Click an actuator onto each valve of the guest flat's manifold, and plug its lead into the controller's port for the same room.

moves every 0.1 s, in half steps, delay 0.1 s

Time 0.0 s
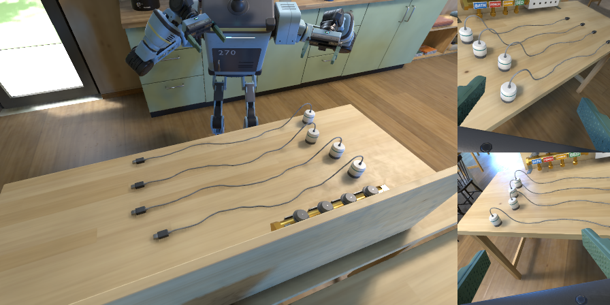C546 R483591480561545435425508434110e395620507 L587603478460545420410500544110e653619571

hold
B501499501
B503496503
B505492505
B507488508
B510484510
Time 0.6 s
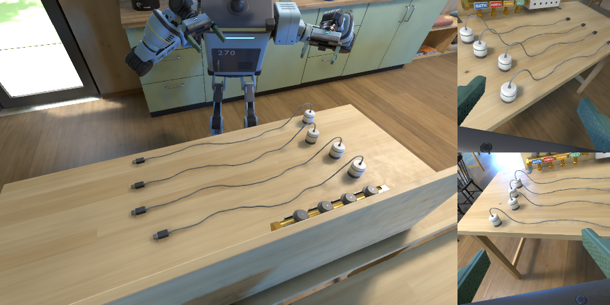C546 R483591479562545436425507434110e394620505 L586603478461545419410500544110e651619571

B513480513
B515477515
B517474517
B519471518
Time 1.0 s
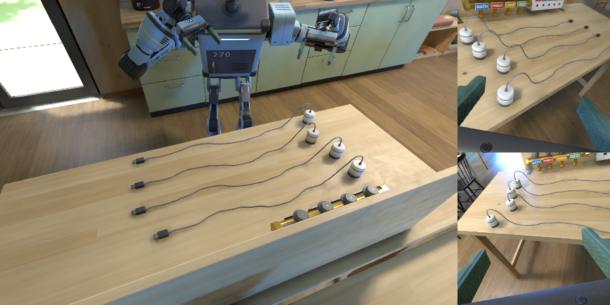C546 R479591473564545438428507431110e389620495 L582603475464545418408500540110e644620571

B521468520
B522467522
B523466523
B523464524
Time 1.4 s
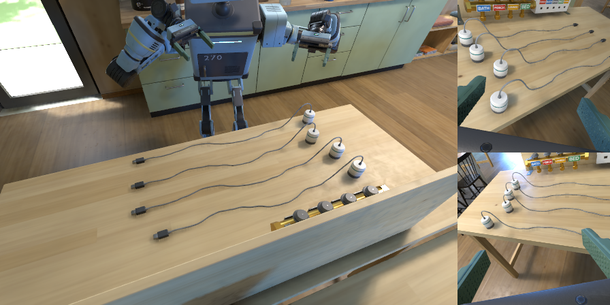C546 R472591462568545442432508427110e382620479 L576603471469545416406500534110e631620570

B524463524
B525463524
B524464524
B524464524
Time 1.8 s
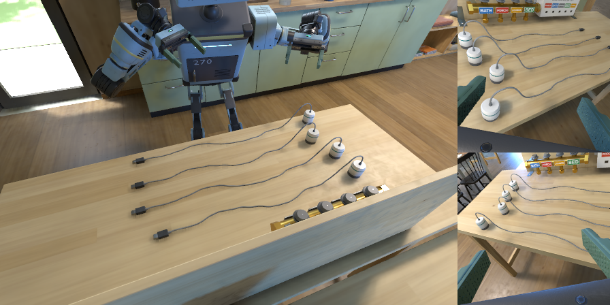C546 R466591448572545447438508422110e375620459 L569603465475545414404500527110e617620568

B523464524
B522465523
B521467521
B520470519
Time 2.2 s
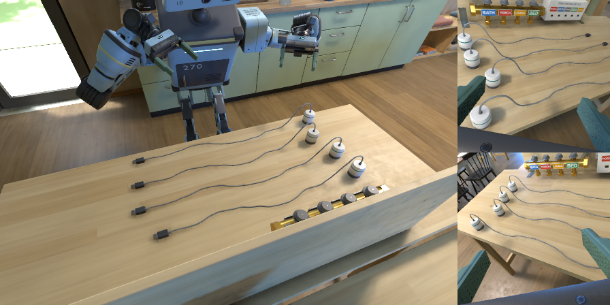C546 R462591435576545453444508418110e370620439 L562603459482545412402500520110e603620565

B518473518
B516476516
B514478514
B512482512
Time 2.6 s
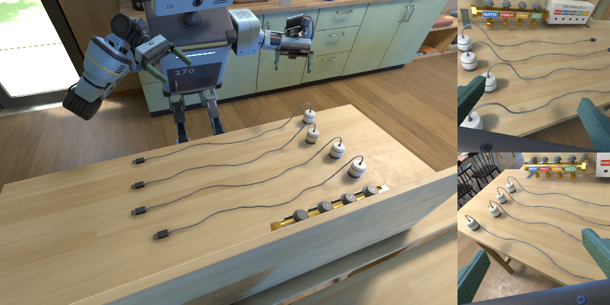C546 R458591424578545457449508415110e367620423 L558603454487545412401500515110e592619562

B510485510
B507489507
B504493504
hold
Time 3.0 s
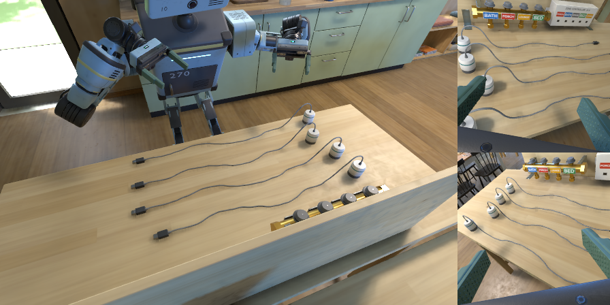C546 R457591418579545460451508413110e365620414 L555603451490545411401500512110e586619560

hold
hold
hold
hold
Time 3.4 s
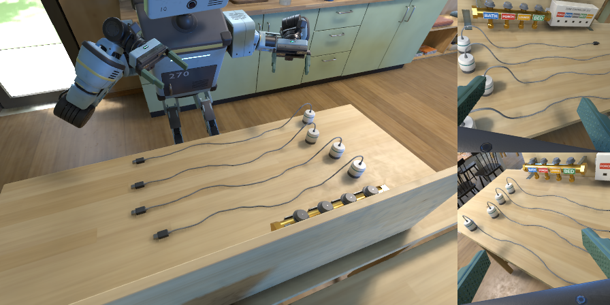C546 R457591418579545460452507413110e365620413 L555603451490545411401500511110e586619560

hold
Le500510491
Le499522482
Le499526482
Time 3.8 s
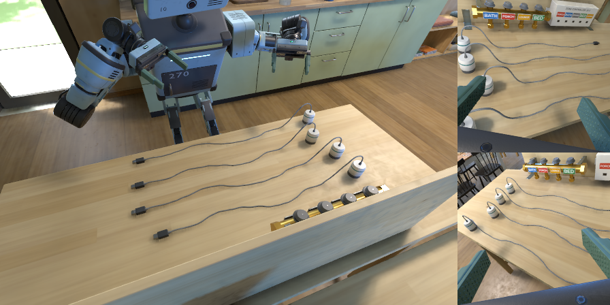C546 R457591418579545460452508413110e365620413 L555603451490545411401500511110e586620559

Le499528478
Le498532476
Le497526479
hold
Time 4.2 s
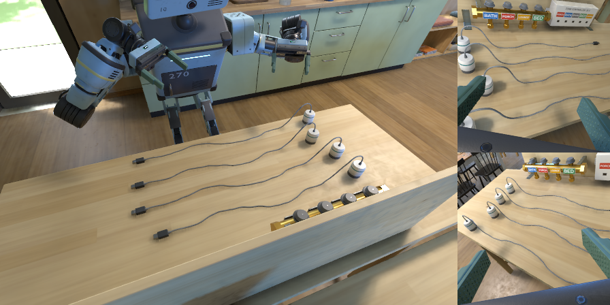C546 R457591417579545460452507413110e365620413 L555603451490545411401500511110e585627554

hold
R498502497500502500460 L500500500500500500460
R493516476503510501460 L504504495500500500460
R488534454505518501460 L509506488502500499460
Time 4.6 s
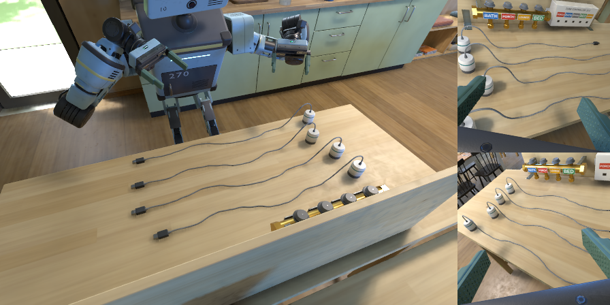C546 R457591417579545459451508413109e365620413 L555603451490545411401500511106e585628553

R481550435507526500460 L513510483503498501468
R477558423509534500464 L519512480503496501500
R474554427509536500500 L522514478503496501500
R476548438510536501500 L526516473503498501500
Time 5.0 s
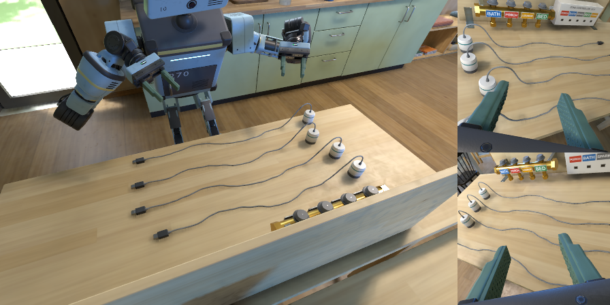C546 R453601404570548447435512425051e360626417 L558606447491546412400499510060e586626553

R478542453510536501500 L527516471504498500500
R479534464510536501500 L527516471504496500500
R479530471510536501500 L527518471503496501500
R482528476510534501500 L528520472503496501500
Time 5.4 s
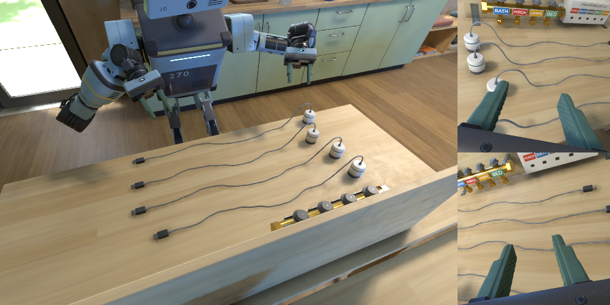C546 R448611393553553434417516446044e360630418 L564609441493549413400499508060e587620553

R482526480508534502500e510484490 L530520476507494500500
R481524483507536500500e502464487 L528522477507492500500
R480522486509536500500e499458487 L527522482508492502500
R481522488512536500500e505458485 L525526491510492501500
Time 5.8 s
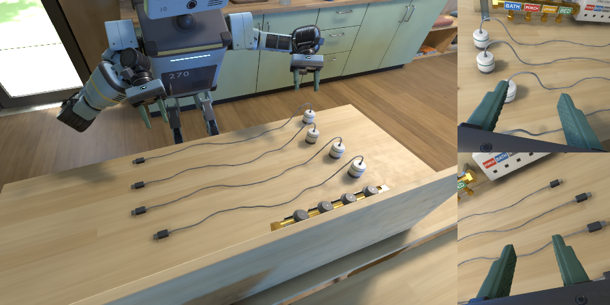C546 R444616388534558426406518471044e362627416 L570614435496552415400498503060e589617550

R482520489510536501500e510460485 L522524499512490500500
R482520492510534501500e514460488 L518522503513490502500
R481518495510534501500e512462489 L515518510512490500500
R481518495510534501500e515460489 L512518514512490500500
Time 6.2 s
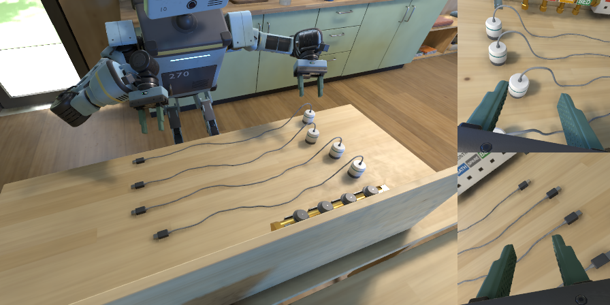C546 R439621385513564424402519499044e363618413 L575619435501559420400497496060e589618547

R485518497510534501500e512444489 L509518516510490501500
R485518497512536500500e508426491 L508518518511490503500
R483516498511536499500e506428494 L507516521513490502500
R481516499509536500500e514440497 L506514522512490500500
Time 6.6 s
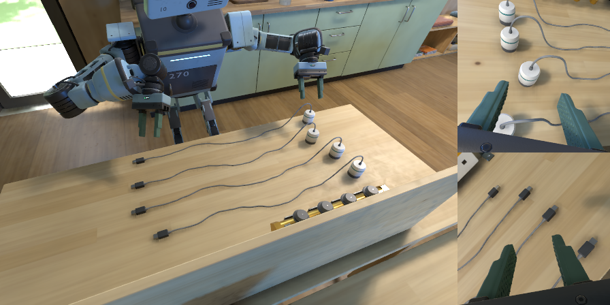C546 R435625384492569428405517527044e366606411 L577623438507566425401497488060e589616549

R482516501510536501500e517444497 L504516523512490500500
R485516502510534501500e515452498 L504514523512492500500
R485516502512534500500e518460499 L503516526513492502500
R483516503511534499500e517468502 L503516526511490503500
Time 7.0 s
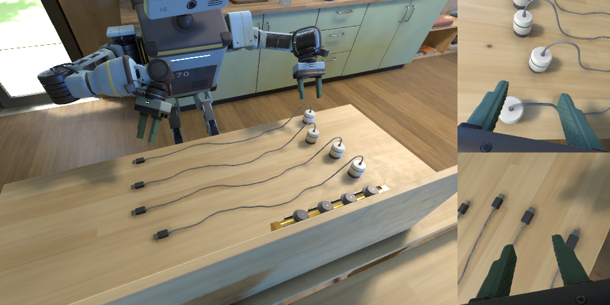C546 R431629384473574438416514553044e369593410 L578626443512572432402498481060e589613550

R485516502509534500500e519472501 L503514526511490503500
R485518502510536501500e522468501 L503514526512490500500
R486516503510536501500e520466502 L504512523512490500500
R486516503510534501500e518468503 L504514523510492501500
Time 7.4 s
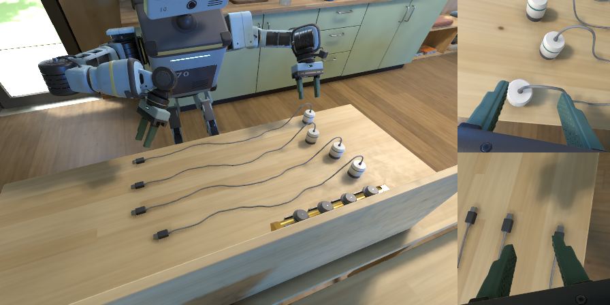C546 R428633385458578453433509574044e373586410 L579629449515578439404498473060e589609553

R486516503512534500500e517480502 L502512520510494501500
R486514503509534500500e513484502 L501510518508494502500
R490512503507528500500e511482503 L502508512505494501500
R492510502506522499500e511484503 L501506511504496500500
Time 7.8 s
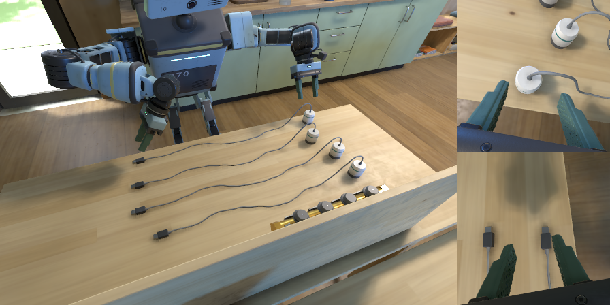C546 R424636386447580472456503590044e377581411 L580632453518582446405499468060e589606555

R496506500504512500500e506486503
hold
hold
hold
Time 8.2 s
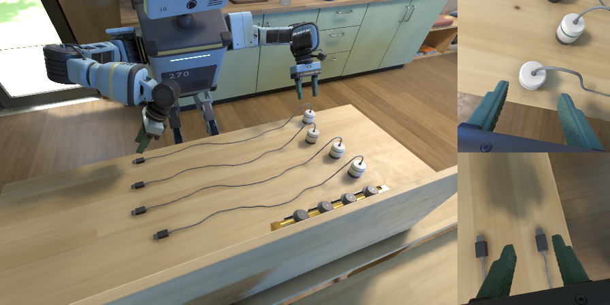C546 R423637386445581480465500594044e379578411 L580633454519583448406500466060e589605555

R496520500500500500490e500500500 L504520491
R489540501e500500500 L508542482
R485556502e495508499 L511556475
R485560502499500498500e493522495 L512556472
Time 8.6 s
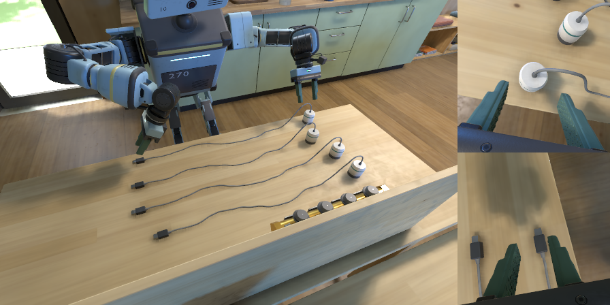C546 R422642386445581480465500594034e379578412 L581637453519583448406500466060e589609554

R487554501 L509552472
R491542500 L508546470
R495534499 L510540473
R495532499 L509534479
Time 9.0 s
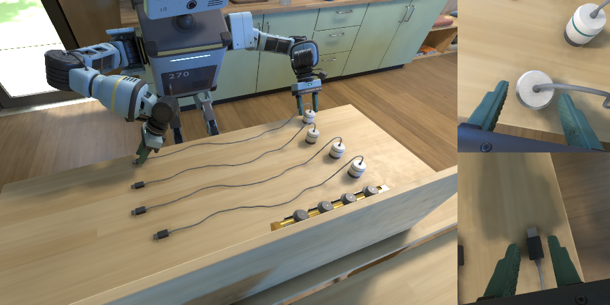C546 R419653386445581479465500594034e378583410 L583649446519583448406500466060e588620548

R497518499 L504520486
R497518499
hold
L499500498503500501500
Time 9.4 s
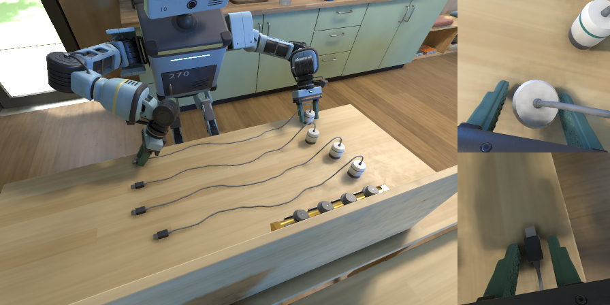C546 R419655386445581479465500594034e378584410 L584654444519583448406500466060e588625546

hold
hold
R497512499
R497506499
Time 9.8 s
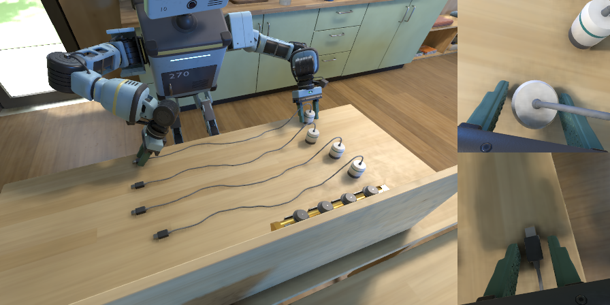C546 R419655386444581480465500594034e378584410 L584654444518584449406500466060e588625545

R497504499
hold
hold
R497504499500500500466 L500500500500500500460
L500500500500500500460
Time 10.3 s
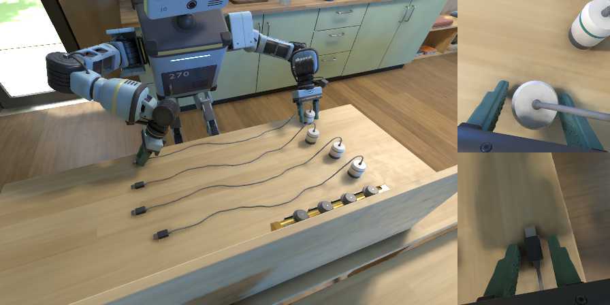C546 R419655386445581480465500594034e377584410 L584654443518584449406500466060e588625545

L500500500500500500460
L501500497500500500460
L501500497500500500490
L500500500500500500490
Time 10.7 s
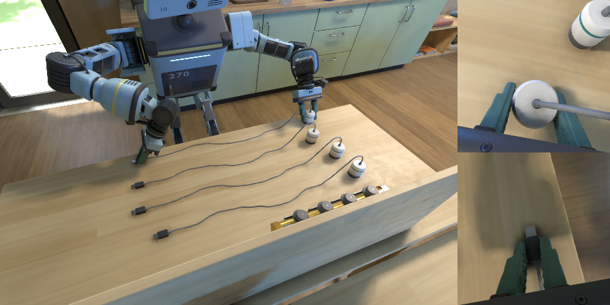C546 R419655386445581480465500594017e377584410 L584654444518584449406500466043e588625545

R498496497 L500488500500500500490
R498482497 L500466500
R499462498 L498442501
R501444502 L498422501
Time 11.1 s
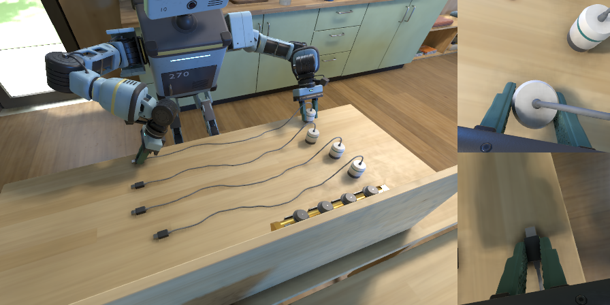C546 R418654386445581480465500594017e377583410 L584650443518584449406500466043e588624544

R501436502 L498412501
R500436500 L500408500
R500446500e497468511 L500418500
R500458500 L500436500
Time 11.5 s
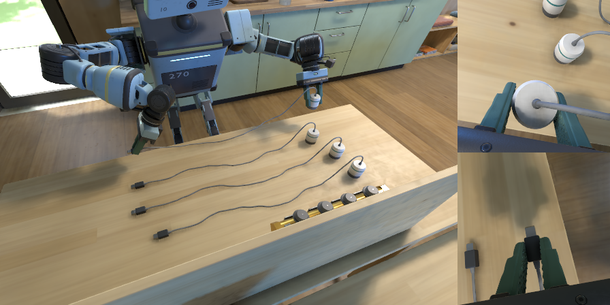C546 R419641386445581480465500594017e375578412 L584632443518584449406500466043e589622538

R500474500 L498460501
R500488500
hold
hold
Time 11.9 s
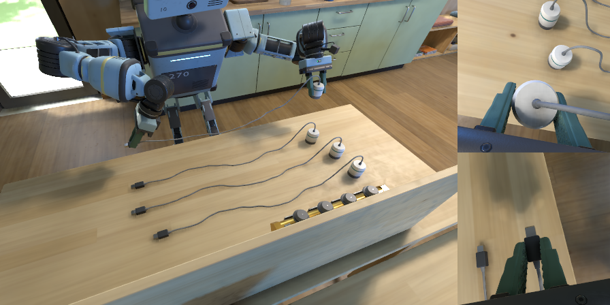C546 R419634386445581480465500594017e375574414 L584622444519584449406500466043e590620533

hold
hold
L500498500
B504500500
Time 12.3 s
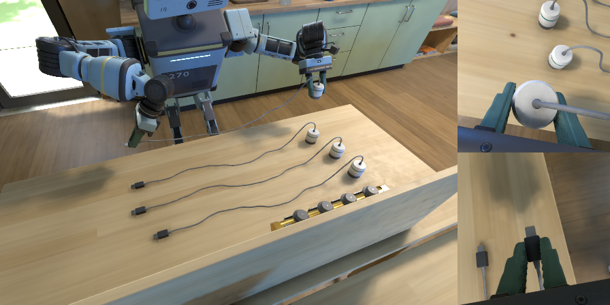C546 R419634386445581480465500594017e375574414 L584623444519584449406500466043e590620533

B515500500
B530499500
B544498499
B553498499
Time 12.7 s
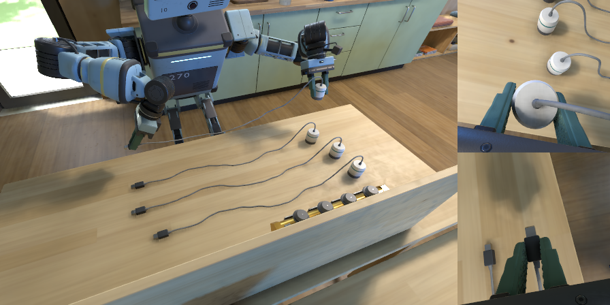C546 R420634381445581479465501594017e377574408 L586622439519584448406500466043e592620527

B557498500
B556498500
B550498499
B540499499
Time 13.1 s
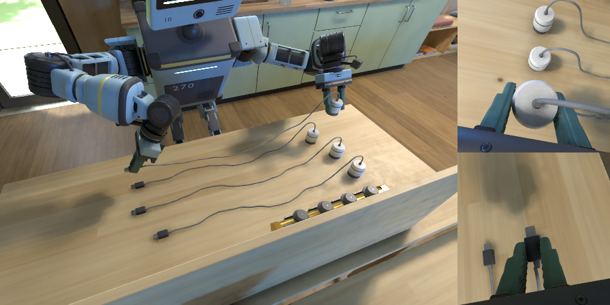C546 R428634357445581480465500594017e385574385 L594622414518584449406500466043e599620503

B527499500
B512499500
hold
hold
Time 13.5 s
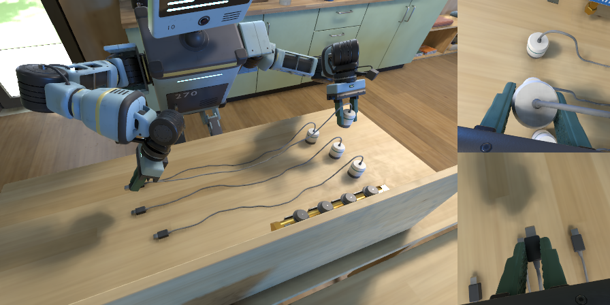C546 R432635344445581480466499594017e388574372 L598623401518584449406500466043e603620491

hold
hold
hold
hold
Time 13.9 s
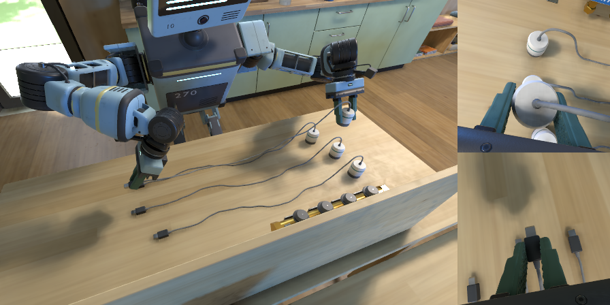C546 R432634345445581480466500594017e388574373 L597622402518584449406500466043e603620491

hold
hold
R507502489500490500500 L489498485500502500500
R517502477500480500500 L479496471500504500500
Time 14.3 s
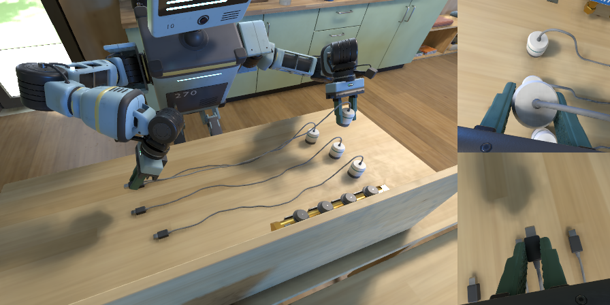C546 R432634345445581480466500594017e388574373 L597622402518584449406500466043e603620491

R523502468500472500500 L468496456500504500500
R528502464498466501500 L459496445500506500500
R529504463498464501500 L456494440499508498500e488492431
R531504462500462500500 L455492438499508498500e489488440
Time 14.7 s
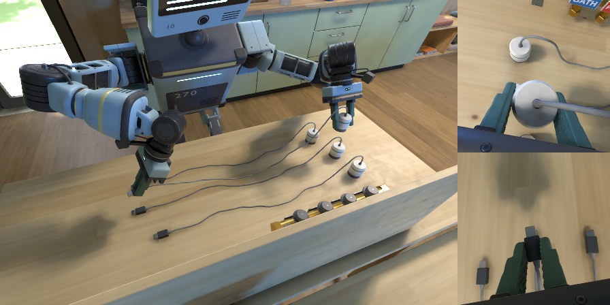C546 R436635339450581469448500585017e390574372 L591622393516584448405500470043e601622479

R531504462499462498500 L456492440500506500500e483492434
R531504462499464498500 L454494439500506500500
R531504462500464500500 L453494437498508501500
R533502461500462500500 L453494437498508501500
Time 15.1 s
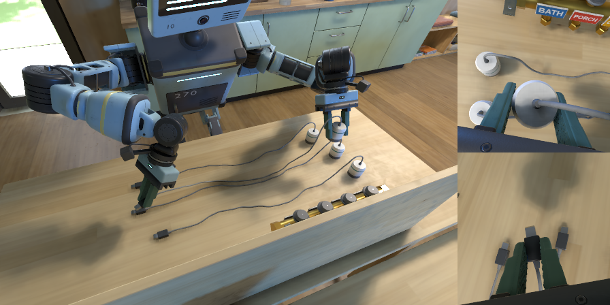C546 R443636330460581457426500567017e392575372 L581621379514584448403500475043e597620464

R534504462497462499500 L455494438499508498500
R532504463497462499500 L455492438499508498500
R532504463500462500500e500500500 L454492439500506500500
R532502463500464500500 L454494439498506501500
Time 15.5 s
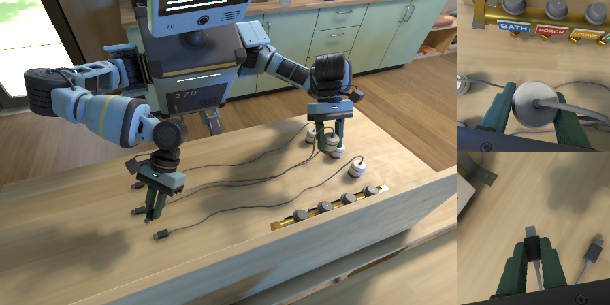C546 R451637322474581447410500543017e392577371 L571619365511584447402500481043e591619450

R532502463499464498500 L455494438498508501500
R533504465499464498500 L456494440500508500500
R533504465498464501500 L454492439499508498500
R533504465498464501500 L454494439497506499500
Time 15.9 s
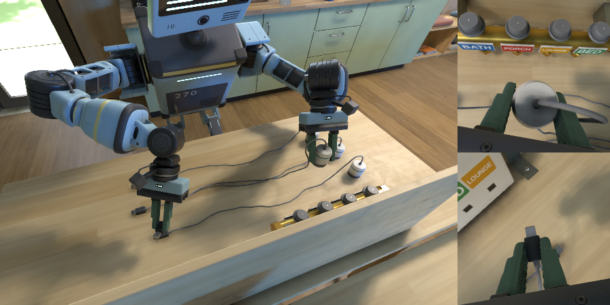C546 R458638314490581442401500517017e392578371 L561618352507584446401500486043e582616438

R534502467500462500500 L455494438498506501500
R532504468500462500500 L456492440500508500500
R531504466499464498500 L457492441500508500500
R530504467499466498500 L458492443497506499500
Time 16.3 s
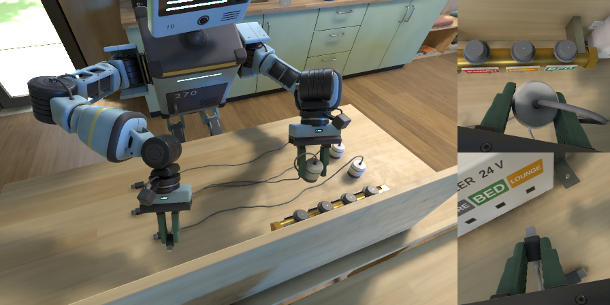C546 R465639306506581442401499488017e392581370 L551617338505584446400500492043e572611428

R526502473500470500500 L465494455497504499500
R521502481498476501500 L476498470500504500500
R511500491 L488498484
R503498498
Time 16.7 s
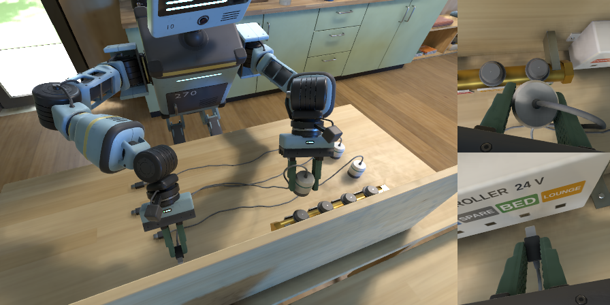C546 R471640300520581445406500466017e394585369 L543616328503584445400500496043e563607421

hold
hold
hold
L501504477
L503508452
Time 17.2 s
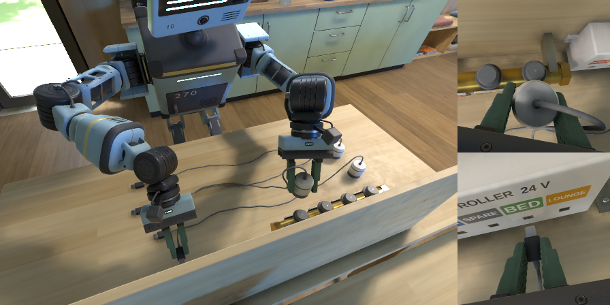C546 R472640300520581445406500465017e394585369 L543616327502584445400500496043e562606421

L501510444
L502514451
L504520470
L502528487
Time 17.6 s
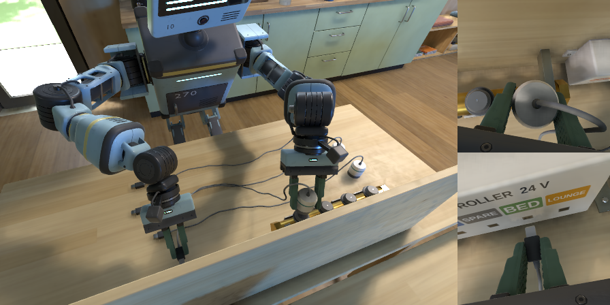C546 R472640300520581445406500465017e394585369 L543619316502584446400500496043e553601417

R500500500 L501532497
L500534500
L500538500
L502546499
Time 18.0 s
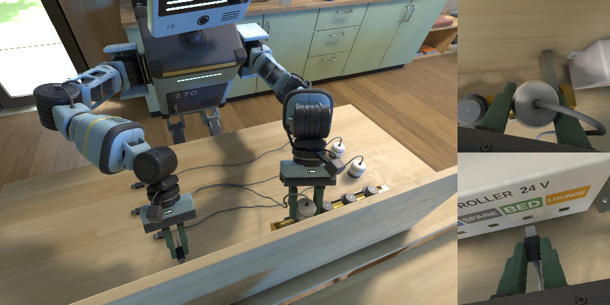C546 R472640300520581445406500465017e394585369 L543625315502583445400500496043e553604417

L503548501
hold
hold
hold
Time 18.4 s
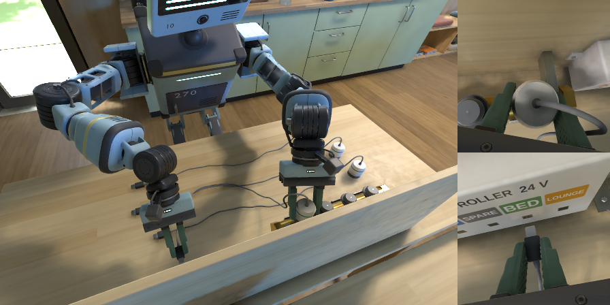C546 R471639300520581444406500465017e394585369 L543625315503582443400501496043e554606417

L501534502
L501520502
L499506503
L499496503
L499494503
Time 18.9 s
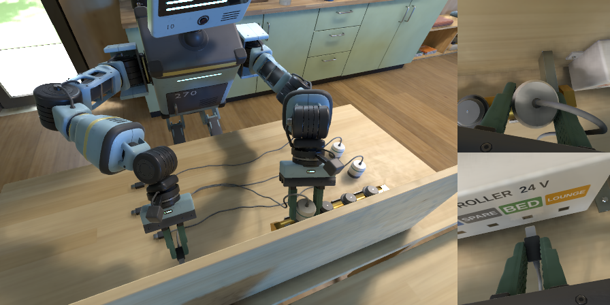C546 R472640300520581445406500465017e394585369 L543625315502583444400500496043e554605417

hold
hold
R504512495502498499500 L499496503503500501517
R506524490e512506498
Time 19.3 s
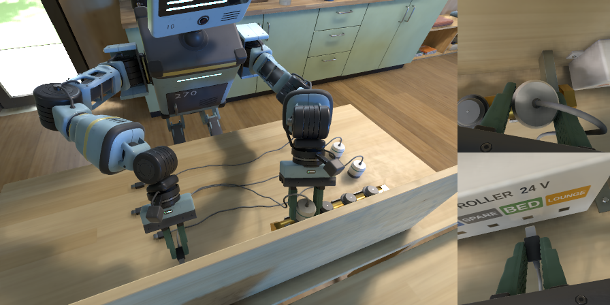C546 R472640300520581445406500465017e394585369 L543625315502583445400500496043e553605417

R506522487e519504496 L499500503
R508512486e512510498
R505508485e514510497
R504502484
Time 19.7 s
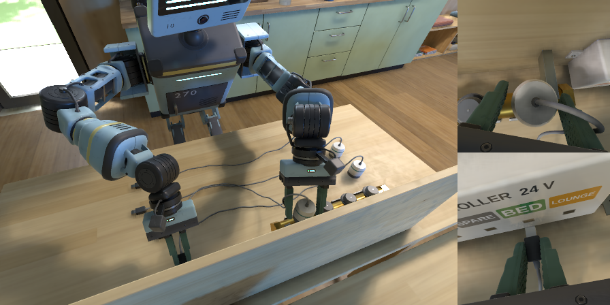C546 R473644297521581446407500465017e397587368 L543624315502584445400500496060e553604417

R508500482 L500500500
R510500478497500499500
R509500472
R510500469496500498500
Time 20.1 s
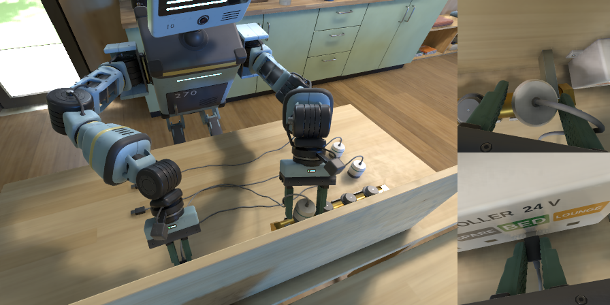C546 R475644293521581445406500465017e401588368 L543624315502584445400500496060e553604416

R508500474
hold
hold
R507500475492500498500
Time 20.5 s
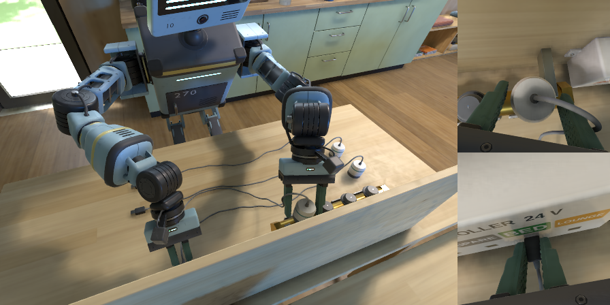C546 R475644292521582447406500465017e403589368 L543624316502584445400500496060e553604417

hold
hold
L503508494
L504510491
L504510491
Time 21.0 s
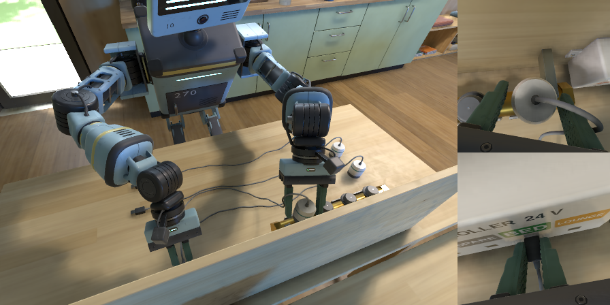C546 R475644292520582446406500465017e403589367 L543624315502584445400500496060e553604416

L503506494
hold
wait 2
R506502483494498497500
R503502489496498498500
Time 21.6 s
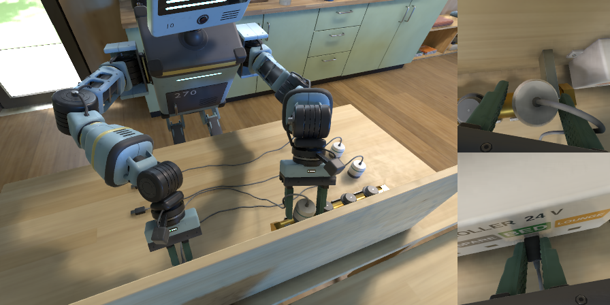C546 R475644292520582446406500465017e403589367 L543625315502584445400500496060e553604416

R501500497
R499500505
hold
hold
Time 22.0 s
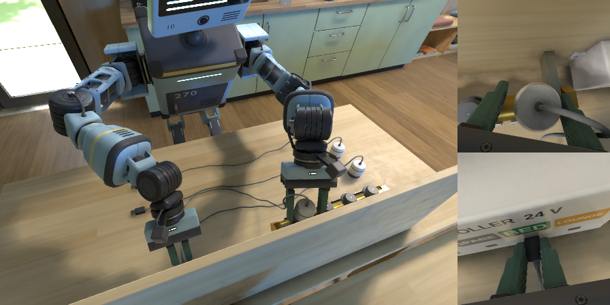C546 R475644292521581445407500464017e401589367 L544625314502584446400500496060e553604416

hold
R499498505501500502517
hold
hold
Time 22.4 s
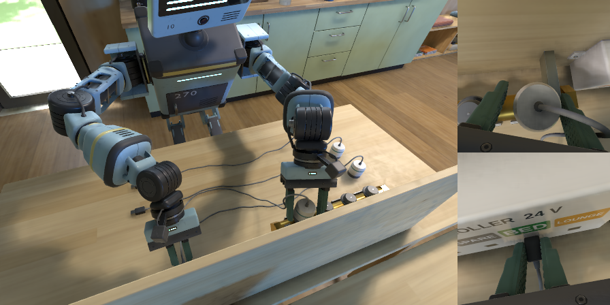C546 R475644293521581445407500464025e401589367 L544625314502584446400500496060e553604416

hold
R498490508500504500500 L500490507
R493470520502508499500 L499470519
R483458535502514499510 L501450534
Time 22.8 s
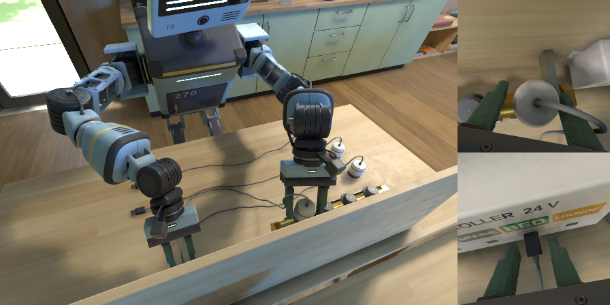C546 R474642294520581445406500466034e400588368 L543624316502584446400500496060e553604417

R472460548500524500500 L501442546
R465474552500530500500 L507452561e541508520
R463490551502534499500 L520474576
R461502552502536499500e484474509 L532496585503500501500
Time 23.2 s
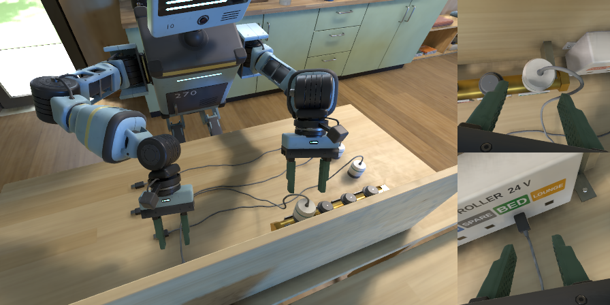C546 R468634305510581442401501484044e394581370 L545612327502584445400500496060e561603420

R461504552503536501500e486480508 L536510588
R461502552503534501500e488484507 L537516589
R461504552502534499500 L538520591503500501500
R461502552502536499500 L538518591
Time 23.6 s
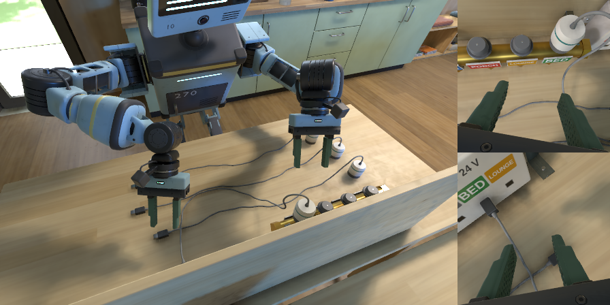C546 R459635316495581442401501511044e390577372 L552614346502584445400500496060e576612431

R461504552503536501500 L538518591503500501500e563514574
R461504552503534501500 L538518591e563506582
R463502551503534501500 L537518589503500501500
R462502554502536499500 L538520591
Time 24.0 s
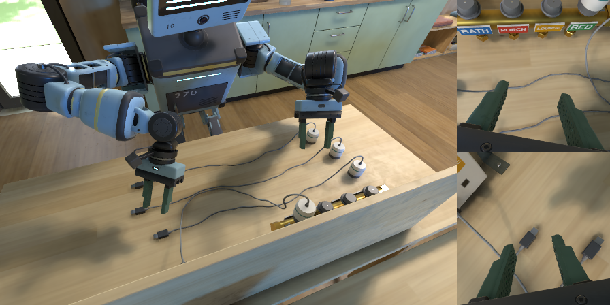C546 R450635328480582446407501537044e388574373 L561617367503584446400500496060e589616447

R462502554502536499500 L539518588503500501500
R462504554503534501500e494490506 L538516591
R462504554503534501500 L538516591503500501500
R463502556502536499500 L538518591
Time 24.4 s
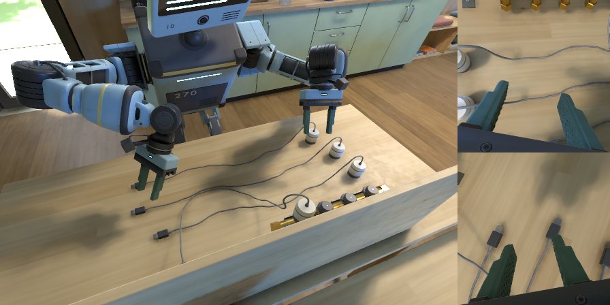C546 R442636340467582454420501560044e386573374 L569621387503585447400500495060e599619466

R464502553502536499500 L537516589503500501500
R465504552503534501500 L536518588
R468504548503532501500 L533522582
R470508545502532499500 L529530575501500502500
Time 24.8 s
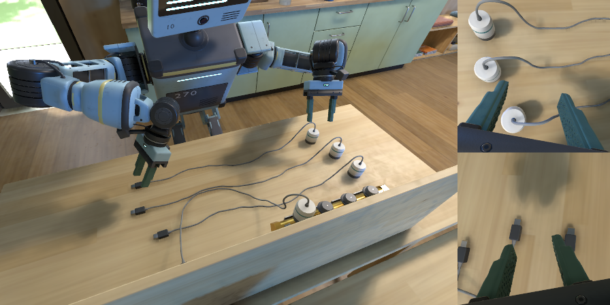C546 R434636351456583465438501579044e383573375 L577624406503585448400500495060e604616492

R476518539500532500500e500500500 L518546568
R484524532501532502500 L508556555e468384610
R491522524503526501500 L503556537503498501500e475424565
R495518515502518499500 L499546519
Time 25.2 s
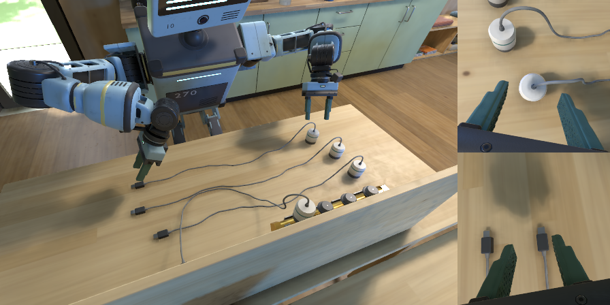C546 R429640360449583477459501591044e383573374 L580635420502586449400500496060e600595521

R497510506500510500500 L498528508
hold
L501500502
hold
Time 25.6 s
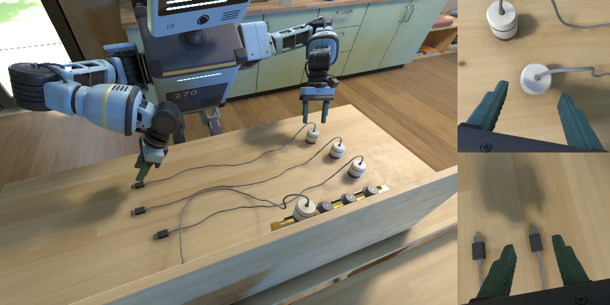C546 R428642361447583480465500594044e383574374 L580639422502586449400500495060e599590524

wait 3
L498498501
L498496504
hold
hold
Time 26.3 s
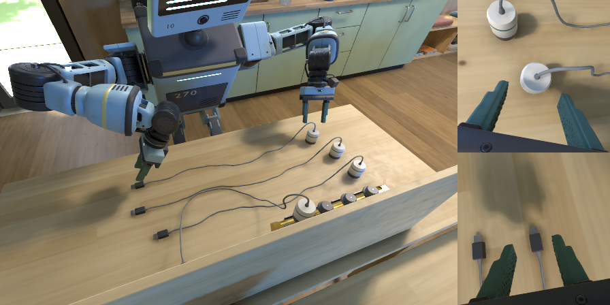C546 R429642361448583480465500594044e383574374 L580639422502586449400500495060e598590525

hold
R495522496502500499490 L498518488
R490542494 L498538476
R487550494 L499550470
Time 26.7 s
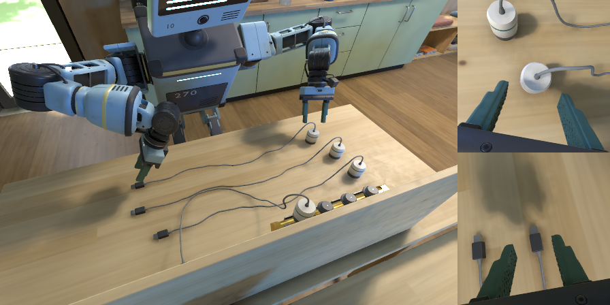C546 R428643361448583480465500594037e383575374 L579640421502586449400500495060e599591523

R491544496 L501548469499500498500
R494540497 L501546474
R495534499 L501540478
R497520499 L501524486
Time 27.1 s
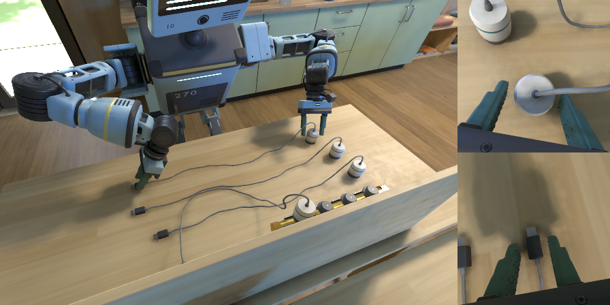C546 R426653360448583481465500594034e382581372 L579651415502586449400500496060e602602516

hold
hold
hold
R500504500500500500466 L500500500500500500460
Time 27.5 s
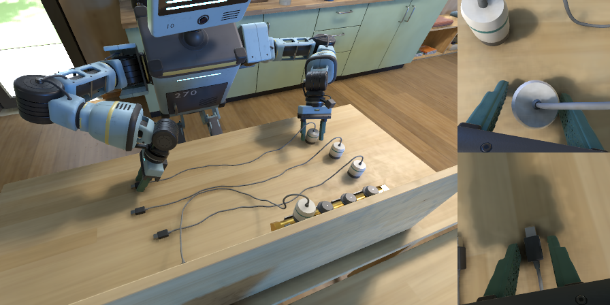C546 R426655360448583480465500594034e382582372 L579654413503586449400500495060e602605514

L500500500500500500460
L499500498500500500460
L499500498500500500460
L499500498500500500490
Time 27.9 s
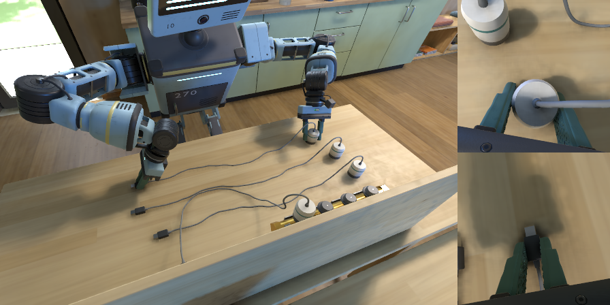C546 R426655360447583481465499594017e382582372 L579654413503586449400500495043e602605514

L500500500500500500490
R500494496499496498500 L500488500500500500490
R500472496499486498500 L500468500
R504456491499476498500 L500446500500502500500
R511454480498468501500 L498426501
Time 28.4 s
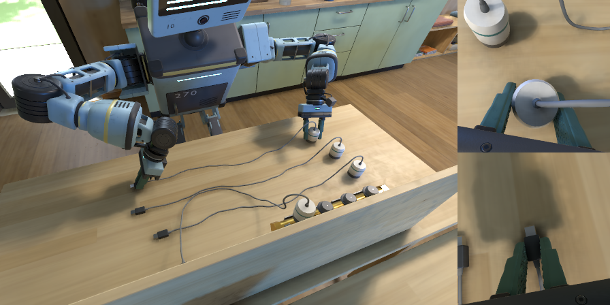C546 R426653359449583478460500592017e381581372 L579651413503586449400500495043e602604515

R518464462499464503500e498476508 L498416497500502500500
R524482449500464500500e500486504 L498416488
R529494442500464500500e503494501 L492424470500502500500
R530498439500462500500 L486440448500504500500e507558390
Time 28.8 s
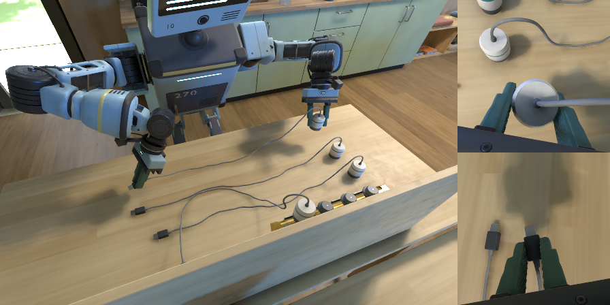C546 R429645352456583466438500579017e380577374 L579634412502586449400500496043e603607510

R532498438498462501500 L483458429502504499500e499546374
R530498439497464499500 L481476419502504499500
R531498441499464498500 L479488415500504500500
R532496443500462500500 L479494415
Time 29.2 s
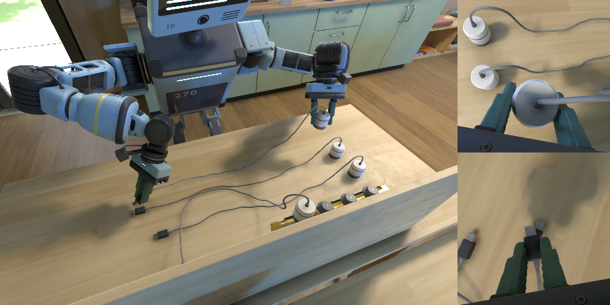C546 R436645338467583455419500558017e381577374 L576624398500586450400500499043e603617484

R530496444500462500500 L480494417499502498500
R530498444500464500500 L480492417497504499500
R532498443497464499500 L479492415498504501500
R532498443497464499500e503504498 L479492415500504500500
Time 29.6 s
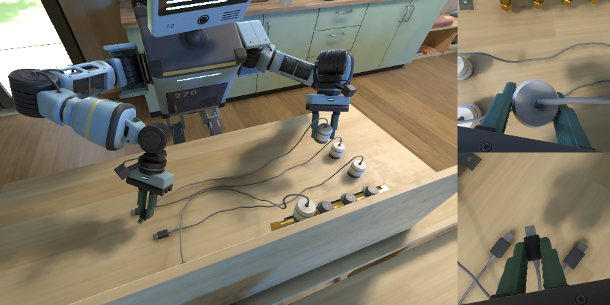C546 R443645326481583448406499533017e381579373 L571623379499586449400500502043e598619464

R530498444500464500500e505506497 L480492417
R530496444500462500500e507508496 L480492417497502499500
R533496444500462500500 L481492414497504499500
R531496445500464500500 L481492414
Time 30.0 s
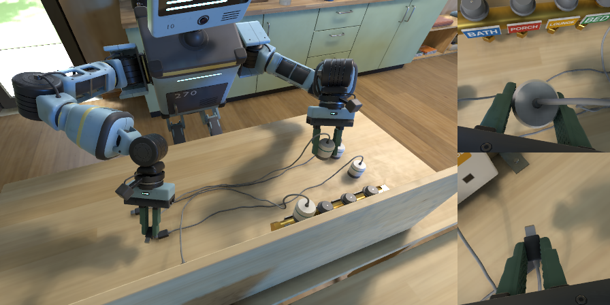C546 R450644313496583445400500506017e383580372 L567621360498586450400500504043e590616447

R531498445497464499500 L480492417498502501500
R531498445497462499500 L481492419498502501500
R528498452500466500500 L484492428497502499500
R522498462500474500500 L488494442497502499500
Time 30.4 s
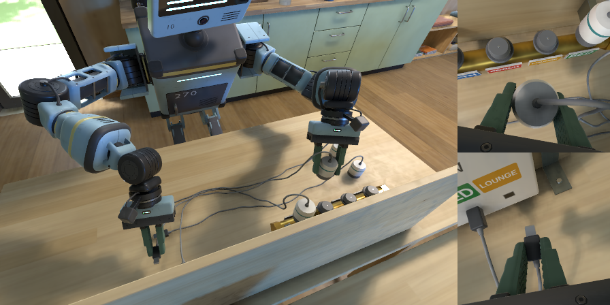C546 R457644301512583446402500478017e386584370 L562620342496587450400500507043e579611434

R516498475498482501500 L493496463
L498498485
hold
hold
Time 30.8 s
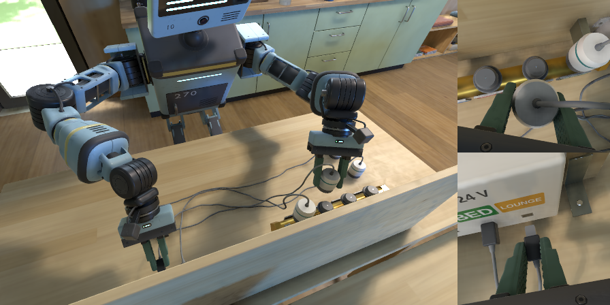C546 R461644295519583448406500465017e389586369 L560619333496586449400500508043e573607428

hold
hold
hold
L499498478
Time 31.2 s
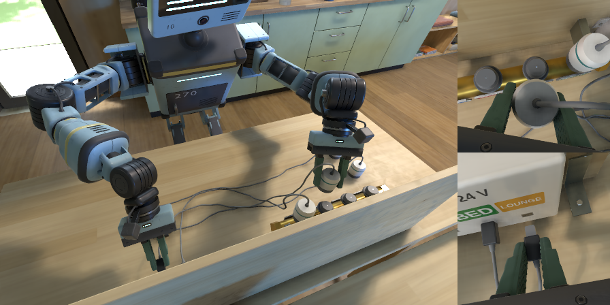C546 R461644295519583448406499465017e389586369 L560619333496586449400500508043e573607428

L497498454
L494500446
L496504452
L498514471
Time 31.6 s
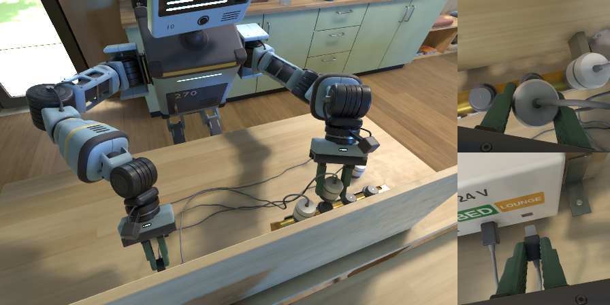C546 R461644295519583448406499465017e389586369 L560619325496586450400500508043e566603423

L499526489
L501532497
L502534499
L502536499
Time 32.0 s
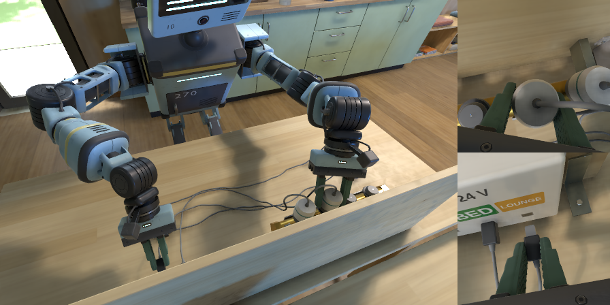C546 R461644295519583448406499465017e389586369 L559624321496586449400500508043e563603421

L500546500
R501502497502500499500 L502550499
hold
hold
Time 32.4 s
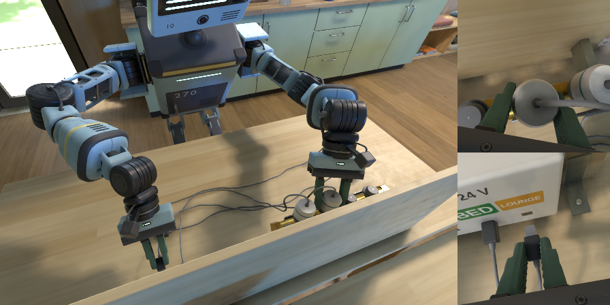C546 R460643295520583448406500465017e389586369 L559625321497584446400501508043e564605422

hold
L500534500
L500520500
R502502496 L499506503
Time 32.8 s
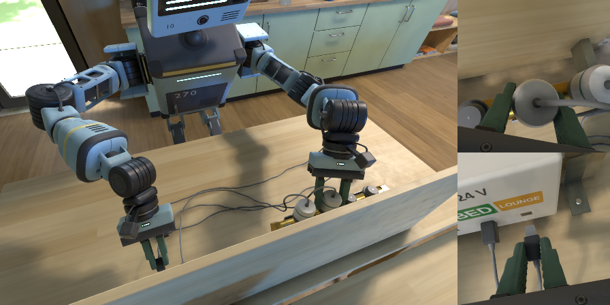C546 R460643295520583448406500465017e389587369 L559625321496585447400500508043e564605422

L499496503
L499494503
hold
hold
R503502494 L498496501503502501517
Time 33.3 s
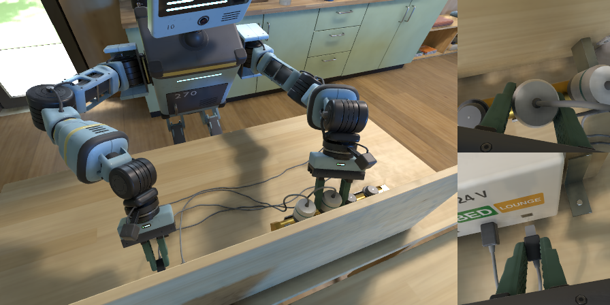C546 R461644295520583448406500465017e389587369 L559625321497585448400500507043e564605422

R506504487 L498498501
R509504483
R509502483497500499500 L501504502
R507500480
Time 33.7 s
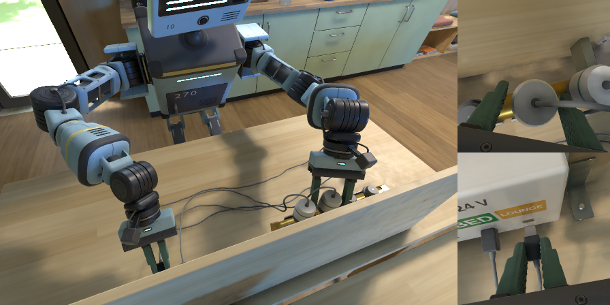C546 R462644292520583448406500465017e391588369 L559625321496586449400500508060e563604422

R508500477
R510500469497500499500
R512502468
R511502471495500499500
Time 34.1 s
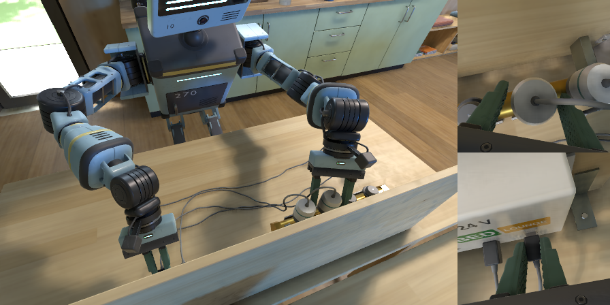C546 R463644289519583448406500465017e395589368 L559625322496586449400500508060e563604422

hold
hold
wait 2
R508502474 L503506494
L506510490
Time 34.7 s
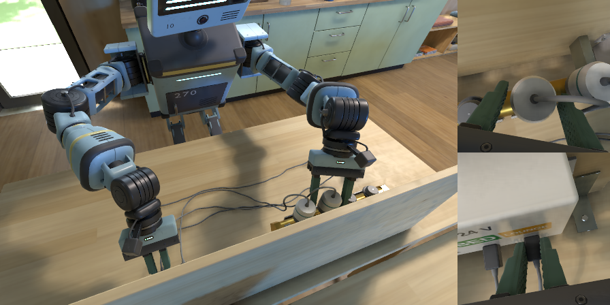C546 R463644288519584449406499465017e397589368 L559625322496586449400500508060e563604421

hold
hold
R509502476
R506502483495500496500e503496501 Le500498500
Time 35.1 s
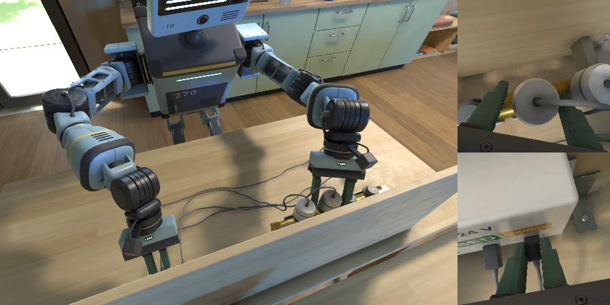C546 R463644288519584449406499465017e397589368 L559625322496586449400500508060e563604421

R504502491496500498500
R502502499
R500500504
R501500506
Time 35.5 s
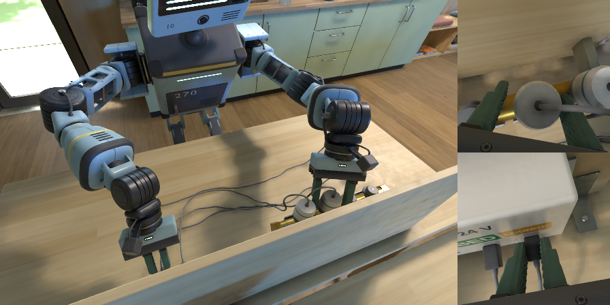C546 R463644288519583448406500465017e396588368 L560626321496586449400500508060e563603421

hold
hold
R501500506502500499517
hold
hold
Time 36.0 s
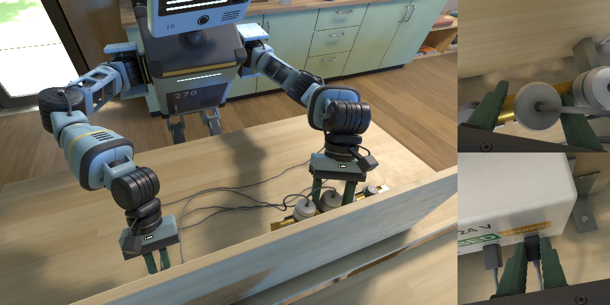C546 R463644288520583447406500465018e395588368 L560626321496586449400500508060e563603421

R498498501
R496488505500502500500 L500492504
R490468519500506500500 L501478513
R484456532500516500510 L503460526
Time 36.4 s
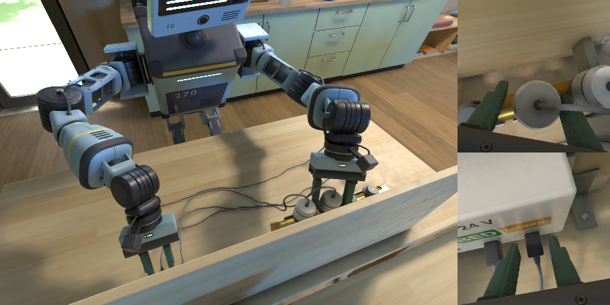C546 R463643290519583447406500466034e394587368 L560625321496586449400500508060e563603422

R481460539500524500500 L503448533
R479474540500530500500 L508450542500498500500
R477490536500534500500 L516462553500496500500
R480500534501534502500 L526482561500494500500
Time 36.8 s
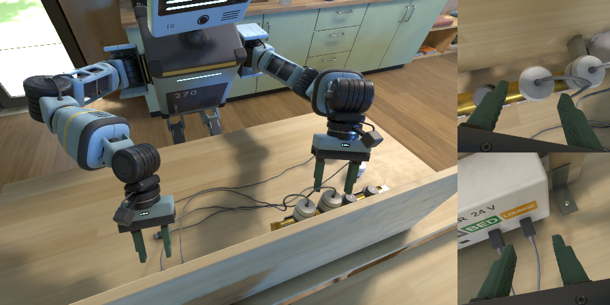C546 R459635297510583444402500482044e389580371 L561615328496586449400500507060e569601425

R480502534501534502500e505480504 L533502566500492500500e553534544
R480502534500534500500e506478506 L537514569500490500500
R479502535500536500500e505486504 L538518570501490502500
R479502535500536500500e506488503 L538518570501490502500
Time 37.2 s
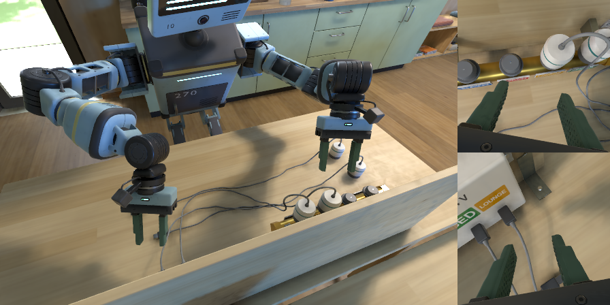C546 R454635305495582443400500508044e389576372 L568614343500585448400501501060e580607435

R479502535500534500500e510490501 L539520572500490500500
R479502535500534500500 L539518572500490500500
R480502537500534500500 L541518571500490500500
R480502537501534502500 L540518569500490500500
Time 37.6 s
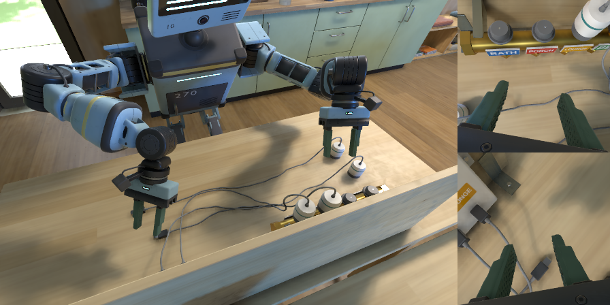C546 R449635313480582446406500534044e390574372 L576617359504585448400500493060e591614448

R480504537503534501500 L537518569501490502500
R480504537502536499500 L538518570501490502500
R480502537500536500500 L538516570500490500500
R480502537500534500500 L538516570500490500500
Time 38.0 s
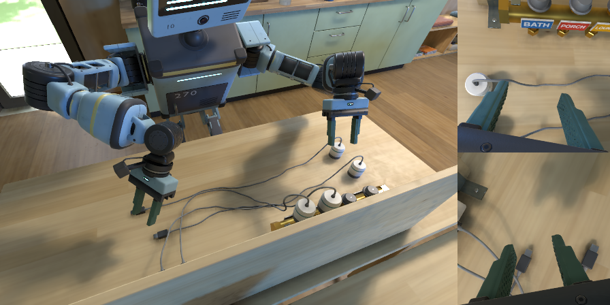C546 R445636321467582454418500558044e392573372 L585621374508585448401500485060e598617464

R481502539500534500500 L539518572500490500500
R481502539500536500500 L535524570500490500500
R481504539501536502500e507496500 L534530568500490500500
R483512535501534502500e509498500 L525542560500490500500
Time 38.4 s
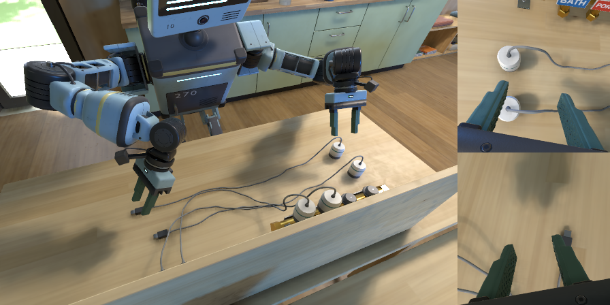C546 R440636329456582463437500577044e393573372 L593625390512585448402500478060e603617482

R486520531500534500500 L513556548500492500500
R487524526500530500500 L503558533498494501500
R490522519500524500500 L499548522500496500500
R495516512500516500500 L497532511
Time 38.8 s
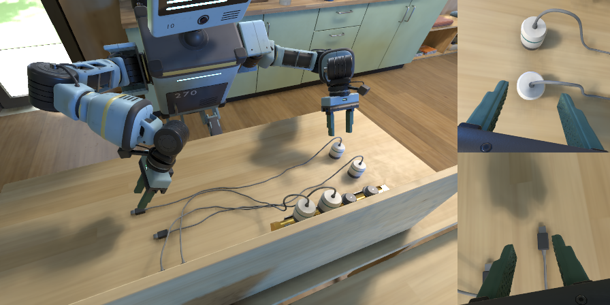C546 R437639337447581475458500591044e394574372 L596636401515584448404500472060e604615500

R499508505 L498514504501498502500
R500502500502502499500
R500500500 L500500500500500500500
R500500500500500500500
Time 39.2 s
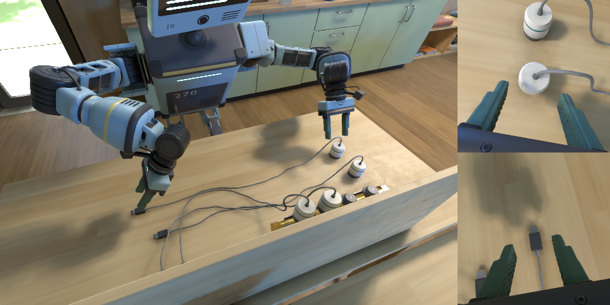C546 R436642338446582480465500594044e395575371 L595640402516584449404500471060e604614503

hold
hold
L501498502
L499496503
L498496504
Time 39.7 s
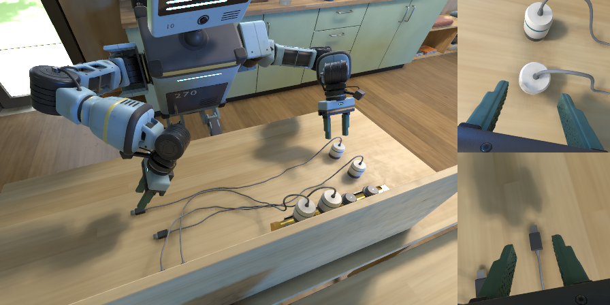C546 R436642338446582480465500594044e395575371 L596640403516584449404500471060e604614503

L498498504
hold
L500500500
hold
R497504499500500500490 L501502497
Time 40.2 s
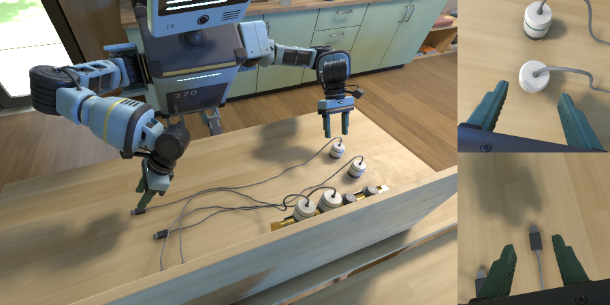C546 R436642338446582480465500594044e395575371 L595639403516584449404500471060e604613504

R492520498500502500500 L505518488
R487540494500506500500 L508536477
R486546492 L508546470
R490544494500502500500 L510548469
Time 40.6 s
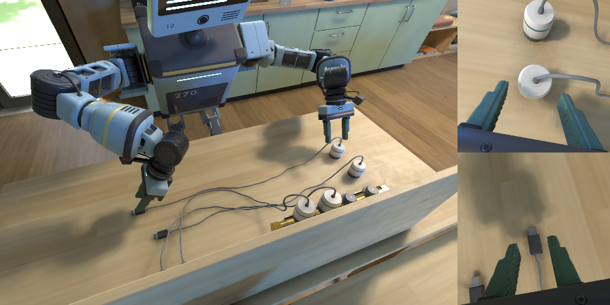C546 R434647337445581481467500595034e394578371 L596645400516584449404500471060e604616502

R494540497500502500500 L509546472
R495534499 L508538477
R497520499 L504524486
hold
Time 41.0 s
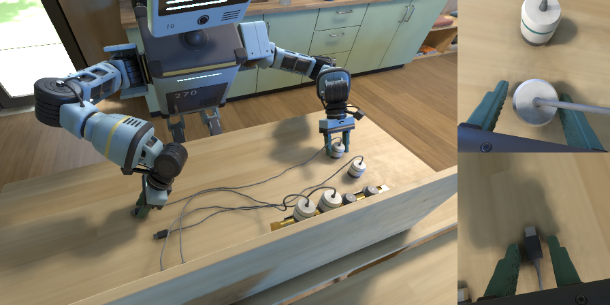C546 R433655337445582482468500595034e394582369 L598654394515585449404500471060e603622497

hold
hold
R500502500500500500466 L500500500500500500460
L500500500500500500460
L500500500500500500460
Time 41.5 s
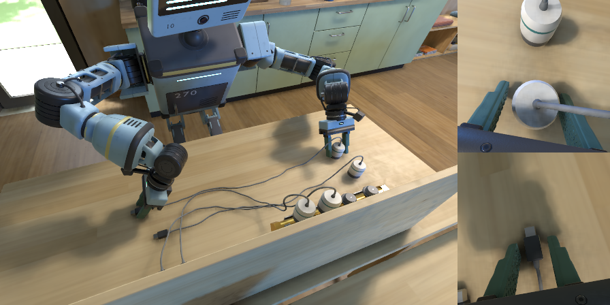C546 R433655337445581482468500595031e394583369 L598654394516584449404500471051e603622497

L501500497500500500490
R499500498500498500500 L501496497500500500490
R501482497500490500500 L500486500500500500490
R501460495500480500500e487470510 L500472500
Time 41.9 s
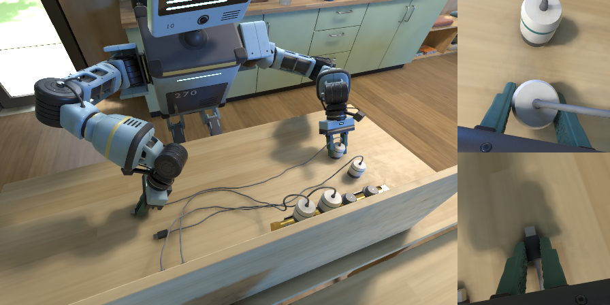C546 R433655337445581482468500595017e394583369 L598654394516585449404500471043e603622496

R505448485500472500500 L498456501
R512450472500466500500 L498444501500502500500
R519464457500464500500 L500438500
R526474444498464501500 L499436498500502500500
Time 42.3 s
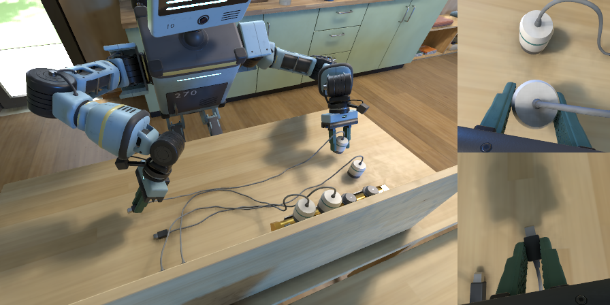C546 R434646333450582471450500586017e392577371 L598645394515584449404500471043e603621495

R530478439498464501500 L496436493
R530480439500462500500 L494440485500504500500
R528482440500462500500 L487448473500504500500
R528482440497464499500e507496500 L482456460500506500500
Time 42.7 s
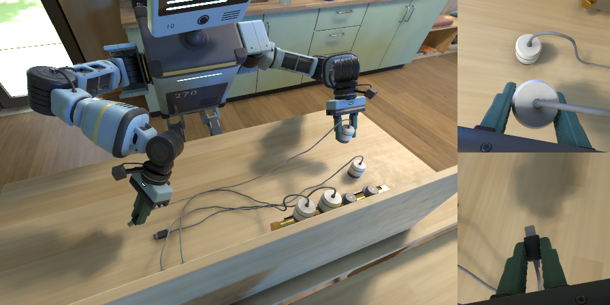C546 R440641320460582459428499569017e393576371 L597631392514584448404500473043e603619488

R530482439497464499500e509498500 L478468450500506500500
R531480441500464500500e509500500 L477480444499506498500
R533482444500464500500 L475488440499506498500
R539482452497464499500 L475492440500506500500
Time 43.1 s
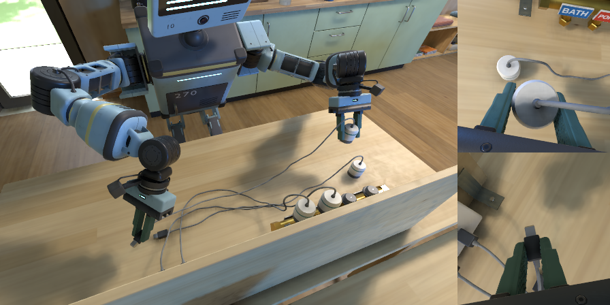C546 R447637307473582449412499547017e395576371 L593624382512584448403500477043e601619473

R560486472497462499500 L475492440498506501500
R580492496500464500500 L475492440498506501500
R596496514500466500500 L475492440499506498500
R604498526500468500500 L475492440499506498500
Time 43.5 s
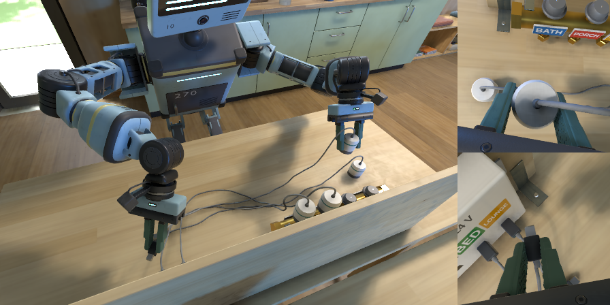C546 R460634301488582443402500521017e400577370 L587623369509585447402500482043e596618460

R607500531500468500500e557500502 L475492440500506500500
R606502532500468500500e558500504 L475492440498508501500
R606500532499470498500e560504505 L476492442497506499500
R606502532499470498500 L476492442499506498500
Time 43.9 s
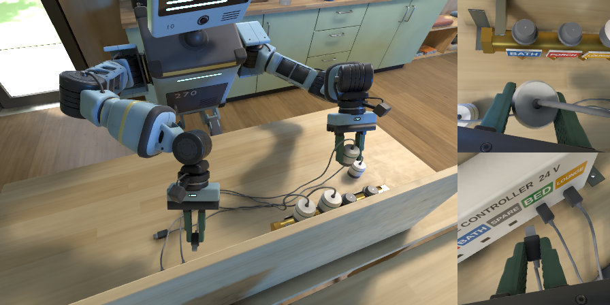C546 R483634307502582442400499496017e413578371 L582621355507585447401500487043e590616448

R598512527500468500500 L475494445500506500500
R586526522500468500500 L478494450500506500500
R557542511500474500500 L483494459
R521550500500484500500 L489496472498502501500
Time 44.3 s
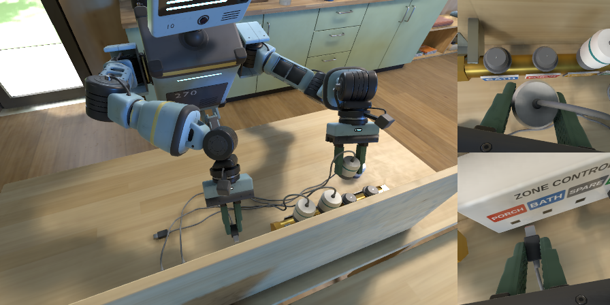C546 R505637313516582445404500473017e425582372 L577620343504585447400500492043e583612438

R502534496499492498500 L494496485
hold
hold
hold
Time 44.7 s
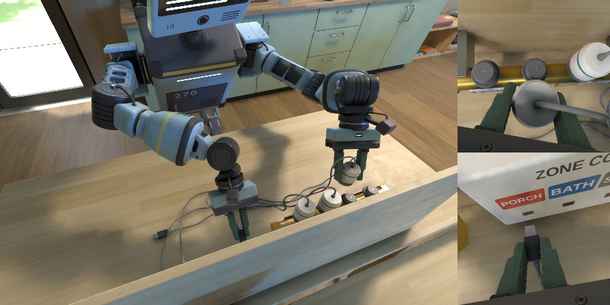C546 R508644313520581446406500465017e426586371 L575620339504584446400500493043e580610435

L501500497
L501500477
L502498455
L504500447
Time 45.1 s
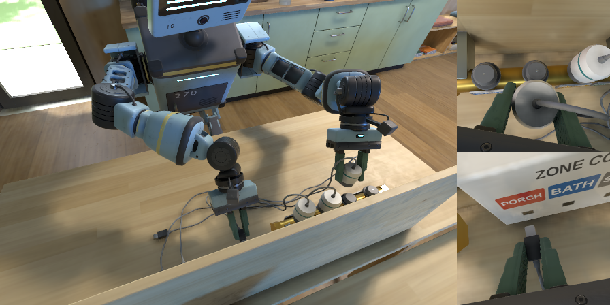C546 R508644313520581446406500465017e426586371 L576620337503584446400499493043e579610434

L504504451501500497500
L504514470
L501524490
L502532499
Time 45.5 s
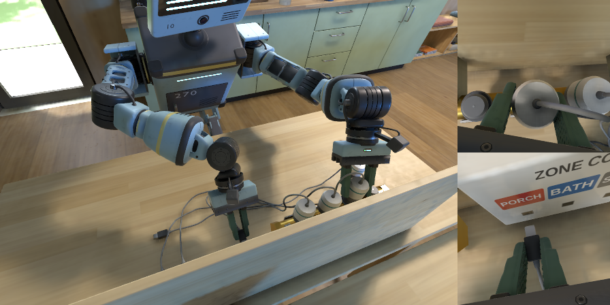C546 R507644313520581446406500465017e426586371 L576621327504585447400500493043e571605427

L500534500
L503540501
L503550501
L503552501
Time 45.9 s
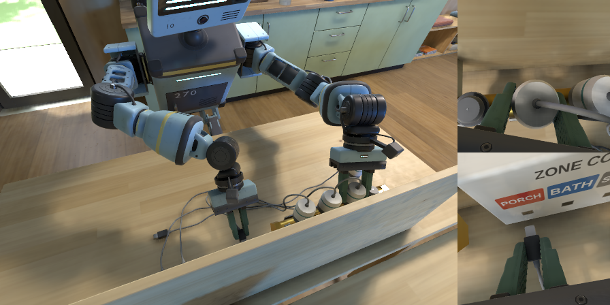C546 R507643313520581446406500465017e426586371 L576625327504584446400501493043e572608428

hold
R502504496 L503554501
hold
L503550501
L501536502
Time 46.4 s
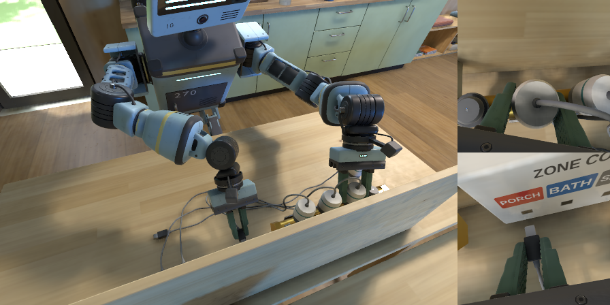C546 R507643313520581445406500465017e426586371 L576625327504583444400501493043e573609428

L501520502
L499508503
L499496503
L499494503
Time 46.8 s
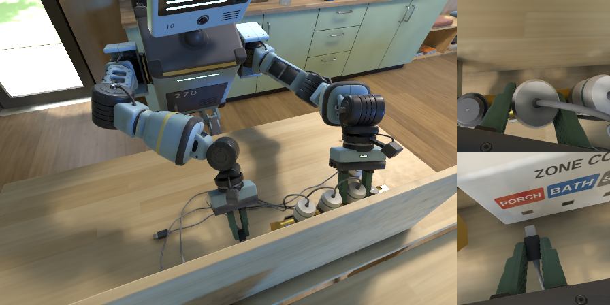C546 R507644313520581446406500465017e426586371 L576625327504583445400501493043e573608428

hold
hold
R502502492 L500496500503498501517
R505504481 L500498500
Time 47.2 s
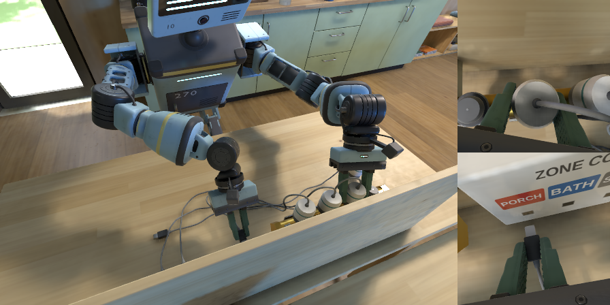C546 R508644312520581446406500465017e426586371 L576625327504584446400501493043e573608428

R507504480
R508502482
R507500480
R508500477497500499500
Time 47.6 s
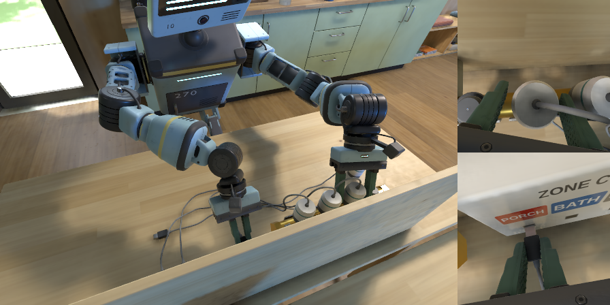C546 R509644308520582446406500465017e429588372 L576625327504584447400500493060e572607427

R510502469
R511502464495500499500
R511502466
L502506496
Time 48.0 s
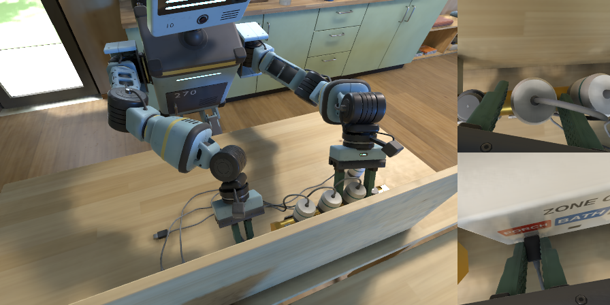C546 R510644305519582446406500465017e433591373 L576624328504584447400500493060e572607427

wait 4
L503506494
L507508492
L506510490
L503508494
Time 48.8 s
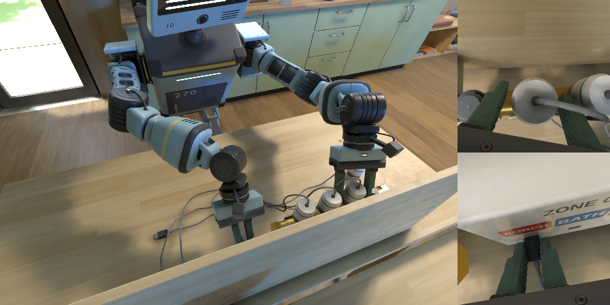C546 R510644305519582446406499465017e434591373 L576625327504584447400500493060e572607427

hold
hold
R507502475494500497500
R505502481
R503502489496500498500
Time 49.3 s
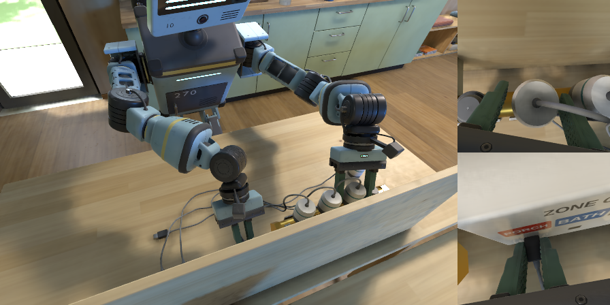C546 R510644305519582447406499465017e434591373 L576625327504584447400500493060e572607427

R501500497
R499500505
R500500507
hold
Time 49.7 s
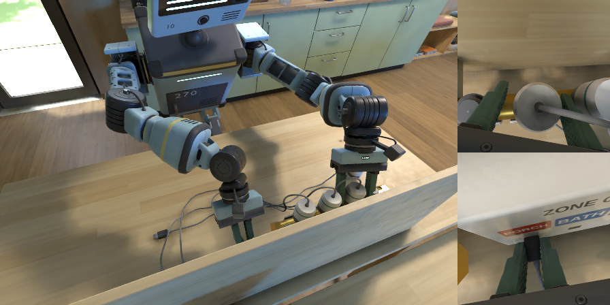C546 R510644305520582446406500465017e432590372 L577626326504585447400500493060e572607427

hold
R500500507500500500517
hold
hold
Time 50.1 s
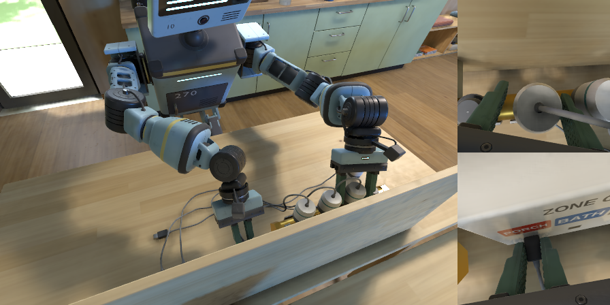C546 R510644306520582446406500465025e432590372 L577626327504585447400500493060e572607427

hold
R499490505499502498500 L501496502
R492470518500508500500 L500484509
R481456527500516500510 L498470520
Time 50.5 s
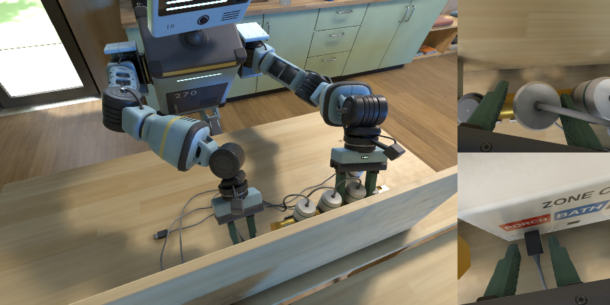C546 R510642307520582445406500466034e431589372 L577625327504585447400500493060e572607427

R469460527500524500500e484456504 L497462527
R460474518500530500500 L500460528
R457488509500532500500 L502460531
R454500503500534500500 L507468537500498500500
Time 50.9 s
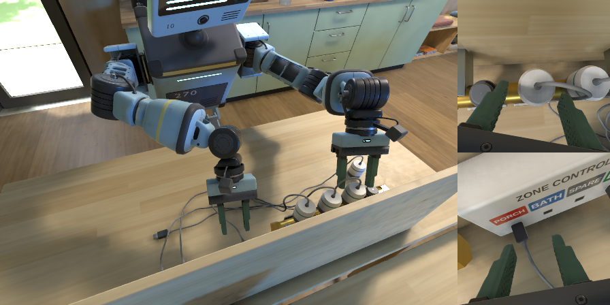C546 R502635312509581442401500485044e427580373 L577617333504584447400500492060e575605430

R454502501500536500500 L519482545500496500500
R455502502501534502500 L530498549500494500500
R455502502501534502500 L536510551500492500500
R454502503500534500500 L537518548500490500500
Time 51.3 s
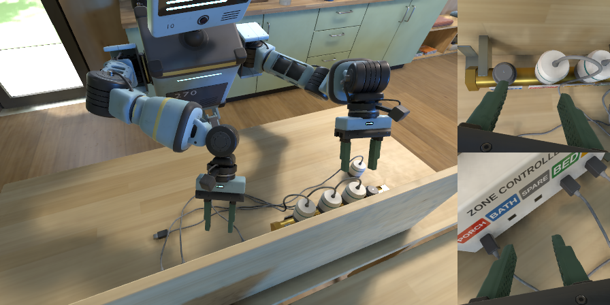C546 R492635313493581442401500511044e425579373 L581614343507584446401501489060e582606436

R453502502500536500500 L537520548498490501500
R453502502501536502500 L537520548498492501500
R456502504501534502500 L538520547500492500500
R455502505500534500500 L539520549500492500500
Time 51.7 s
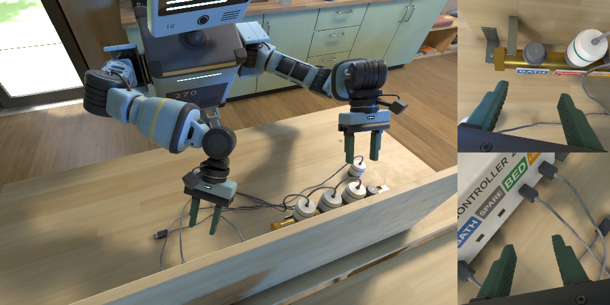C546 R482636313478581446407499537044e424578373 L589618354510584446402500482060e590611446

R454502503500534500500 L538520550500492500500
R455500505500534500500 L537520548500490500500
R456502504500534500500 L538520547500490500500
R456502504500536500500 L537522548500492500500
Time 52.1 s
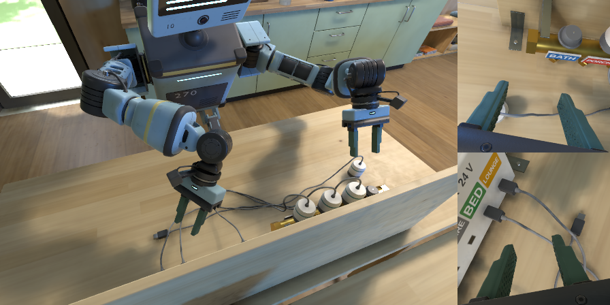C546 R472636314465581453420500560044e422578372 L598622364514583447403501475060e596615458

R455502505500536500500 L534526547500492500500
R456504507501534502500 L529532546500492500500
R457506506501534502500e500500500 L524540542498492501500
R465512511500534500500 L515548535500492500500
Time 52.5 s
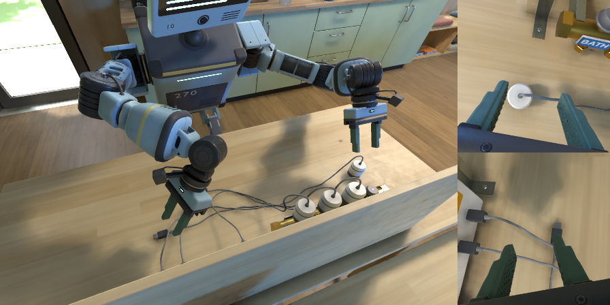C546 R462636316453581464439499579044e421579372 L605628375518583447405501469060e600618470

R475518517500534500500 L503550526500494500500
R480522518500532500500 L497544518
R489522518500524500500 L497534511
R495516512500516500500 L497522506500498500500
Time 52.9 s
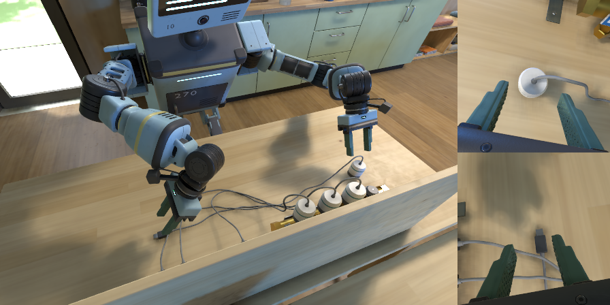C546 R457640319445580476460500592044e421581371 L605638380520583447406500466060e602621479

hold
hold
R500500500500500500500 L500500500
hold
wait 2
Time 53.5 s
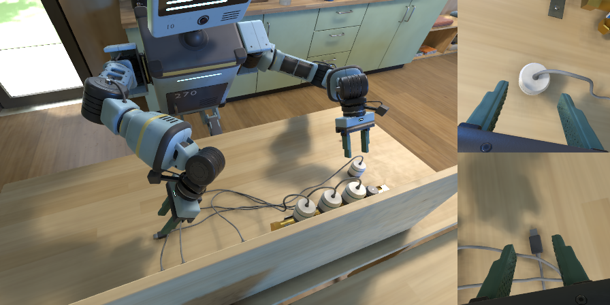C546 R456642320444580479465500594044e422582371 L605640381520583448406501465060e602622481

L499498503
L498496504
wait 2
R497502499500500500490 L500502500
R485508495 L503512494
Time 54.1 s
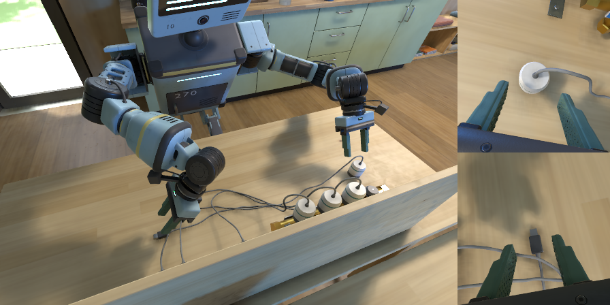C546 R456642320444580479465500594044e422582371 L605639381520583448406501465060e602622481

R472516488 L507526484
R475530489 L508534477501500502500
R486540492 L509536476
R498540497 L508536477
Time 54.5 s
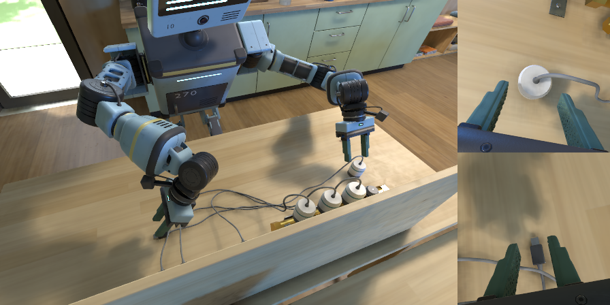C546 R452645318444580479465500594034e419584370 L606644378520583448406500465060e601624479

R506536503 L509536479
R510532506 L509532479
R512528505 L506526483
R508516502 L504514491
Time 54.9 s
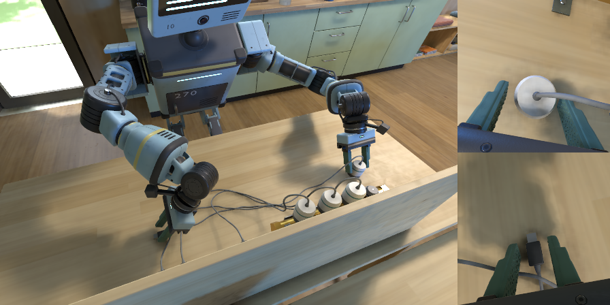C546 R453654319444580479465500594034e420588369 L608652374519583448406500465060e599627476

hold
L500500500
hold
R500504500500500500466 L500500500500500500460
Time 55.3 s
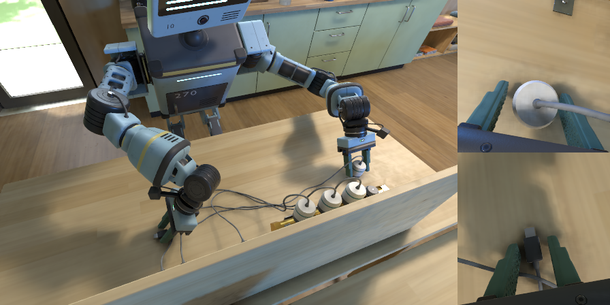C546 R453655319444580479465500594034e421589369 L608654372519583448406500465060e599628475

L500500500500500500460
L500500500500500500460
L499502498500500500460
R501500497 L499500498500500500490
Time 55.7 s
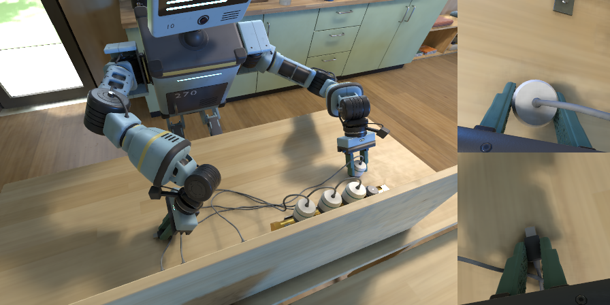C546 R453655319444580479465500594017e421590369 L608654373520583448406500465043e599628475

R502482496499490498500 L499492498500500500490
R501460495500480500500 L500482500500502500490
R499446489500472500500 L500468500
R497450483500466500500 L501462502
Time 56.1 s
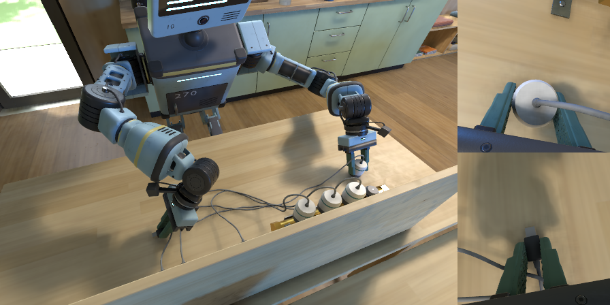C546 R454650318446580474456500590017e419586369 L608651372519583448406500466043e599627475

R497462474500462500500 L500454500
R497474467500462500500 L500450500
R495478464500462500500 L497448499
R495480464500462500500 L497450499500502500500
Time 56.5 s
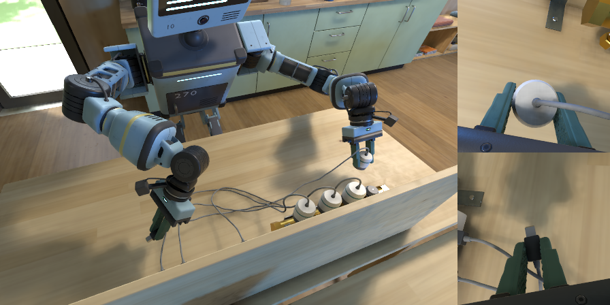C546 R453642312456580460432500573017e412580370 L608641372519583448406500466043e599624473

R496480465498464501500 L497450495
R496478465497464499500 L494450490500502500500
R496480465499464498500 L488456484500504500500
R497480467500462500500e466486505 L484458477500506500500
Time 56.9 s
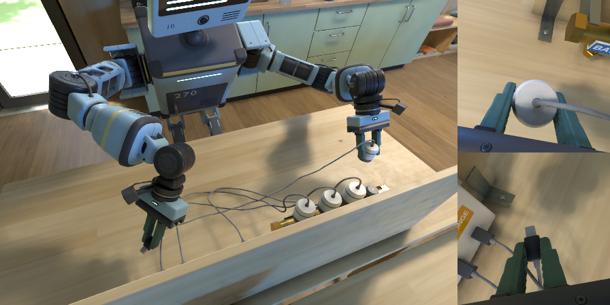C546 R452638304469580449414500552017e405578370 L607630371518583447405500467043e599620468

R505482472498462501500 L480466470500506500500
R519484480500464500500 L478472466499506498500
R545490495500464500500 L475480461497506499500
R571494508500462500500 L474484459498506501500
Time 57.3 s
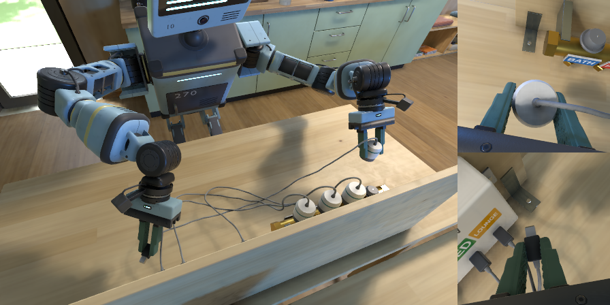C546 R455634299485581443403500526017e399576371 L603623364516583446404500472043e597617460

R592496519500462500500 L474488459500506500500
R599498524500464500500 L474490459500506500500
R601500528500464500500 L473490458500508500500
R601502528499462498500e546506499 L474490459499508498500
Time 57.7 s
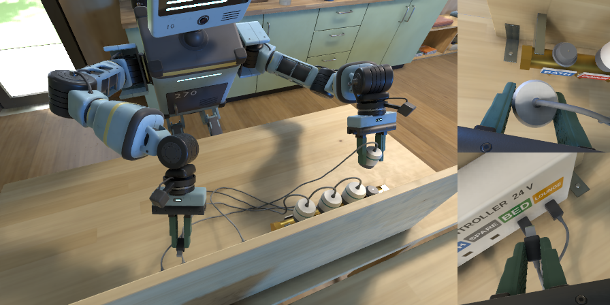C546 R475634303501581441400499497017e405577370 L597621355513583446403500476043e593614451

R597512525499462498500e544510500 L476490463499506498500
R585524520500464500500e541518500 L479492468500504500500
R553544509500472500500 L483492475498504501500
R520552498499482498500 L488496484
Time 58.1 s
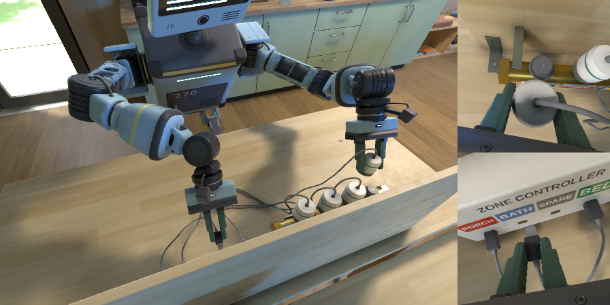C546 R495638308517581443405500470017e415580370 L592619347511583445402500481043e588611444

R502534496 L493496492500502500500
R500510500500498500500
hold
hold
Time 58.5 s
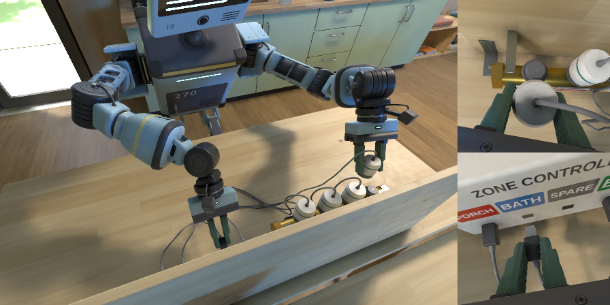C546 R496644308521580444406500465017e415584369 L591619345510583445402500482043e587611442

L500500496
L503498477
L507498457
L510502448
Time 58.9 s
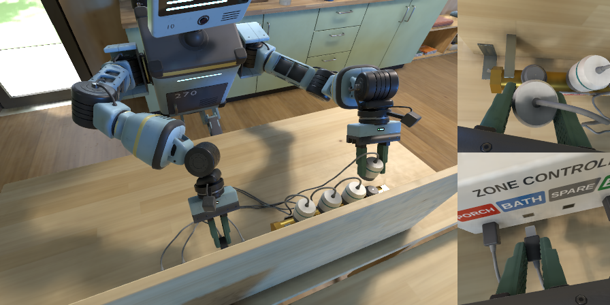C546 R496644308521580444406500465017e415584369 L592619342510583445402500482043e585610440

L509506451
L506514471
L501524490
L502532499500500500500
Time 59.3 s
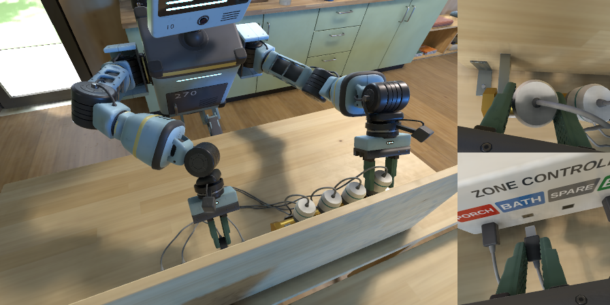C546 R496644308521580444406500465017e415584369 L593621333510583445402500482043e579606433

L501534502
L501536502
R500502500 L501550502
L501554502
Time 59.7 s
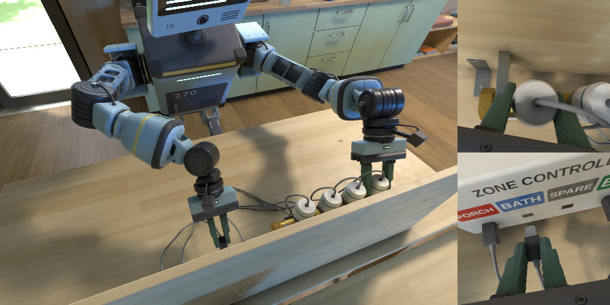C546 R496643308521580444406500465017e415584369 L593624333510582444402500482043e580609434

L501554502
hold
R502502496
L501552502
L501538502
L498522501
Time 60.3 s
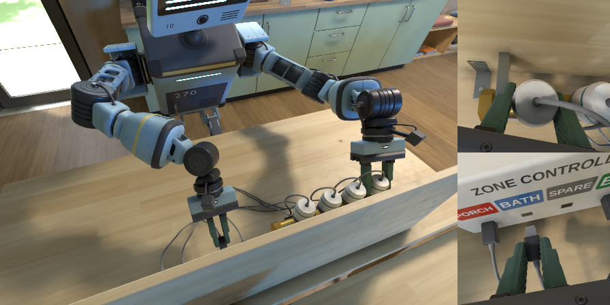C546 R495644308521580444406500465017e415584369 L593624333511581442402501482043e580610435

L499508503
L499498503
L499496503
hold
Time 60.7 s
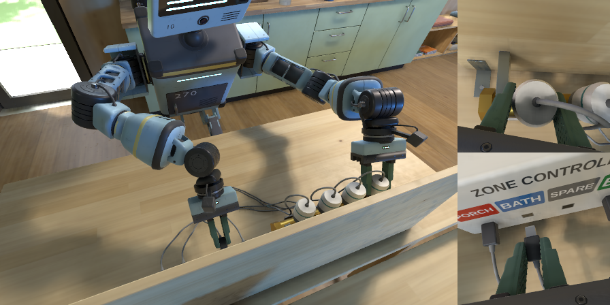C546 R496644308521580444406500465017e415584369 L593625333511582444402501482043e580609434

hold
R503502494 L498498501503500501517
R507504484
R508504482
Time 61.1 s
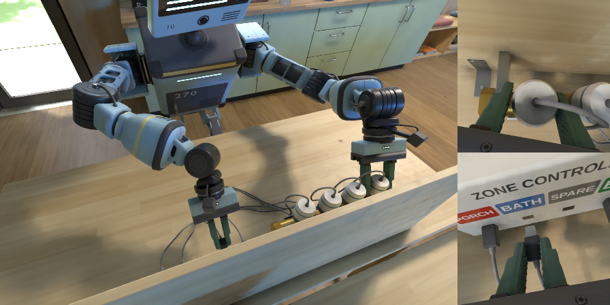C546 R496644307521581444406500465017e416584369 L593624333511582445402501482056e580608434

R506502483 L500504500
R507500480497500499500 L500504500501500502500
R508500477
R510502469496500498500
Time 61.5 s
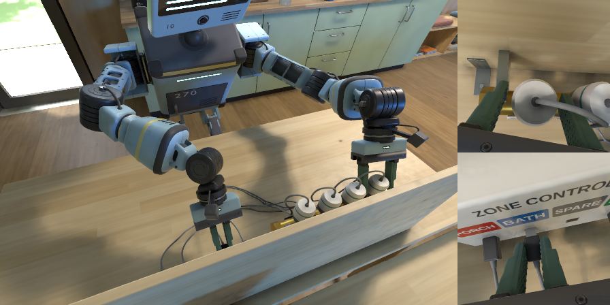C546 R498644303521580444406500465017e419586369 L593624333510583445402500482060e579608434

R512502465
R511502466
hold
hold
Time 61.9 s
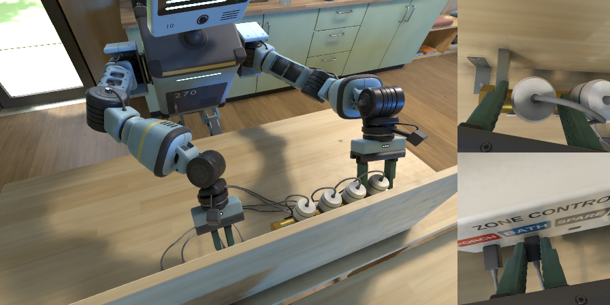C546 R498644301520581445406500465017e422588370 L592624334510583445402500482060e579608434

hold
R508502474
L503506494
L507508492
L506508490
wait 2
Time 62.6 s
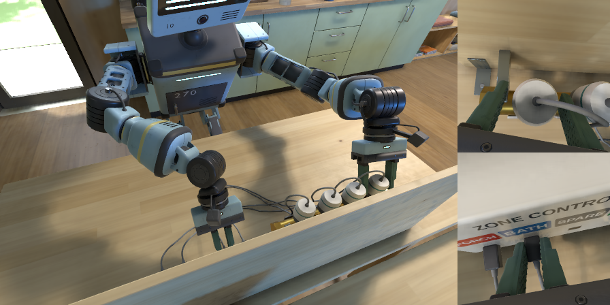C546 R498644301520581445406500465017e422588370 L593624333510583445402500482060e579608433

R508502474
R506502483494500497500
R503502489495500499500
R502500499
R500500504496500498500 L502504499
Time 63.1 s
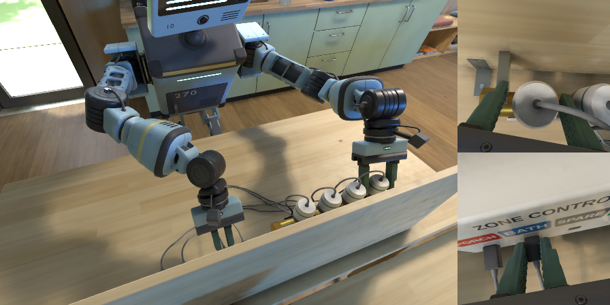C546 R498644301520581445406500465017e421588370 L593625333510583445402500482060e579608433

R500500507
hold
hold
R500498507500500500517
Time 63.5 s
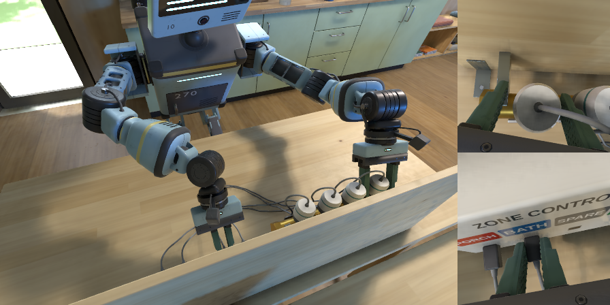C546 R498644301521580444406500465017e420587369 L594625332510583445402500482060e579608433

hold
R498498501
hold
R498500501 L498498501
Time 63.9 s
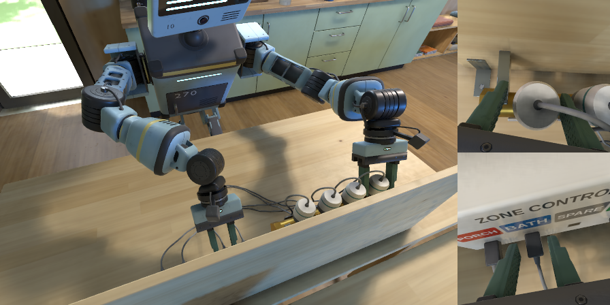C546 R498644302521580444406500465034e420587369 L593625333510583445402500482060e579608433

R495482512 L498480513
R491464524 L496462525
R488454539 L491448537
R484448548e467452507 L490444547
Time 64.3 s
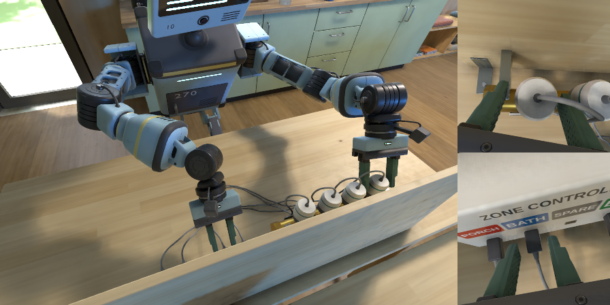C546 R497640304521580444406500465034e417584370 L593621335510583445402500482060e581607435

R480448558 L484450557
R477448564 L478458570
R476452567 L473472578e532514539
R477454564 L471480579e529520543
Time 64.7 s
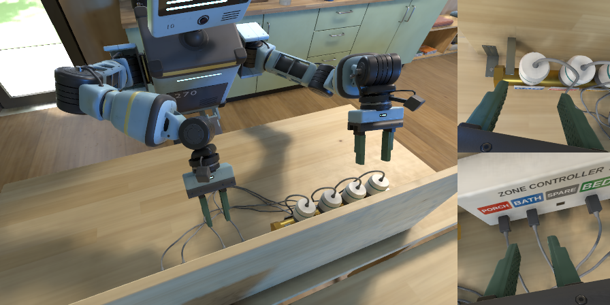C546 R493629317521580443406500465034e408574372 L589610348510583445402500482060e587606442

R480464553 L476486567
R485474538 L482490549
R493488520 L490498527
R499496505
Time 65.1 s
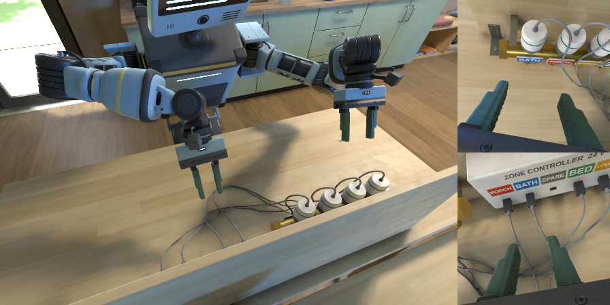C546 R488620329521580443406500465034e401568374 L584606362510583445402500482060e592609450

hold
L499500498
hold
hold
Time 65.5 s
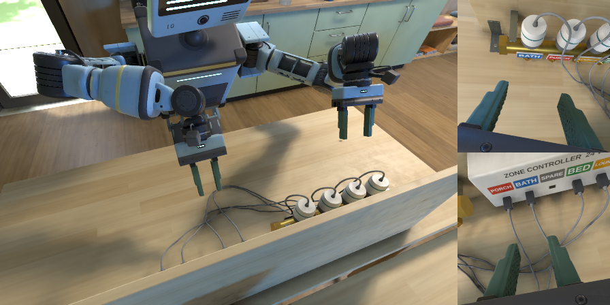C546 R488620329521580444406500465034e401567374 L584606363510583445402500482060e593609450

L498500501
L498496504
L498494504
hold
hold
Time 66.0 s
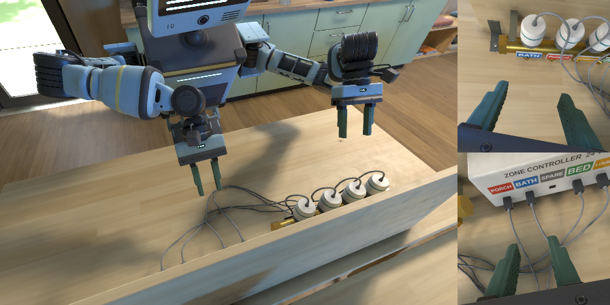C546 R488620329521580444406500465034e401567374 L583605364510583445402500482060e593608450

hold
hold
hold
hold
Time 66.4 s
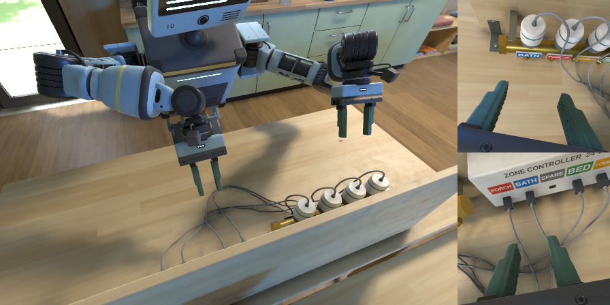C546 R488620329521580444406500465034e401567374 L583605364510583445402500482060e593608450

hold
hold
hold
hold
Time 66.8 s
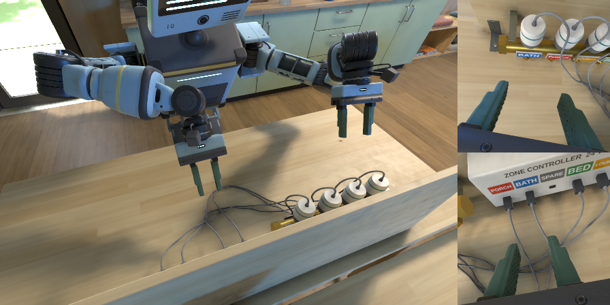C546 R488620329521580444406500465034e401567374 L583605364510583445402500482060e593608450

done
